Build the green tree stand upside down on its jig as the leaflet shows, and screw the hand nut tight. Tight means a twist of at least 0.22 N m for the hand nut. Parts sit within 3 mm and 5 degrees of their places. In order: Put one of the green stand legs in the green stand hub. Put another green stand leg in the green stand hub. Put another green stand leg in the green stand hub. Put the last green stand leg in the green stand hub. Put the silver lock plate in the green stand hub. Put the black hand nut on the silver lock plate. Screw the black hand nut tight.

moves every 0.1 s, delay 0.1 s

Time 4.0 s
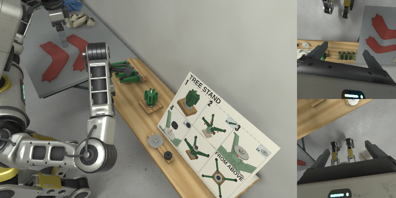C548 R465661389500600500540500408110e469638324 L416635452500600500460500592110e373613500

hold
B500500496
B500500487
B500500474
R500500499 B500500460
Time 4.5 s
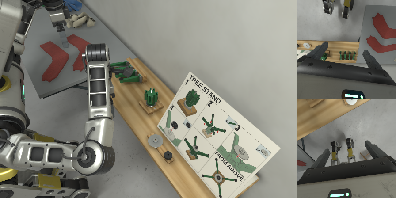C548 R465661385500600500536500407110e467638320 L418635450500600500464500593110e378613499

L501500499 B500500449
R500500499 B500500440
B500500433
R500500499 B500500428
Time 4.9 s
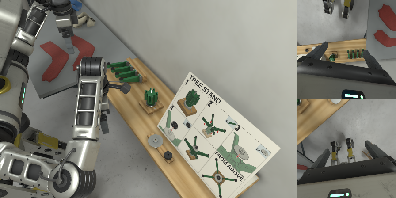C548 R463661367500600500519500402110e454638303 L429635439500600500481500598110e398613495

B500500426
B500500426
B500500429
B500500434
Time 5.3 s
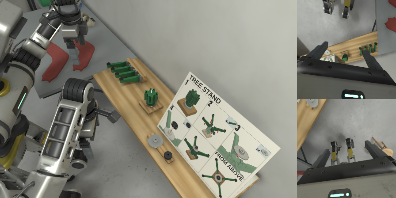C548 R457661345500600500497500400110e434638285 L440635423500600500503500600110e422613484

B500500442
B500500452
B500500463
R501500501 B500500476
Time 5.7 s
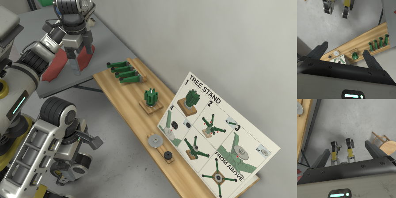C548 R450661331500600500481500402110e418638275 L445635411500600500519500598110e437613474

L500500501 B500500489
B506500502
R500500501 B519500512
B534501521
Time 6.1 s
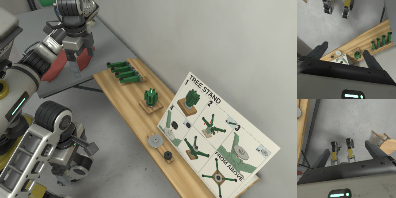C548 R453661331501600500481500402110e421638275 L448634410500600500519500598110e440613473

B546501529
L501501501 B554502534
R501500501 B558502535
B556502534
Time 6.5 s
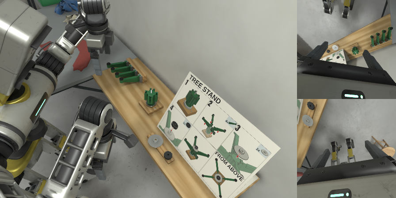C548 R480661336500600500491500400110e453638277 L467635415500600500509500600110e453613477

R500500500 B549501531
B538501524
B525500516
B510500508
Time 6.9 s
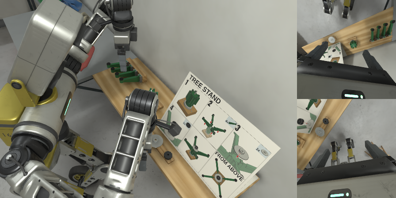C548 R502661342500600500498500400110e479638282 L483635420500600500502500600110e464614481

B500500509
L498499499 B498500519
B499500535
L501500501 B501500549
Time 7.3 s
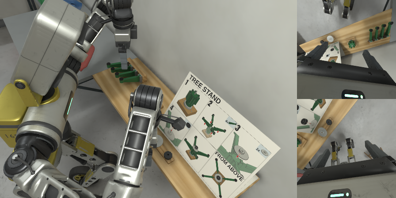C548 R503661348500600500504500400110e484638286 L480635424500600500496500600110e457613484

R500500501 B501500559
B501500567
B501500571
B501500572
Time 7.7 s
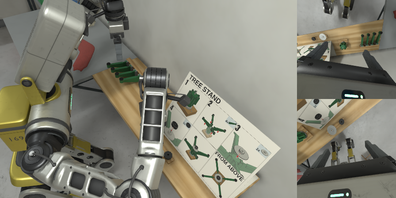C548 R508661367500600500524500403110e501638303 L470635438500600500476500597110e436613492

B500500569
B500500563
B500500555
B500500544
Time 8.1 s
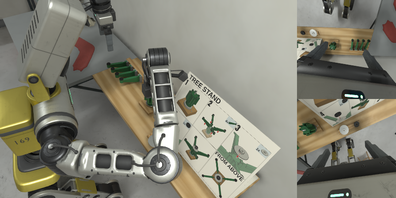C548 R508661387500600500542500409110e514638323 L457635449500600500458500591110e414613495

B500500530
B500500515
R501500499 L501500499
hold
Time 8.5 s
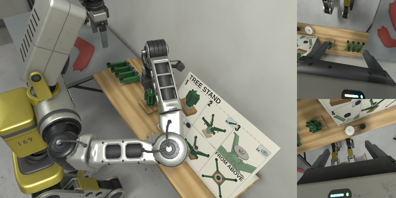C548 R507661393500600500547500412110e518638329 L453635451500600500453500588110e407613495

R500500499
hold
hold
R501501498500501500484 L500501500500499500496
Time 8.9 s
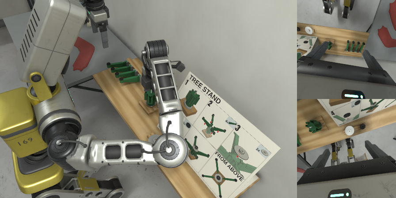C548 R507661393500600500547500412110e517638329 L453635451500600500453500588110e407613495

R504505490500509500500e497496485 L503505502500492500500e493495499
R507512480500518500464e493491469 L506509505500483500493e486490497
R511521469500527500500e487490455 L509514507500473500500e483489495
R514531462500533500481e484497450 L511519510500464500492e488494497
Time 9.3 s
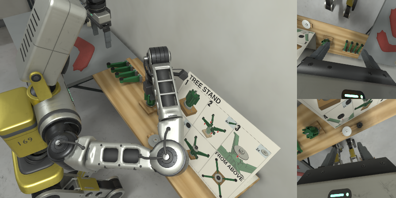C548 R510666384500600500524500403065e515635317 L455639453500600500433500574099e402610494

R513540464500531500500e486511455 L512522512500460500500e494500501
R510545471500526500494e489520465 L513522512499460500493e497502502
R507547480500518500500e492521476 L513522512499460500500e499502502
R504543488500510500500e495517485 L513522512500460500492e500501501
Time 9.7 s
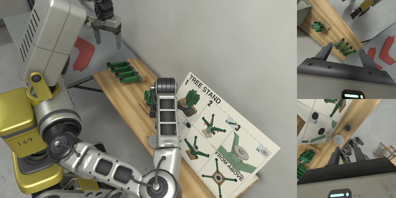C548 R515685372500600500485500401040e510642301 L461648458499600499402499522084e401610494

R502532495500504500500 L513523512500460500500e501501501
R501521498500502500500 L514522512500459500492e502501500
R500510500 L513522512500459499500e503501500
R500503500 L513522511500460499493e503501500
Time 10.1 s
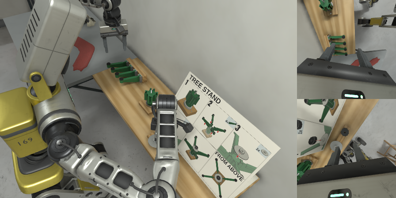C548 R516696370500600500480500402040e509646298 L467658463500600499408499461068e402611494

L513522512500460500500e504501500
L513522512500459500492e506500499
L513522511500459500500e506500499
L513522512500460499493e507500499
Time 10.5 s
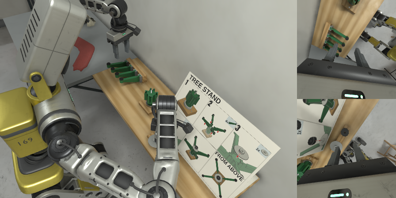C548 R516696370500600500480500402040e509646298 L472668469500600499447499415053e404611494

L513522512500460499500e508507503
L513522512500459499492e510510504
L513524512500459499500e511513505
L513527512500460500494e512513505
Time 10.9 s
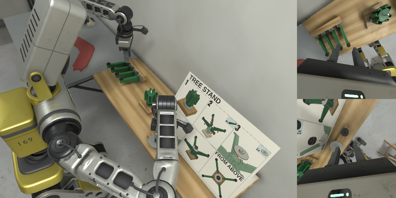C548 R516696370500600500480500402040e509646298 L478678474502600500506500400038e409615496

L512536511500463500500e513517506
L511544510500467499500e513521507
L507546507500477499500e510523508
L504541504500487500500e509524508
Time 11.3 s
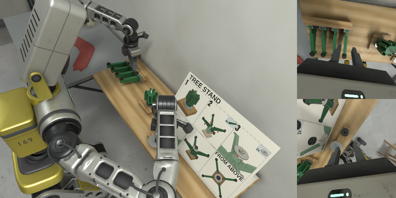C548 R516696370500600500480500402040e509646298 L482696478502600500551499414032e414623498

L502530501500494500500e505518506
L501519500500498499503
L499509500
L499503500500500500495
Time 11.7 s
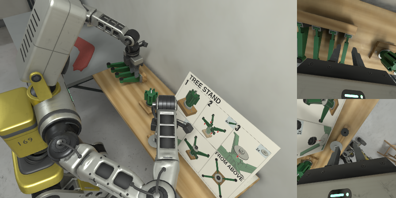C548 R516696370500600500480500402040e509646298 L483706478502600500556499417035e416629500

hold
hold
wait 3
L500507500500501500500
L500516500
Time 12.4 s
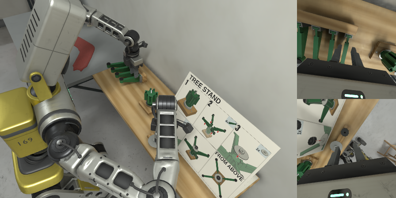C548 R516695370500600500480500402040e509646298 L483706478502600500556499417030e416629500

L500521501
L500521501
L500518500e504512502
L500512500e502513503
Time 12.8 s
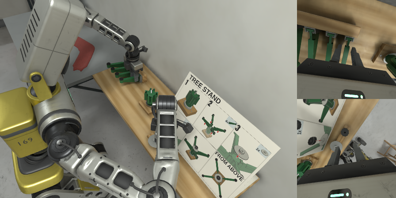C548 R516695370500600500480500402040e509646298 L483715479502600500555499417030e418634501

L500506500e501509502
hold
hold
L500499500500500500470
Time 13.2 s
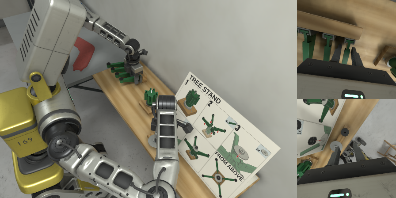C548 R516696370500600500480500402040e509646298 L483717479502600500555499417030e418636501

hold
hold
L500500500
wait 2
L500491500
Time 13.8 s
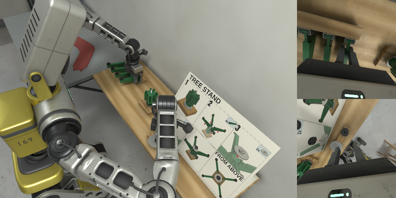C548 R516695370500600500480500402040e509645298 L483717479502600500555499417013e418636501

L500481500
L500475500
L500474500
L500474500
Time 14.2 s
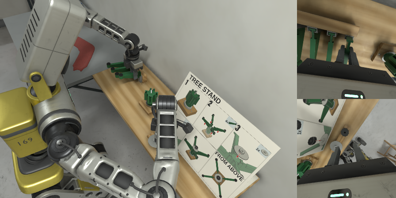C548 R516696370500600500480500402040e509645298 L483707479502600500555499417013e416632501

L500472500
L500464500
L501457496500499500500
L506458482500493501500e507478488
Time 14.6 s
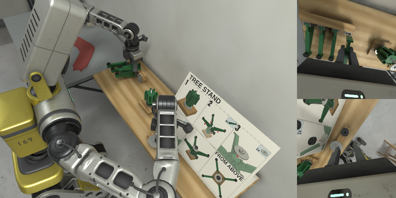C548 R516695370500600500480500402040e509645298 L483692478502600500556499417013e414627500

L512466466500486501500e519475481
L517479454500480501500
L519491447500477501500
L520498445499477500500
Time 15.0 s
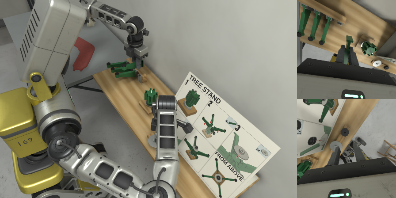C548 R516695370500600500480500402040e509646299 L490682460501600501576500436013e425618491

L519500445499477500500
L519500445499477500500
L519502446499477500500
L517509453499480500500
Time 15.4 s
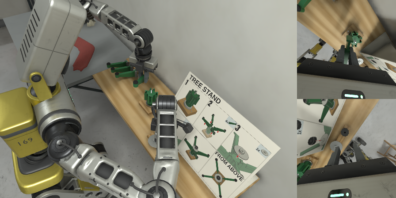C548 R516695370500600500480500402040e509646299 L498682436500600501594500466013e440614476

L513516463499484500500e522500472
L507518480499491500500
L502515493
L500510499
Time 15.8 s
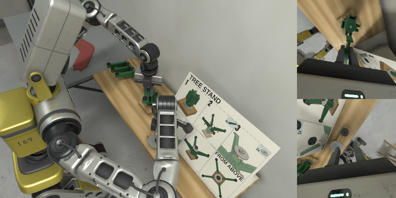C548 R516696370500600500480500402040e509645298 L502689425500600500598500480013e447615468

L500505500500500499500
hold
hold
hold
hold
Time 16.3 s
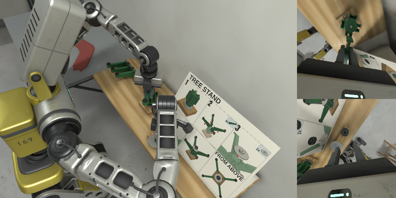C548 R516696370500600500480500402040e509645298 L502690425500600500598499480013e447616468

hold
L501506501501499500500
L501512502
L500513501
L500511500500500499500
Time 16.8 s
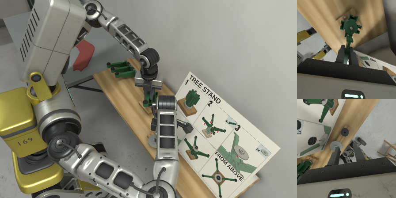C548 R516696370500600500480500402040e509645298 L502694426500600501598500481013e448617468

L500510500
L500512500
L500517500
L500521501
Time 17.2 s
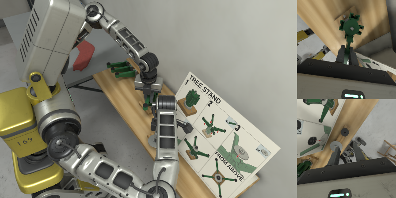C548 R516695370500600500480500402040e509645298 L502700426501600501598499481013e449619468

L500517501
L500512501
L500507501
hold
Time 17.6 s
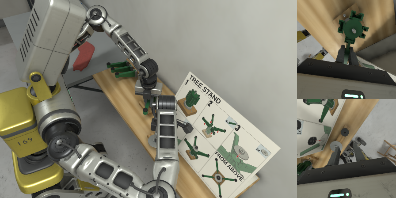C548 R516696370500600500480500402040e509645298 L502706426501600500598499481013e451622468

hold
hold
L501499501500500500517
hold
hold
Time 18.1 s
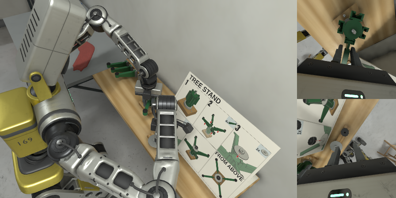C548 R516695370500600500480500402040e509645298 L502706426501600500598499481030e451622468

hold
L500493499
L500482499
L499468502500501500500
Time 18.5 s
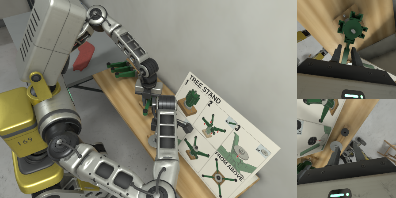C548 R516696370500600500480500402040e509645298 L502702426501600501598499481030e450620468

L497456507500502500500
L492460520500507500500
L484479538501514501500
L479495551501518501500
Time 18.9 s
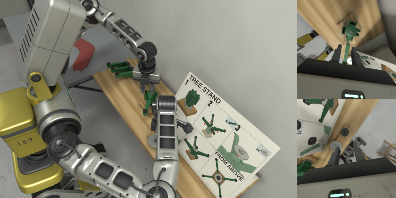C548 R516696370500600500480500402040e509645298 L498687435501600501595499470030e441615475

L478500554500519500500
L478500554500519500500
L478500553501519500500e463508530
L478501553501519500500e462509526
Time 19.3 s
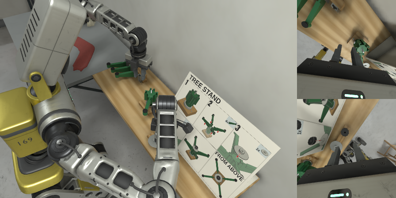C548 R516696370500600500480500402040e509646298 L489687458502600501583499444030e425618491

L478501554501520500500e462512524
L478506553501519500500
L480515549500518500500
L484527540500515501500
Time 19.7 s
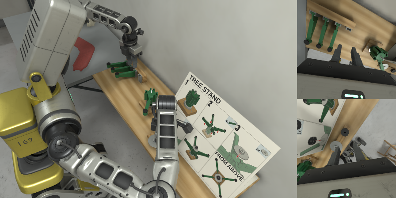C548 R516695370500600500480500402040e509646298 L479690481503600500563499423030e409625501

L490536527501509501500
L495536514501505500500
L498526505
L499515501
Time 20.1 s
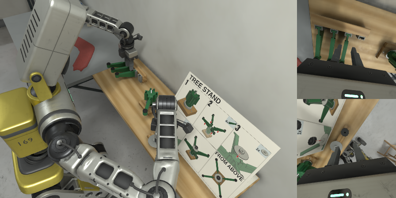C548 R516695370500600500480500402040e509646298 L476704489502600500556499417030e406633504

L500506499
hold
hold
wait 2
L500508500e503499499
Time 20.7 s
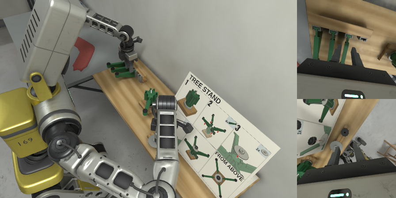C548 R516695370500600500480500402040e509646298 L476706488502600501556499417030e406633504

L500516500
L500521500
L500522500e505512502
L501518500e505513502
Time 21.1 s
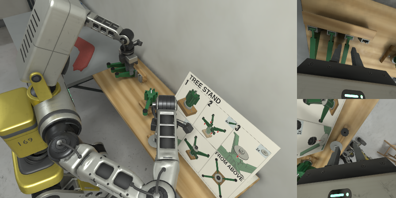C548 R516695370500600500480500402040e509646298 L476713488502600501556499417030e408636504

L501512500500500500500e502511502
L500506500
hold
hold
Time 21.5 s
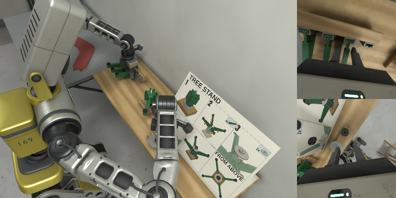C548 R516696370500600500480500402040e509646298 L476717488502600501556499417030e409639505

L500500500500500500470
hold
hold
hold
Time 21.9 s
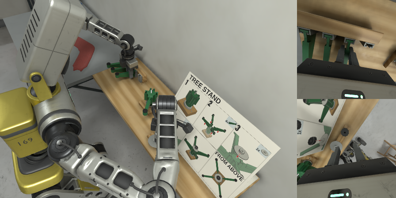C548 R516695370500600500480500402040e509646298 L476717488502600501556499417013e409639505

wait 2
L500491500
L500482500
L500477500
L500477500
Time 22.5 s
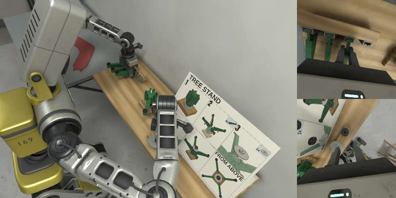C548 R516695370500600500480500402040e509646298 L476712488502600501556499417013e407637505

L500476500
L500475500
L500470500
L500463499500501500500
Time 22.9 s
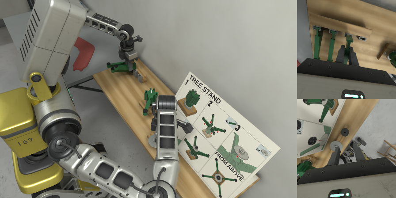C548 R516696370500600500480500402040e509646298 L476701488502600501556499417013e406633504

L503459490500505500500
L506460479500510501500e510480491
L511472464500517501500e519481489
L514486453500523501500e527486487
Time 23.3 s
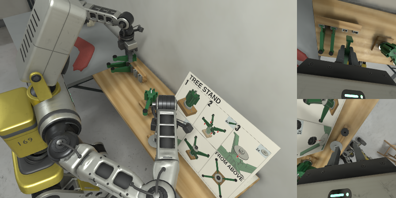C548 R516695370500600500480500402040e509645299 L478684482502600501546500411013e409626501

L516496449500526501500
L516499448500526500500
L516500448499525500500
L515502449499524501500
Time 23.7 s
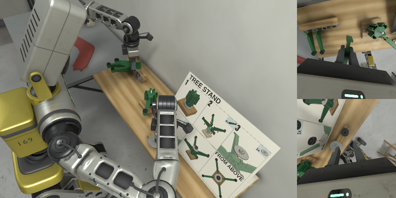C548 R516696370500600500480500402040e509646299 L485682460501600501509500400013e424622494

L513509458500521501500
L510517469500516500500
L505518483499508499500
L502514495e504503498
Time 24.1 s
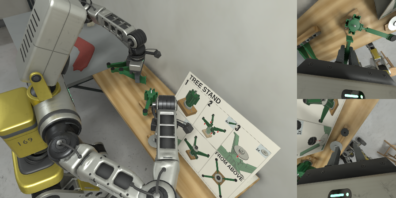C548 R516696370500600500480500402040e509646299 L490687443500600500481500402013e435624488

L500509500500500500500
L500504500
hold
hold
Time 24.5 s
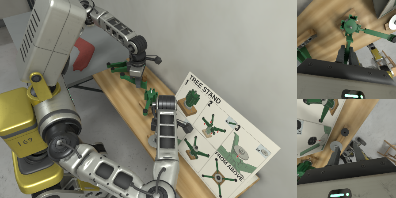C548 R516695370500600500480500402040e509646298 L490690443500600500481500402013e435625488

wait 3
L499507500499501500500
L499513500498501500500
L500513501
L500510501
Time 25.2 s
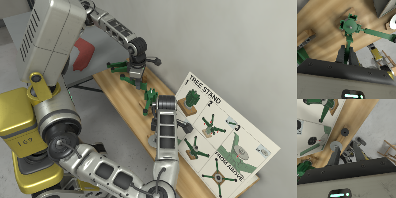C548 R516696370500600500480500402040e509646298 L490694443500600498480498402013e435627489

L500510500
L500512500
L500517500
L500520500
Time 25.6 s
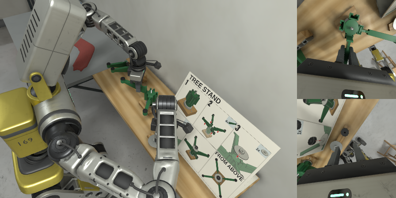C548 R516695370500600500480500402040e509646298 L490699443500600498480498402013e436630489

L500518500
L500512500
L500506500
hold
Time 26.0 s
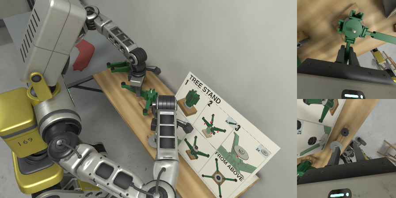C548 R516696370500600500480500402040e509646298 L490706443500600498480498402013e437632489

hold
L500500500500500500517
hold
hold
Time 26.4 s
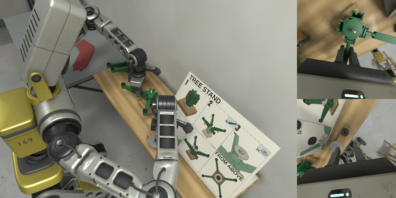C548 R516696370500600500480500402040e509646298 L490706443500600498480498402030e437632489

hold
L500498500
L500490500
L500478500
L499464502
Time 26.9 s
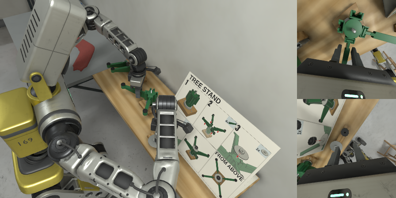C548 R516696370500600500480500402040e509646298 L490703443500600498480498402030e436630489

L497457506500498500500
L492468522500490500500e478484509
L486484539500483500500
L482495549500480500500
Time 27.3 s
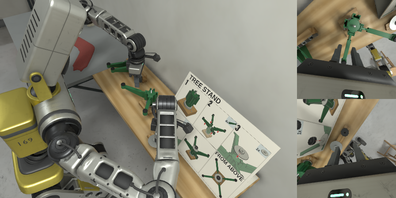C548 R516695370500600500480500402040e509645298 L488688449501600499490499401030e427624493

L481499551500480500500
L481500550501480500500
L482501550501480500500
L482501550501479500500e467506511
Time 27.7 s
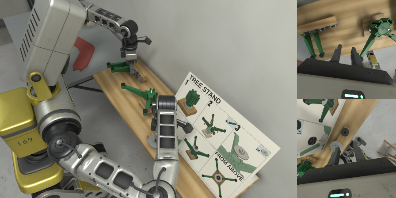C548 R516696370500600500480500402040e509645298 L479687471502600499520499402030e411628502

L482504550501479500500e469507509
L483513546501481500500e473510508
L485524541501484500500
L490532528500489500500
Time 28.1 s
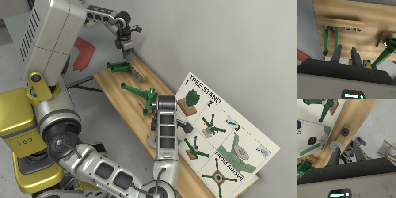C548 R516695370500600500480500402040e509646298 L472691492502600500548499412030e399632505

L494535515500494500500
L498528507501497500500
L500518502
L500509500
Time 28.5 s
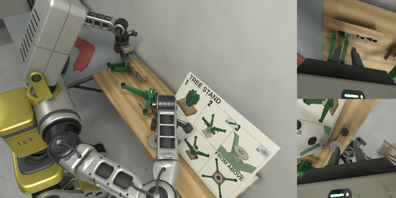C548 R516695370500600500480500402040e509646298 L469704498502600501556500417030e398637506

hold
hold
hold
hold
L500507500
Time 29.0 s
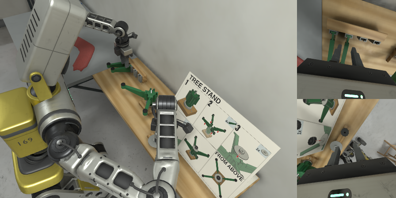C548 R516696370500600500480500402040e509646298 L469706498502600501556500417030e398637506

L499515500
L499521500
L500521500
L501517500
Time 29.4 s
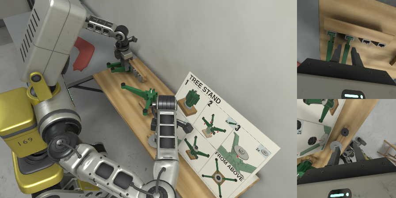C548 R516695370500600500480500402040e509646298 L469714498502600501556500417030e399640507

L501512500
L500506500
hold
L500500500
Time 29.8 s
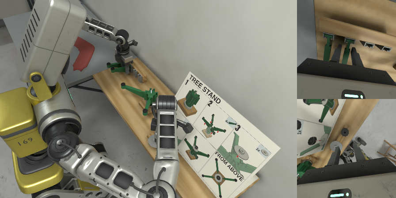C548 R516695370500600500480500402040e509646298 L469717498502600501556500417030e399641507

L500500500500500501470
hold
hold
hold
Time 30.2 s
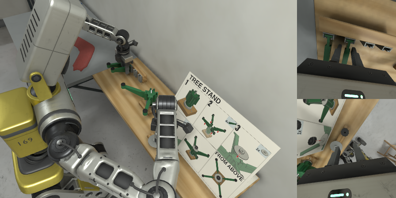C548 R516696370500600500480500402040e509646298 L469717498501600501556500417030e400641507

hold
hold
hold
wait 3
L500491500
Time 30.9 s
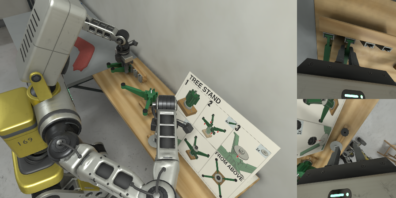C548 R516695370500600500480500402040e509646298 L469717498501600501556500417013e400641507

L500481500
L500476500e495491499
L500475500e496488498
L500475501
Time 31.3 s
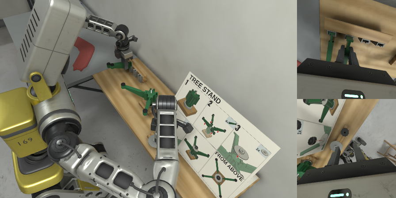C548 R516696370500600500480500402040e509646298 L469708498501600501556500417013e398638506

L500474500
L500467500
L501459499500502500500
L508457491500513500500
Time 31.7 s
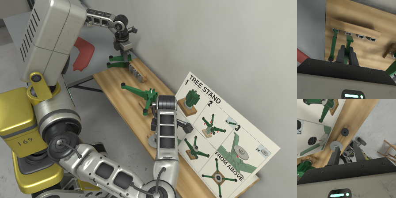C548 R516695370500600500480500402040e509646298 L469693498502600501555500416013e397633506

L515463483500526500500
L520477477500535501500
L522490474500539501500e526490492
L523498473500541500500e528493492
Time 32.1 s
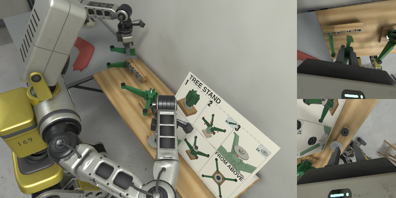C548 R516696370500600500480500402040e509646298 L477682489501600500509500400013e406628503

L524500472500542500500e528495491
L524501472500542500500
L523500473500542500500
L523500473500542500500
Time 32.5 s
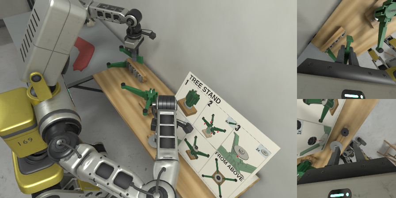C548 R516696370500600500480500402040e509646299 L488682477501600500448500414013e418627499

L523500473500541500500
L524500473500541500500
L524500473500542500500
L523500473501542500500e527501482
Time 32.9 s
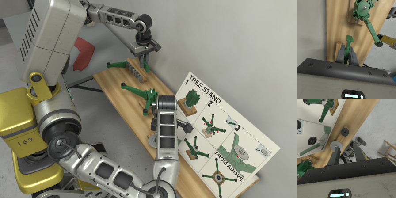C548 R516695370500600500480500402040e509646299 L498682465500600500408499462013e431629492

L523501474501541499500e525501481
L520509477500536499500e522506484
L516516482500528500500
L509517490500516500500
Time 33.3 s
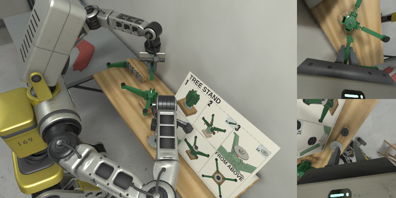C548 R516696370500600500480500402040e509646298 L507686456500600500401500514013e441631485

L503515496500506500500
L500510500
L500504500
L500501500
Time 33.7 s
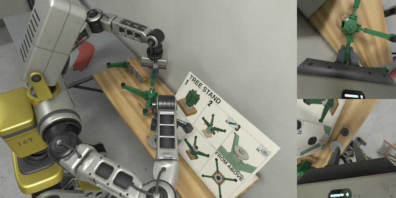C548 R516695370500600500480500402040e509646298 L508690455500600500402500520013e443633485

hold
hold
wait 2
L500506500
L500513500
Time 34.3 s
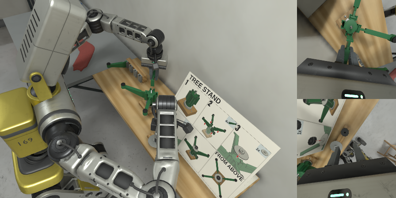C548 R516695370500600500480500402040e509646298 L508691455500600500402500519013e443634485

L500514500499500500500
L500511500
L500510500
L500512500
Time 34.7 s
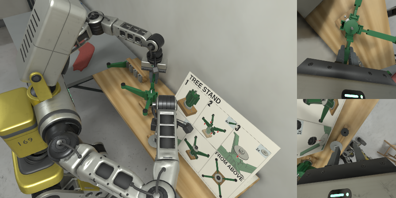C548 R516695370500600500480500402040e509646298 L508696455500600499402500519013e443636486

L500518500
L500521499
L500517499
L499512499
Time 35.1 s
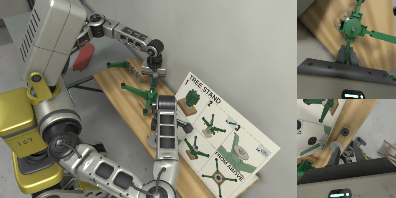C548 R516696370500600500480500402040e509646298 L508704455500600500402500519013e444640486

L499507499
hold
L500500499
L500500499500500500500
L500500499500500500517
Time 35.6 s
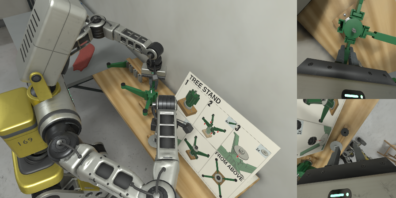C548 R516695370500600500480500402040e509646298 L508706455500600500402500519013e444641486

hold
hold
hold
L500498501
L500487501
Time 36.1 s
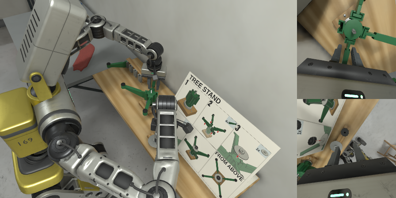C548 R516696370500600500480500402040e509646298 L508706454500600500402500519030e444641486

L500474501
L497461504500502500500
L491455510500504500500
L479469525500510500500e476484516
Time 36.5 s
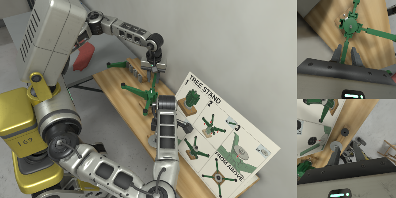C548 R516696370500600500480500402040e509646298 L506690457500600500402500522030e440634487

L468488539501516500500
L463499545501519500500
L462500545500519500500
L462500545500519500500
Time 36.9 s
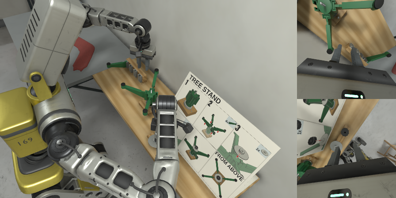C548 R516696370500600500480500402040e509646298 L491687475501600500412501547030e422634499

L462500546501519500500
L463501546501519500500e456506514
L463502545501519501500
L464509543501518501500
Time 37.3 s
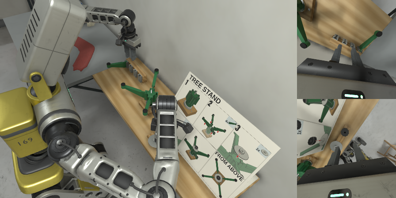C548 R516696370500600500480500402040e509646298 L474688495501600501429500570030e402638506

L467519540501517500500
L476531529501513500500
L486538517500508500500
L494533508
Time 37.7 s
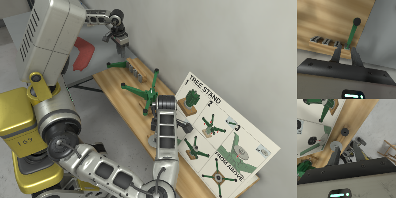C548 R516695370500600500480500402040e509646298 L463700507502600501444500583030e390645508

L498522503
L500510501
L500503500
hold
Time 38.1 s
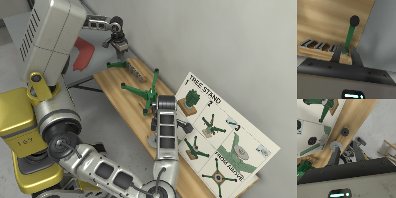C548 R516695370500600500480500402040e509646298 L462706508502600501444500583030e390647508

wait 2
L500508500
L500516500501500501500
L500521501
L500521501e503501500
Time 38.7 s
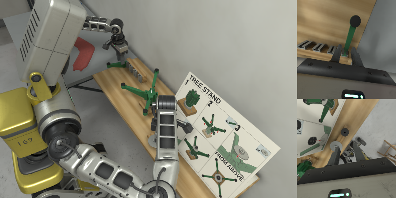C548 R516695370500600500480500402040e509646298 L462710508501600502444499583030e390648508

L500517500e503500500
L501511500e502501500
L500506500e501502500
Le500501500
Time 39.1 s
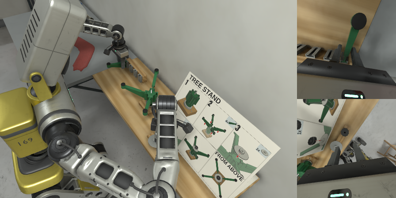C548 R516696370500600500480500402040e509646298 L463717508501600502444499583030e391649508

hold
L500500500500500500470
hold
hold
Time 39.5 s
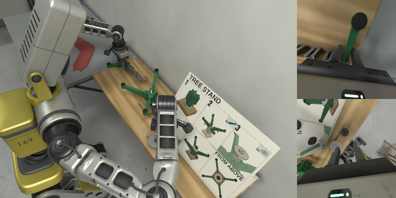C548 R516695370500600500480500402040e509646298 L463717508501600502444499583014e391649508

hold
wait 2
L500491500
L500481500
L500476500
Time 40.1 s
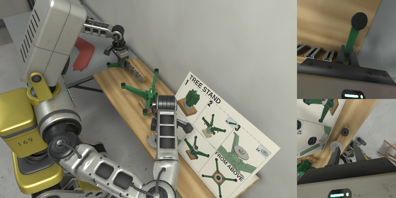C548 R516696370500600500480500402040e509646299 L463715509501600502444499583013e391648508

L500475500
L500475500
L500473500
L500466500
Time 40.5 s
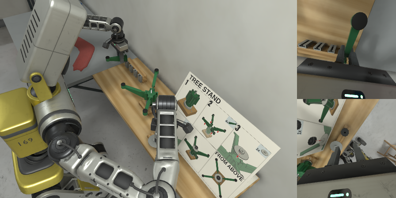C548 R516696370500600500480500402040e509646298 L463704508501600502444499583013e390645508

L502458498500498500500
L510458486500488500500
L520464474500476500500
L529478464499466500500e534480494
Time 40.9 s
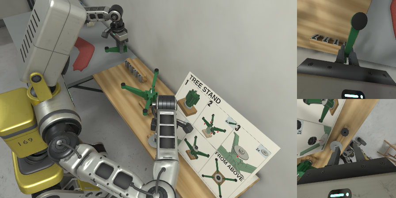C548 R516695370500600500480500402040e509646299 L466686505501600502434499575013e395639507

L533490458499460500500
L535497455499458500500
L535500455499458500500
L535501455499458500500
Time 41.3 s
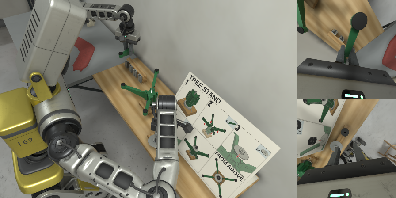C548 R516696370500600500480500402040e509646299 L480682486499600502403499525013e413633502

L535500455499457499500e541488480
L535500455499457499500e540487476
L535500456500458499500
L535500456500458499500
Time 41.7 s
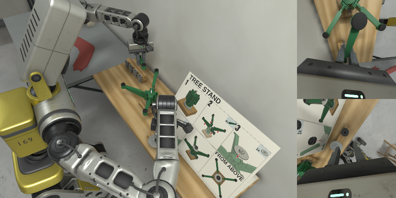C548 R516695370500600500480500402040e509646299 L496682467499600500407499462013e432628492

L535500455500457499500
L535500455499457499500
L534501457499459499500
L529509463500464499500
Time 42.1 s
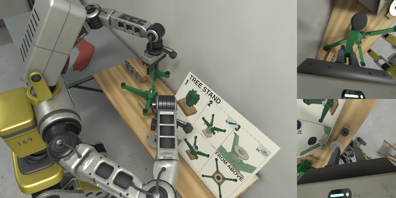C548 R516696370500600500480500402040e509645299 L511682447499600500448499414013e448627476

L522516471500472499500
L513518484500484499500
L505515495
L500510500500499500500
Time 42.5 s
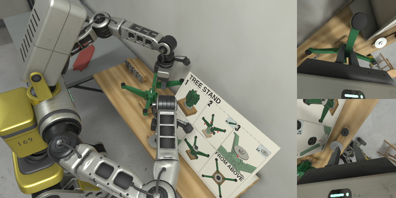C548 R516696370500600500480500402040e509646299 L519689437500600500480500402013e454630468

L499504501
L500501501
hold
hold
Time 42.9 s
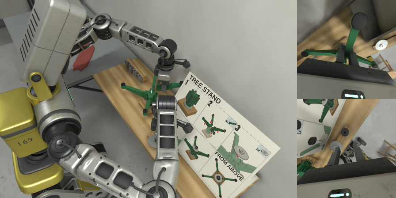C548 R516695370500600500480500402040e509646298 L519690437500600500481500402013e454631468

hold
hold
L499507500
L499513500
L500513500499500500500
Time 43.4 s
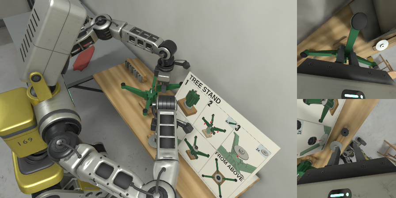C548 R516696370500600500480500402040e509646298 L519693437500600500480500402013e455632469

L501510500
L500510500
L500512500
L500516500e502504499
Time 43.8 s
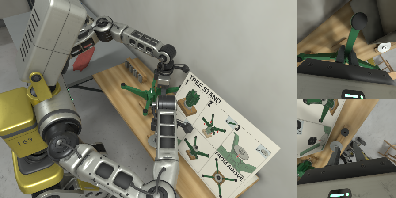C548 R516695370500600500480500402040e509646298 L519698437500600499480499402013e455634469

L500520500
L500517500
L500512500
L500506500
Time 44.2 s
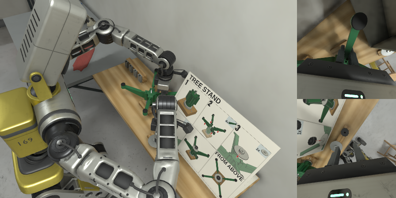C548 R516695370500600500480500402040e509646298 L519705437500600499480499402013e456637469

hold
hold
L500500500500500500517
hold
hold
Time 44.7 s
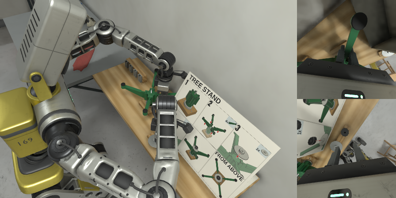C548 R516695370500600500480500402040e509646298 L519706437500600499480499402030e456637469

hold
L500494500
L500484500
R498500505 L499470501
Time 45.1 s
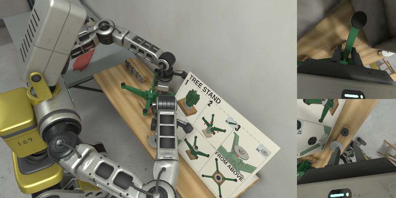C548 R516696370500600500480500402040e509646298 L519704437500600499480499402030e456636469

R495501515 L497458503
R492507526 L488460511
R489515535 L473476523
R489524534 L463490532
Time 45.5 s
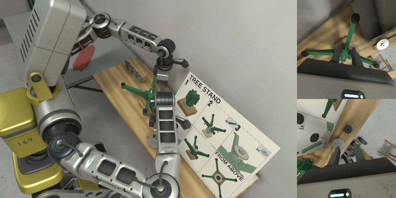C548 R513698378500600500480500402040e514646308 L515688440500600499480499402030e449627475

R492530525 L459496536
R496529513 L458498535
R498522505 L458498535e458494531
R499513502 L458499536e457497528
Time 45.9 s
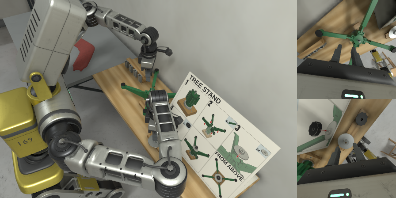C548 R510710387500600500480500402040e517651316 L497686455501600499480499402030e431625491

L458499536
R500501500 L458499536
L458499536
L461499534
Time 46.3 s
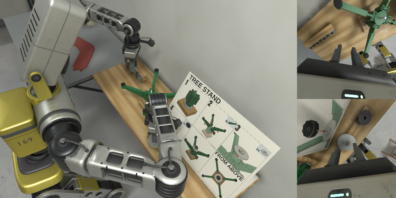C548 R510712388500600500480500402040e517651316 L479685471501600499480499402030e410627502

L465499530
L472499524
L481499516
L490499509
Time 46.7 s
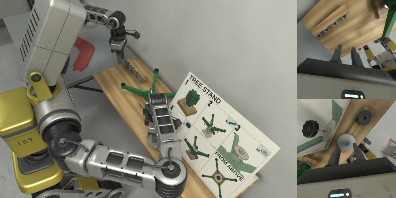C548 R510712388500600500480500402040e517651316 L465685483500600499480499402030e395632505

L496500504
hold
hold
R501509500
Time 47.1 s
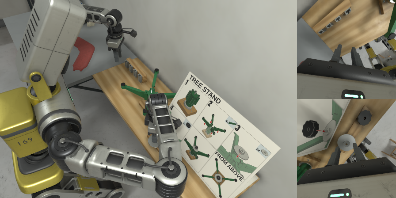C548 R510712388500600500480500402040e517651316 L463685484500600499480499402030e394632505

R501517500500499500500
R501518499
R500513500
R500508500
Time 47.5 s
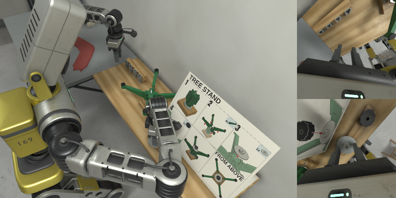C548 R510718388500600500481500402040e517654316 L463685484500600499480499402030e394632505

hold
hold
R500500500500500500460
hold
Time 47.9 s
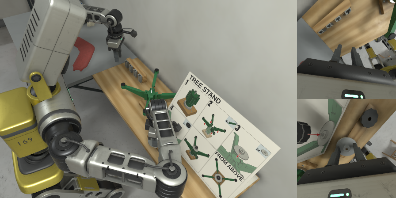C548 R510719388500600500481500402040e517655316 L463685484500600499480499402030e394632505

hold
hold
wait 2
R500491500
R500482500e500488500 Le499500500
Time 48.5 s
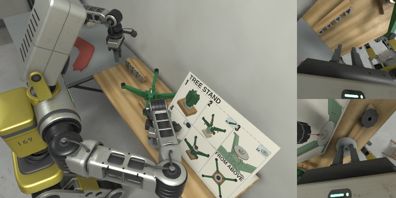C548 R510719388500600500481500402021e517654316 L463685484500600499480499402030e394632505

R500474500
R500468500
R500457500
R500448503
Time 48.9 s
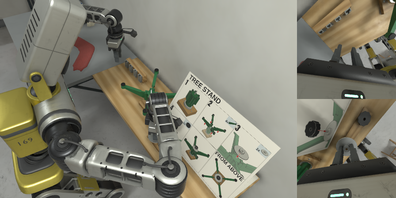C548 R510706388500600500481500402021e516647316 L463685484500600499480499402030e394632505

R499448513
R497455526
R496470540e504480543
R495484551e503486552
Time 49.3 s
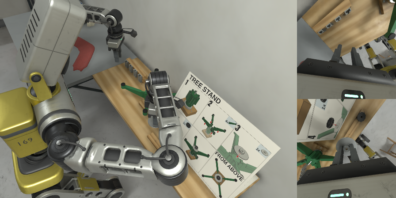C548 R509685396500600500481500402020e517638327 L463685484500600499480499402030e394632505

R495494556e500492555
R495499557e496496555
R495501557e491496556
R495502556e487498555
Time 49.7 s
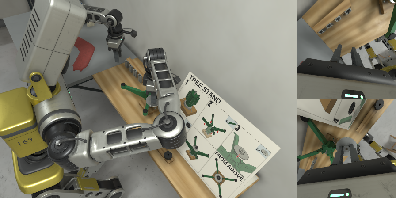C548 R507683420499600500481499402021e515635352 L463685484500600499480499402030e394632505

R495506550e486503548
R496512539
R499515523
R501515508
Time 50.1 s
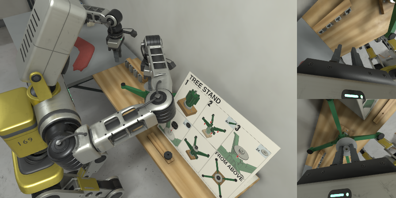C548 R505686439500600500481500402021e510637368 L463685484500600499480499402030e394632505

R501510501
R501505500
hold
hold
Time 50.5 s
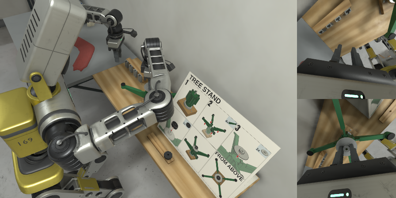C548 R505689440500600500481500402021e510638368 L463685484500600499480499402030e394632505

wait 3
R500502500
R500505499
R501507499
R501508499500500501500
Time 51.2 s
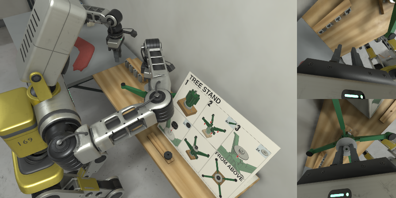C548 R505691440500600500481500402021e511639368 L463685484500600499480499402030e394632505

R500510500
R500512500
R500512500
R500511500
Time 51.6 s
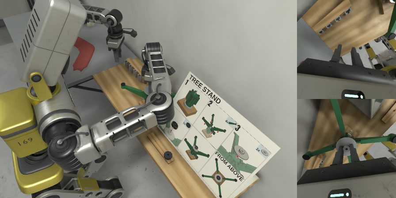C548 R505696440499600500481500402021e511642368 L463685484500600499480499402030e394632505

R500507500
hold
hold
hold
R500500500500500500517
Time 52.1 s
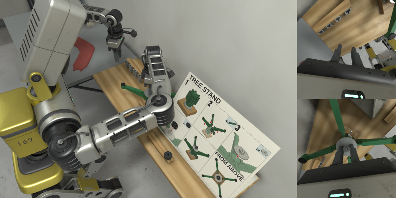C548 R505698440499600500481500402021e511643368 L463685484500600499480499402030e394632505

hold
hold
hold
R500493500
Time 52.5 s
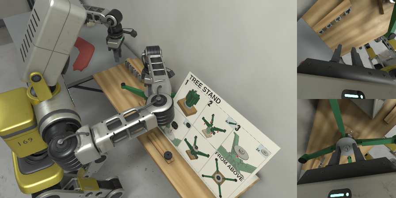C548 R505698440499600500481500402038e511643368 L463685484500600499480499402030e394632505

R500481500
R503474489500497500500
R507476470500491500505
R511483454500486500500
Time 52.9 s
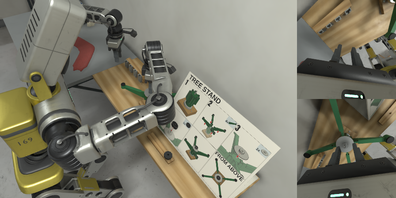C548 R507689434499600500487500401042e513638362 L463685484500600499480499402030e394632505

R513493446500483500500
R514499443499481500500
R514501442499481500500
R513500441500481500505
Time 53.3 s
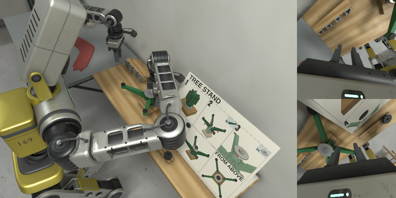C548 R513687410500600500514500401043e518639338 L463685484500600499480499402030e394632505

R513501441500481500500e496503442
R514502441499481500500
R514503442499481500500
R513513446499483500504
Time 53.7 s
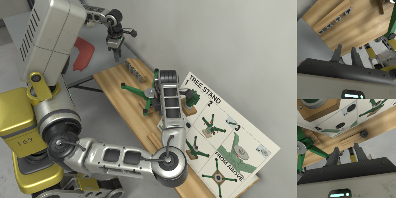C548 R519687384500600501541501409048e515642313 L463685484500600499480499402030e394632505

R511528453499485500500
R508540466499489500500
R504546482
R501541494500498500500
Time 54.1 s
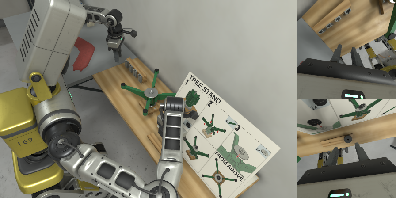C548 R522703369500600500555500417052e509650299 L463685484500600499480499402030e394632505

R500529498
R500516499
R500506500
hold
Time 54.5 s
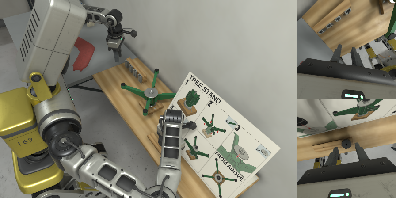C548 R522711369500600500556500417052e509653298 L463685484500600499480499402030e394632505

hold
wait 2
R500510501
R500519501499501500500
R500520500e502504504
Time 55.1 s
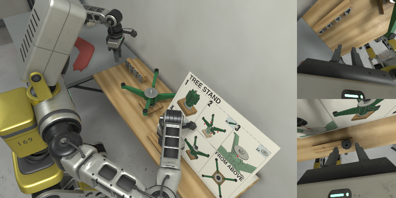C548 R522714369500600500556500417052e509655299 L463685484500600499480499402030e394632505

R500516500500500500500e501501502
R500508500
hold
R500500500
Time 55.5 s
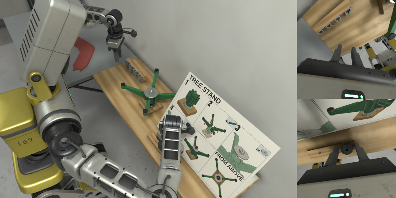C548 R522720369500600500556500417052e510655299 L463685484500600499480499402030e394632505

R500500500500500500460
R500500500500500500460
R500500500500500500468
hold
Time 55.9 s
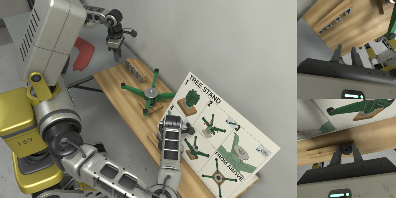C548 R522720369500600500556500417031e510655299 L463685484500600499480499402030e394632505

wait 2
R500492500
R500483500
R500475500
R500469500
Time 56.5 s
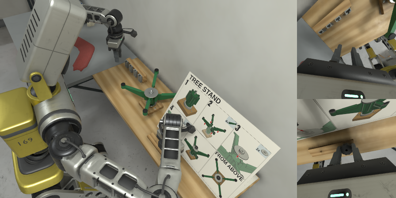C548 R522715369500600500556500417031e509653298 L463685484500600499480499402030e394632505

R500459500
R500451501
R498449509500497501500
R495453520500493501500
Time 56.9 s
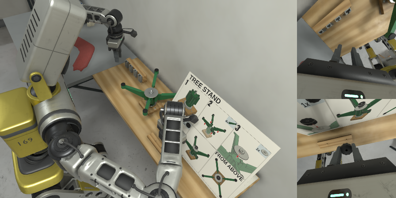C548 R522696370500600500556500417031e510647300 L463685484500600499480499402030e394632505

R491465535500489500500e514481534
R489479546500485500500e516484545
R488491552500483500500e514488549
R487498553500482500500 Le500498499
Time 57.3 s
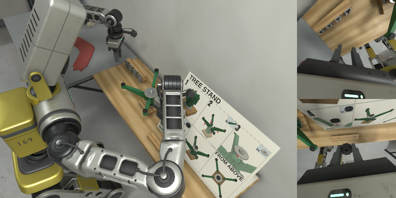C548 R518683386500600500571500429031e516640318 L463685484500600499480499402030e394632505

R487500554500482500500
R487501554501482500500
R487501554501482500500
R487500553501482499500
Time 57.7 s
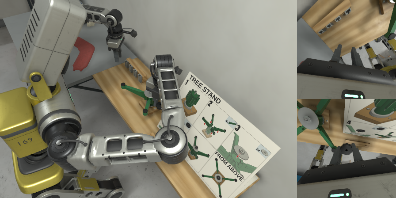C548 R512683410499600499587500451031e518638342 L463685484500600499480499402030e394632505

R488500554501482499500
R488501553501483500500
R489506546501485500500
R492511536501488500500
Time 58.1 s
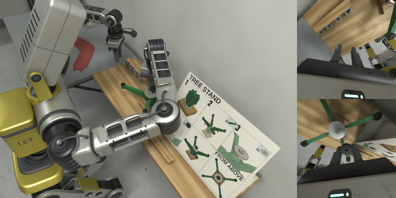C548 R506683433499600499597500476031e512639364 L463685484500600499480499402030e394632505

R496514520501493500500
R499513507
R501509500
R501505499
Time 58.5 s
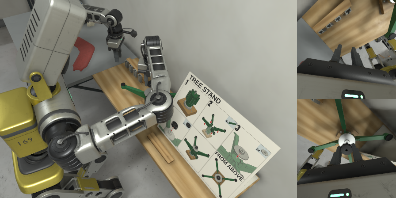C548 R505688440500600500599500484031e511642369 L463685484500600499480499402030e394632505

hold
R500500500
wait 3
R500505500
R501510500499500499500
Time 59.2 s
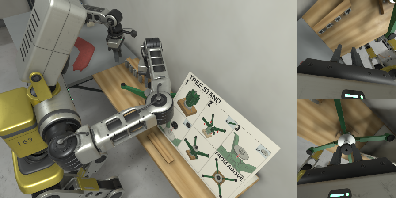C548 R505689440500600500599500484031e511642368 L463685484500600499480499402030e394632505

R501510499
R500507500
R500507500
R500507500
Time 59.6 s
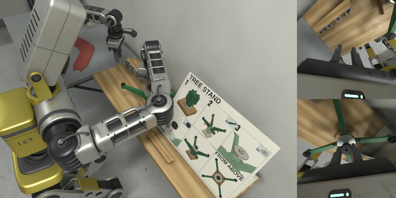C548 R505693440500600499599499484031e511644369 L463685484500600499480499402030e394632505

R500504500
hold
hold
R500499500500524500500
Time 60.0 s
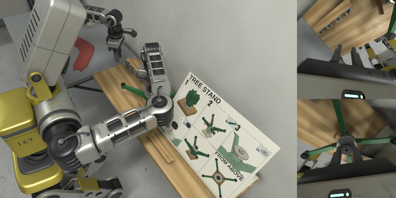C548 R505695440500600499599500484031e511644369 L463685484500600499480499402030e394632505

R500499500500549500500
R501499500500557500500
R501499500500558500500e500495498
R501499499500559499500
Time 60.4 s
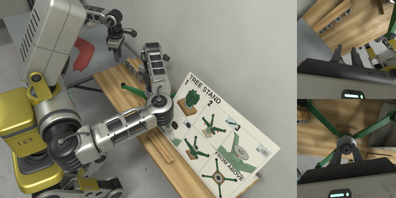C548 R505695440500600499567500426031e511643369 L463685484500600499480499402030e394631505

R501499499500558499500
R501499499500558500500
R501499499500559499500
R500499499500559499500
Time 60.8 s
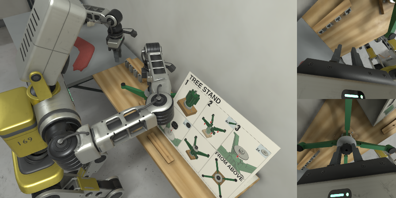C548 R505695440499600500485500401031e511642368 L463685484500600499480499402030e394631505

R500499499500558499500e499493499
R500500499500558500500
R500500499500558500500
R500500499499558499500
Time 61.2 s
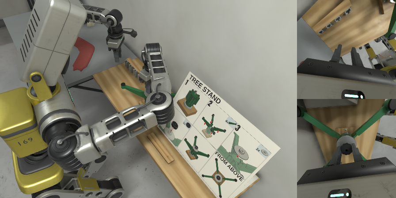C548 R505695440499600501414499449031e511640368 L463685484500600499480499402030e394632505

R500500499499559500500
R500500499500559500500
R500500499499558500500
R499500499499558500500e497490501
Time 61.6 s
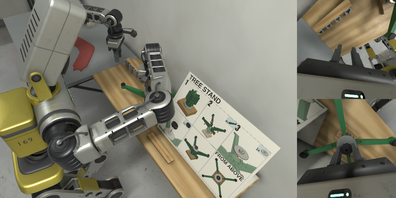C548 R505695440499600501406499534031e511638367 L463685484500600499480499402030e394632505

R499500499499558500500
R499500500499558500500
R499500500500558500500
R500500500500559500500
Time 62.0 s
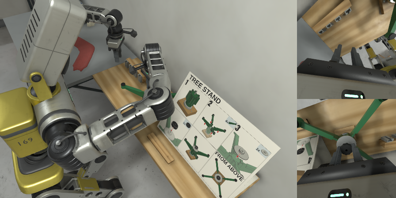C548 R505695440500600501465499594031e509634368 L463685484500600499480499402030e394632505

R500500500499559500500
R500500500500558500500
R500500500500558500500
R500500500499558500500
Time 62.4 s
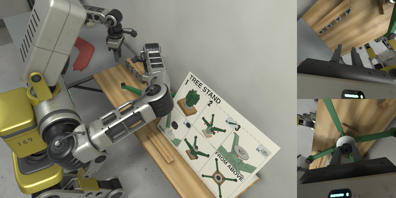C548 R505695440501600501550499586031e508631368 L463685484500600499480499402030e394632505

R500500500500554500500
R500500500500534500500
hold
R500500500500502500500
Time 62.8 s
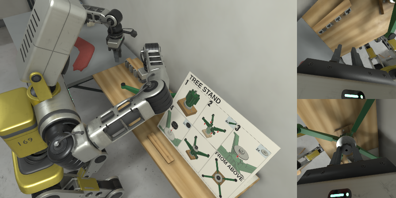C548 R505695440501600500592499540031e507629369 L463685484500600499480499402030e394632505

hold
hold
R500500500500500500514
R500500500500500500513
hold
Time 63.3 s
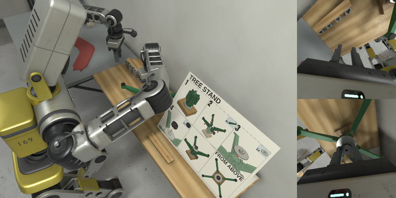C548 R505695440501600500592499540044e507629369 L463685484500600499480499402030e394632505

hold
R500500500500496500520
R500500500500475500500
R500500499500453500500
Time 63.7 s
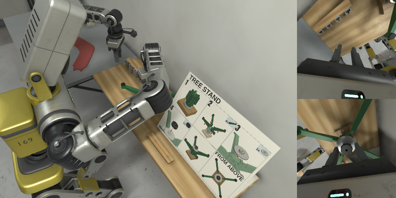C548 R505695440501600500589499546064e508630369 L463685484500600499480499402030e394632505

R501500499500443500500
R500500500500441500500
R500500500500440500500
R500500500500440500500
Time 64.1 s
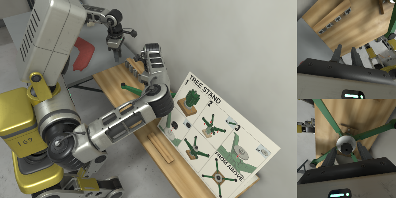C548 R505695440500600501524499597064e509634368 L463685484500600499480499402030e394632505

R500500500500441500500
R500500500500441500500e501503500
R500500500500440500500
R500500500500440500500
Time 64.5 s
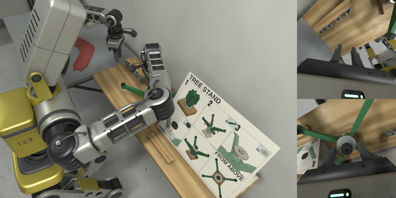C548 R505695440500600501439499579064e510636368 L463685484500600499480499402030e394632505

R500500500500441500500
R500500500500441500500
R500500500500441500500
R500500500500441500500
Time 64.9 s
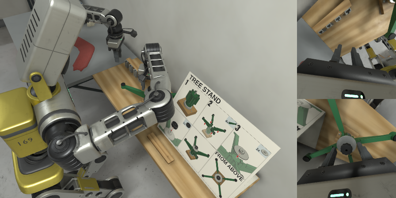C548 R505695440500600500400500501064e511639368 L463685484500600499480499402030e394632505

R500500500500440500500
R500500500500440500500
R500500500500441500500
R500500500500441500500
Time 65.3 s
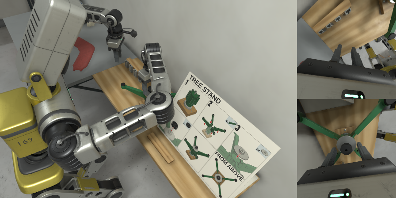C548 R505695440500600500437500422064e511641368 L463685484500600499480499402030e394632505

R500500500500440500500
R500500500500440500500
R500500500500441500500
R500500500499445500460
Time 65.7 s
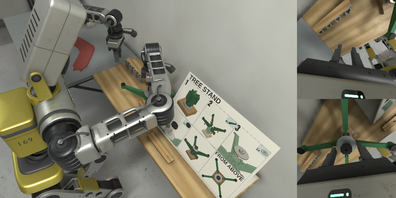C548 R505695440500600500522500402064e511643368 L463685484500600499480499402030e394632505

R500501500499465500460
R500500500500488500460
R500500499500498500490
R500500499500504500490
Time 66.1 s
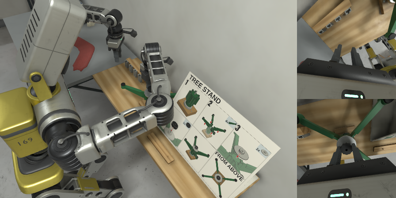C548 R505695440500600500560500420032e511644368 L463685484500600499480499402030e394632505

R500500500500526500490
R500500500500548500500e499493500
R500500499500558500500
R500500499500559500500
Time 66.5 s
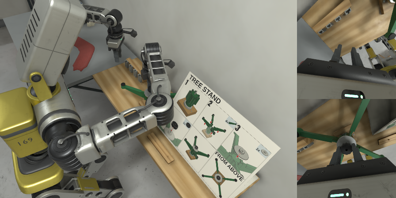C548 R505695440500600500516500401032e511642368 L463685484500600499480499402030e394632505

R500500499500559500500
R500501499500560500500
R500501499500560500500
R500501499500560500500
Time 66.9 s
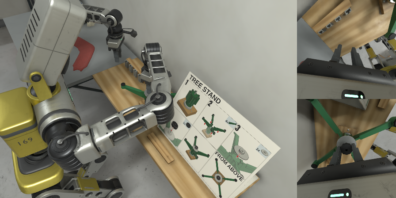C548 R505695440499600500433499426032e511641368 L463685484500600499480499402030e394632505

R500501499500560500500
R500501499500559499500
R500501499500559499500
R500501499500560500500
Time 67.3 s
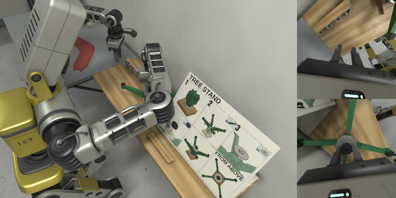C548 R505695440499600501400499506032e511639368 L463685484500600499480499402030e394632505

R500501499499560500500
R500501499499559500500e497490501
R500501499500559500500
R500501499499560500500
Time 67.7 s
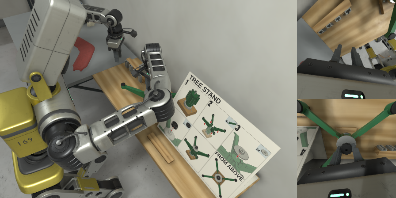C548 R505695440500600501443499582032e510635368 L463685484500600499480499402030e394632505

R500501499499560500500
R500501499500560500500
R500501499500559500500
R500501500499559500500
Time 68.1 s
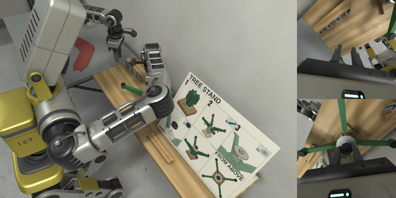C548 R505695440500600501529499596032e509632368 L463685484500600499480499402030e394632505

R500501500499560500500
R500501500500556500500
R500501499500535500500
hold
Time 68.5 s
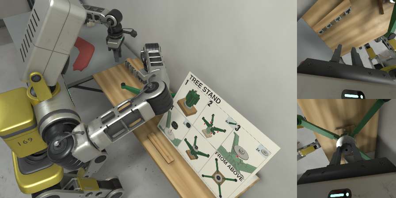C548 R505695440501600500590499543032e507629368 L463685484500600499480499402030e394632505

hold
hold
R500500500500500500500
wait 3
R500500500500500500514
R500500500500500500512
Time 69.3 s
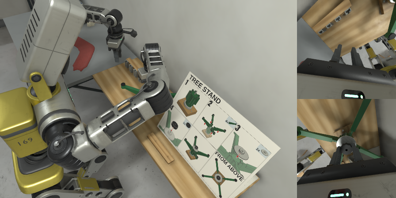C548 R505695440501600500592499539032e507629368 L463685484500600499480499402030e394632505

hold
hold
R500500500500490500520
R500500500500467500500
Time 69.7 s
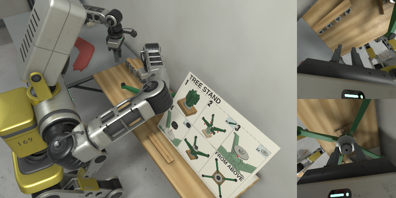C548 R505695440501600500591499541044e508630368 L463685484500600499480499402030e394632505

R500500499500449500500
R500500499500442500500
R500501500500440500500
R500501501500440500500
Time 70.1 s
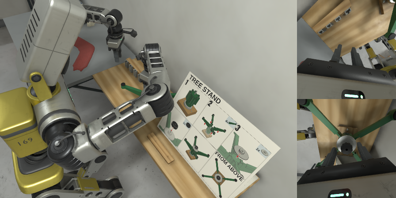C548 R505695440500600501538499592064e509633368 L463685484500600499480499402030e394632505

R500500500500441500500
R500499500500441500500
R500500500500441500500
R500501500500440500500
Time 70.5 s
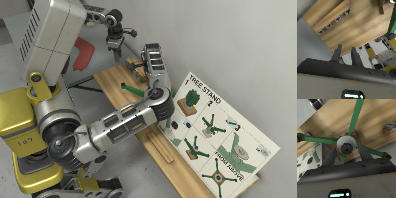C548 R505695440500600501452499588064e510637368 L463685484500600499480499402030e394632505

R500500500500440500500
R500500500500441500500
R500500500500441500500
R500500500500441500500
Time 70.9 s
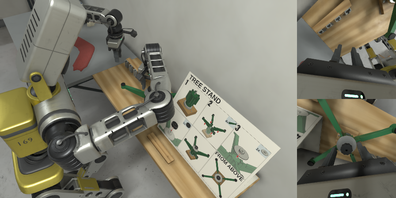C548 R505695440499600500401499517064e511640368 L463685484500600499480499402030e394632505

R500500500500441500500
R500500500500440500500
R500500500500440500500e500501500
R500500500500441500500
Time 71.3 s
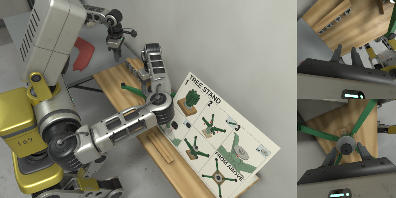C548 R505695440500600500426500433064e511641368 L463685484500600499480499402030e394632505

R500500500500441500500
R500501500500440501500
R500500500500440500500
R500500500500441500500
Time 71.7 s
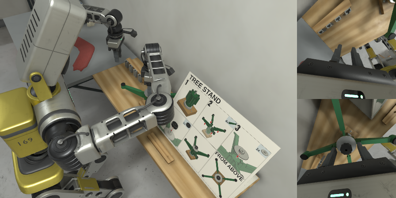C548 R505695440499600500506500400064e511643368 L463685484500600499480499402030e394632505

R500500500500450500460
R500500500500473500460
R500500500500492500460
R500500499499499500490
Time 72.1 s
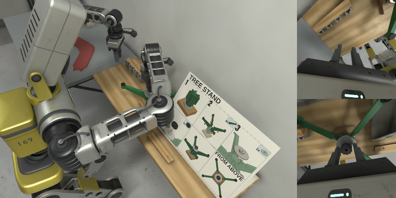C548 R505695440500600500560500420033e511644368 L463685484500600499480499402030e394632505

R500500499499510500490
R500500499500533500490
R500500499500551500500
R500500499499559500500
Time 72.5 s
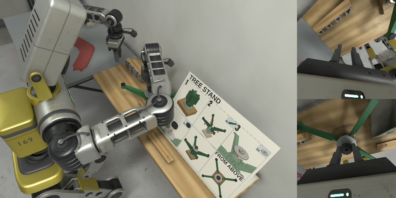C548 R505695440500600500532500405033e511643368 L463685484500600499480499402030e394632505

R500500499499560500500
R500500499500560500500e499492500
R500500499500560500500
R500500499499560500500
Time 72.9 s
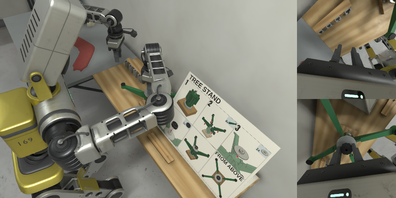C548 R505695440500600500446500416033e511641368 L463685484500600499480499402030e394632505

R500500499500560500500
R500500499500560500500
R500500499500560500500
R500500499500560500500
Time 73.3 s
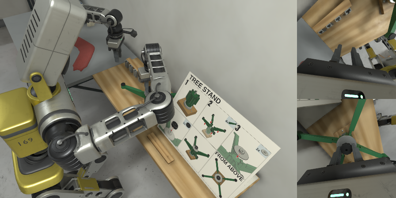C548 R505695440500600501400500491033e511639368 L463685484500600499480499402030e394632505

R500500499500560500500
R500500499500560500500
R500500499500560500500
R500500499500559500500
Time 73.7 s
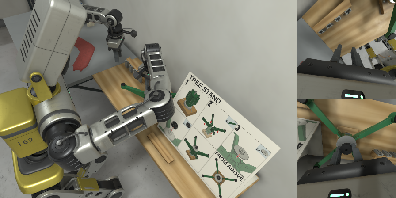C548 R505695440500600501431499572033e510637368 L463685484500600499480499402030e394632505

R500500499500559500500
R500500499500560500500
R500500499500560500500
R500500499500560500500e497489501
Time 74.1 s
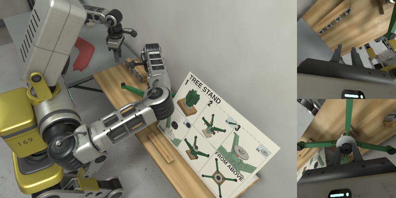C548 R505695440500600501513499599033e509634368 L463685484500600499480499402030e394632505

R500500499500560500500
R500500499500560500500
R500500500500550500500
R500500500500527500500
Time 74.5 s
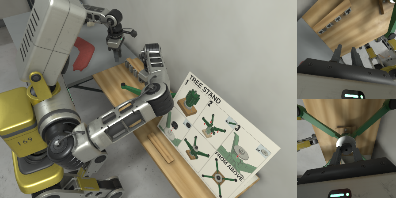C548 R505695440500600500585500553033e508630368 L463685484500600499480499402030e394631505

hold
R500500500500501500500
hold
hold
R500500500500500500514
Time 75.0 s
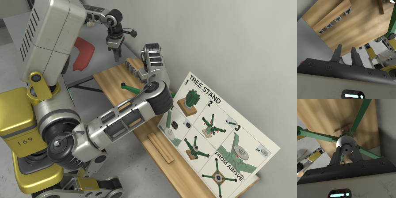C548 R505695440500600500592500540033e508630369 L463685484500600499480499402030e394631505

R500500500500500500511
hold
hold
R500500500500491500520
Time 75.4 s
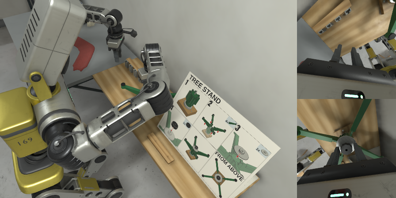C548 R505695440500600500592500539044e508630369 L463685484500600499480499402030e394631505

R500500500500468500500
R500500500500448500500
R500501500500441500500
R500500500500441500500
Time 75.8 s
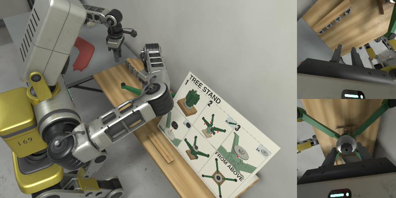C548 R505695440500600500558500582064e509633368 L463685484500600499480499402030e394631505

R500500500500441500500
R500500500500440500500
R500500500500440500500
R500500500500441500500
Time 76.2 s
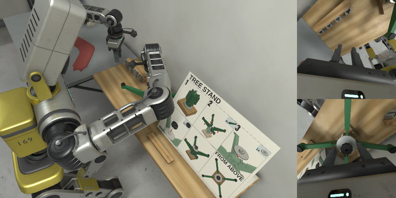C548 R505695440500600500472500596064e510636368 L463685484500600499480499402030e394631505

R500500500500441500500
R500500500500440500500
R500500500500441500500
R500500500500441500500
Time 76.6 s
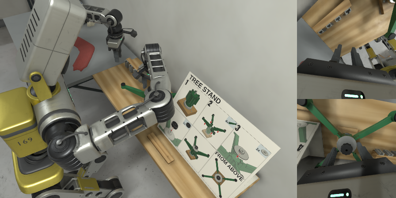C548 R505695440500600500407500538064e511639368 L463685484500600499480499402030e394631505

R500501500500440500500
R500500500500440501500
R500500500500441500500
R500500500500441500500
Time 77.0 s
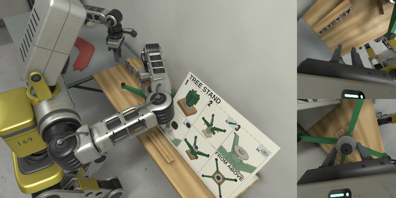C548 R505695440499600500413500451064e511642368 L463685484500600499480499402030e394631505

R500500500500441500500
R500500500500441500500
R500500500500440500500
R500500500499440500500
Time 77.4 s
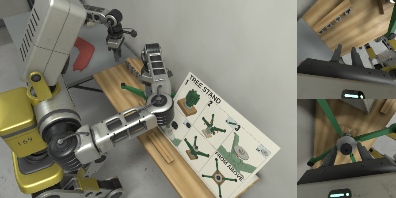C548 R505695440500600500483500401064e511643368 L463685484500600499480499402030e394631505

R500501500499441500500e499499501
R500500500500450500460
R500500500500473500460
R500500500500492500460
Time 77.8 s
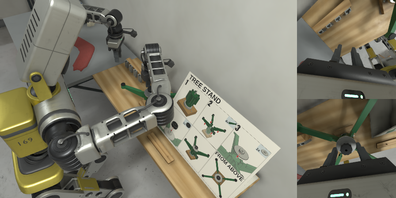C548 R505695440500600500558500418033e511643368 L463685484500600499480499402030e394632505

R500500499500499500490
R500500499500509500490
R500500499500533500490
R500500499500552500500
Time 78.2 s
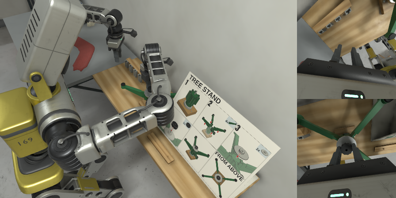C548 R505695440500600500550500414033e511643368 L463685484500600499480499402030e394632505

R500500499500559500500
R500500499500561500500
R500500499500561500500
R500500499500560500500
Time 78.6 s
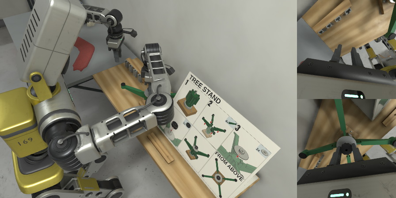C548 R505695440500600500466500406033e511642368 L463685484500600499480499402030e394632505

R500500499500560500500
R500500499500561500500
R500500499500561500500
R500500499500561500500
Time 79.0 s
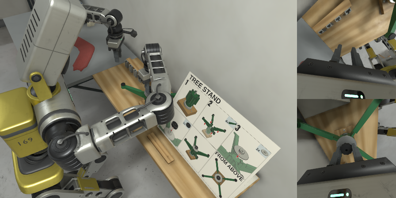C548 R505696440499600500405500468033e511641368 L463685484500600499480499402030e394632505

R500500499500561500500e499492499
R500500499500560500500
R500500499500560500500
R500500499500561499500
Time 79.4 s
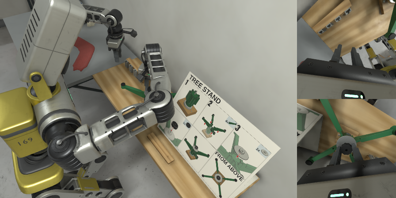C548 R505696440499600501416499554033e510638368 L463685484500600499480499402030e394632505

R500500499500561499500
R500501499500560500500
R500501499500560500500
R500501499500560500500
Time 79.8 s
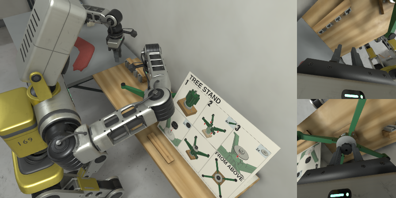C548 R505696440500600501491499600033e510635368 L463685484500600499480499402030e394632505

R500501499500560500500
R500501499500560500500e496489502
R500501499500560500500
R500501499500551500500
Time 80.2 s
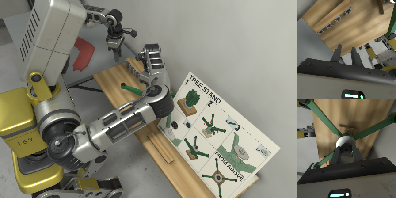C548 R505696440500600501572499569033e508631368 L463685484500600499480499402030e394632505

R500500499500528500500
hold
hold
R500500499500500500514
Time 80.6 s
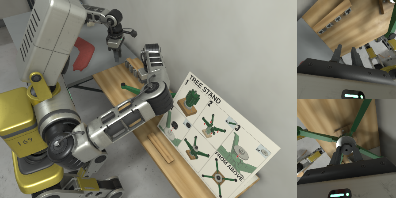C548 R505696440500600500592499540033e508630368 L463685484500600499480499402030e394632505

R500500499500500500511
R500500500500498500518
R500500501500480500500
R500500500500456500500
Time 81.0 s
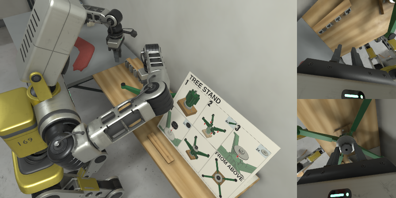C548 R505696440501600500590499544063e508631368 L463685484500600499480499402030e394632505

R500500500500444500500
R500501500500441500500
R500500500500441500500
R500500500500441500500
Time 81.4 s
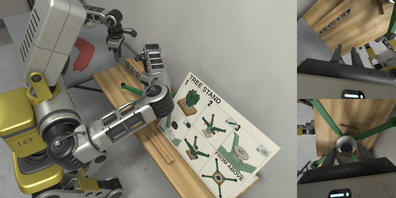C548 R505696440500600501528499596064e510635368 L463685484500600499480499402030e394632505

R500500501500441500500
R500501500500441500500
R500500500500441500500
R500500500500441500500
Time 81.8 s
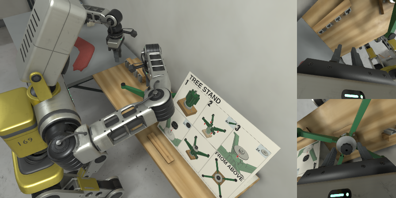C548 R505696440500600501443499582064e510638368 L463685484500600499480499402030e394632505

R500500500500441500500
R500500500500441500500
R500500500500441500500
R500500500500441500500
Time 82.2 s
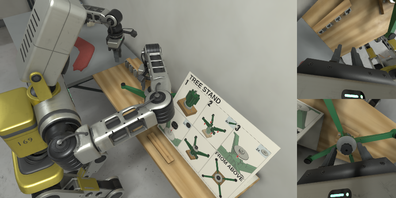C548 R505696440500600500400500507064e511640368 L463685484500600499480499402030e394632505

R500500500500441500500
R500500500500441500500
R500500500500441500500
R500500500500441500500
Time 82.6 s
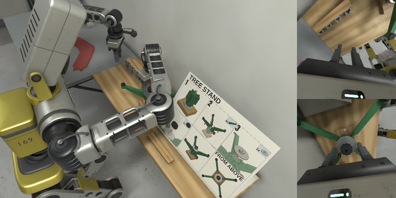C548 R505696440500600500432500427064e511643368 L463685484500600499480499402030e394632505

R500500500500441500500e500501501
R500500500500441500500
R500500500499441500500
R500500500499441500500
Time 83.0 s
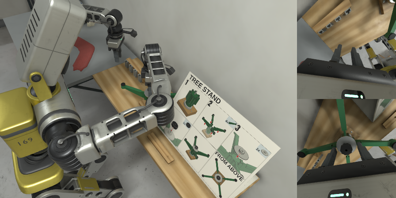C548 R505696440500600500514500401064e511643368 L463685484500600499480499402030e394632505

R500500500500441501500
R500500500500442501460
R500500500500461500460
R500500500500484500460
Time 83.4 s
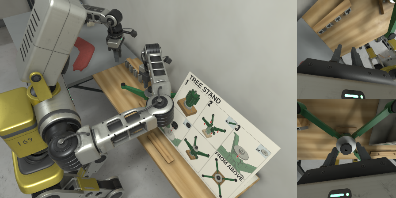C548 R505696440500600500584500445032e511645368 L463685484500600499480499402030e394632505

R500500499500497500490
R500500499500500500490
R500500499500500500490
hold
hold
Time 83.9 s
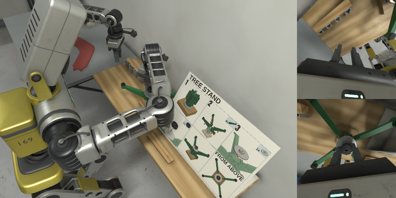C548 R505696440500600500587500451032e511645368 L463685484500600499480499402030e394632505

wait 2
R500500499500522500500
R500500499500544500500
R500500499500552500500
R500500499500552500500
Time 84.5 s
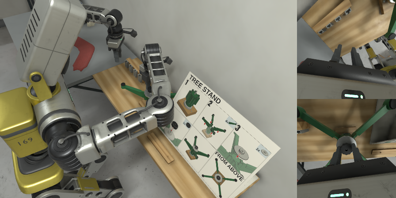C548 R505696440500600500553500415032e511644368 L463685484500600499480499402030e394632505

R500500499500552500500
R500500499500552500500e500494498
R500500499500552500500
R500501499500553500500
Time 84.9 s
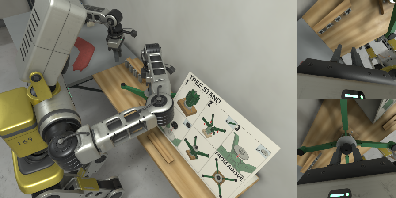C548 R505696440499600500479500402032e511643368 L463685484500600499480499402030e394631505

R500501499500553500500
R500501499500552500500
R500501499500552500500
R500501499500553500500
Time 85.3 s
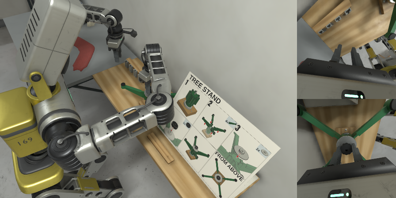C548 R505696440499600500416499445032e511642368 L463685484500600499480499402030e394631505

R500501499500553500500
R500501499500552499500
R500501499499552500500
R500501499499552500500e498492500
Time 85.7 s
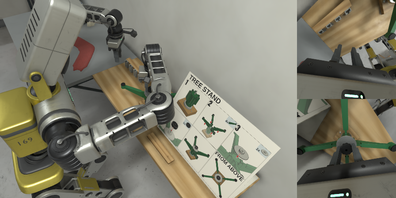C548 R505696440499600501402499520032e511640368 L463685484500600499480499402030e394631505

R500501499499552500500
R500501499499552500500
R500501499499552500500
R500501499499551500500
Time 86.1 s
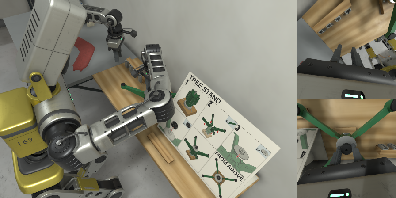C548 R505696440500600501444499583032e510637368 L463685484500600499480499402030e394632505

R500501499499551500500
R500501499499552500500
R500501499499552500500
R500501499499550500500
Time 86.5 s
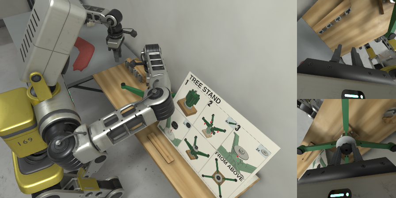C548 R505696440500600501519499598032e510635368 L463685484500600499480499402030e394632505

R500501499499543500500
R500501499499535500500
R500501499499531500500
R500501499500529500500
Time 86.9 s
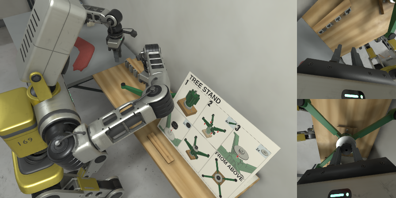C548 R505696440501600501568499573032e509633368 L463685484500600499480499402030e394632505

R500501499500526500500
R500501499500523500500
R500501500500520500500
R500501500500516500500
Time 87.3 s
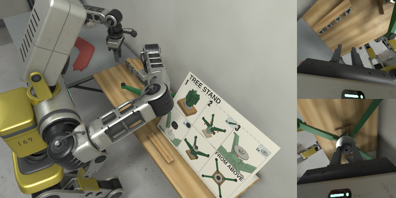C548 R505696440501600500588499547032e508632368 L463685484500600499480499402030e394632505

R500501499500511501500
R500501499500507500500
R500501499500505500500
R500501500500504500500
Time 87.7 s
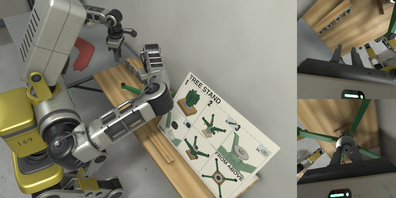C548 R505696440501600500593499538032e508631368 L463685484500600499480499402030e394632505

R500501500500504500500
R500501500500504500500
R500501499500504500500
hold
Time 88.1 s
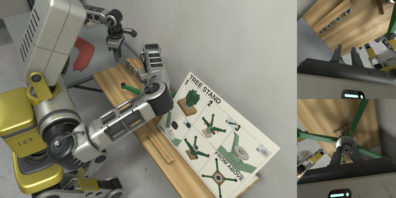C548 R505696440501600500594499535032e508631368 L463685484500600499480499402030e394632505

R500501499500503500500
hold
R500501500500503500500
hold
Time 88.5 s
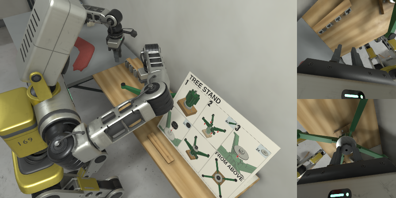C548 R505696440501600500594499533032e508631368 L463685484500600499480499402030e394632505

R500501500500503500500
hold
hold
R500501499500502500518
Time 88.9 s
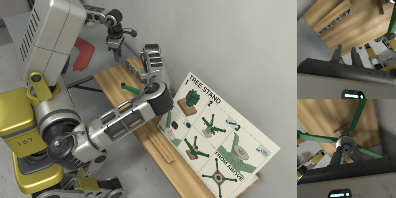C548 R505696440501600500595499532032e508631368 L463685484500600499480499402030e394632505

hold
hold
hold
R500493501
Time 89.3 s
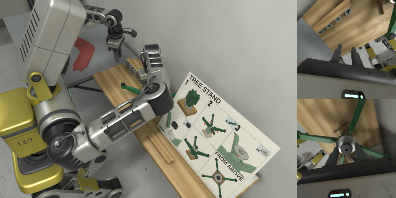C548 R505696439501600500595499531050e508631368 L463685484500600499480499402030e394632505

R500481501
R500469494
R500460483
R501464468
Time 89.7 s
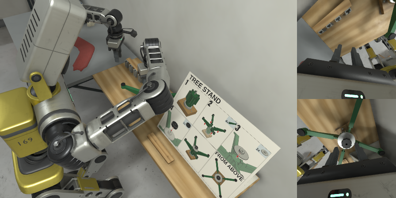C548 R505684436501600500595499531050e508625364 L463685484500600499480499402030e394632505

R501478454
R501490447
R501494449
R500495459e502495460
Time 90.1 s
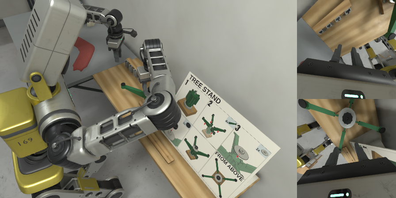C548 R506677415501600501595499531050e511621343 L463685484500600499480499402030e394632505

R500496472
R500498484
hold
R500501499
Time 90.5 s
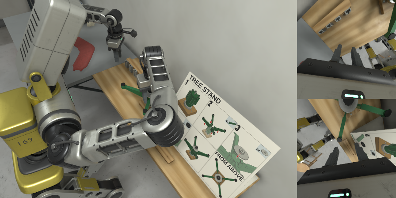C548 R506676407501600501595499531050e511620335 L463685484500600499480499402030e394632505

hold
hold
R500500500
hold
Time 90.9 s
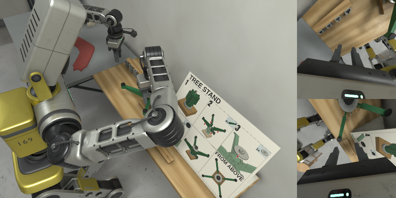C548 R506676407501600500595499531050e511620335 L463685484500600499480499402030e394632505

hold
hold
hold
hold
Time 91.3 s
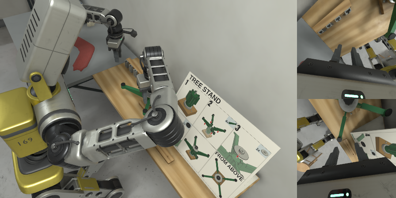C548 R506676407501600500595499531050e511620335 L463685484500600499480499402030e394632505

done
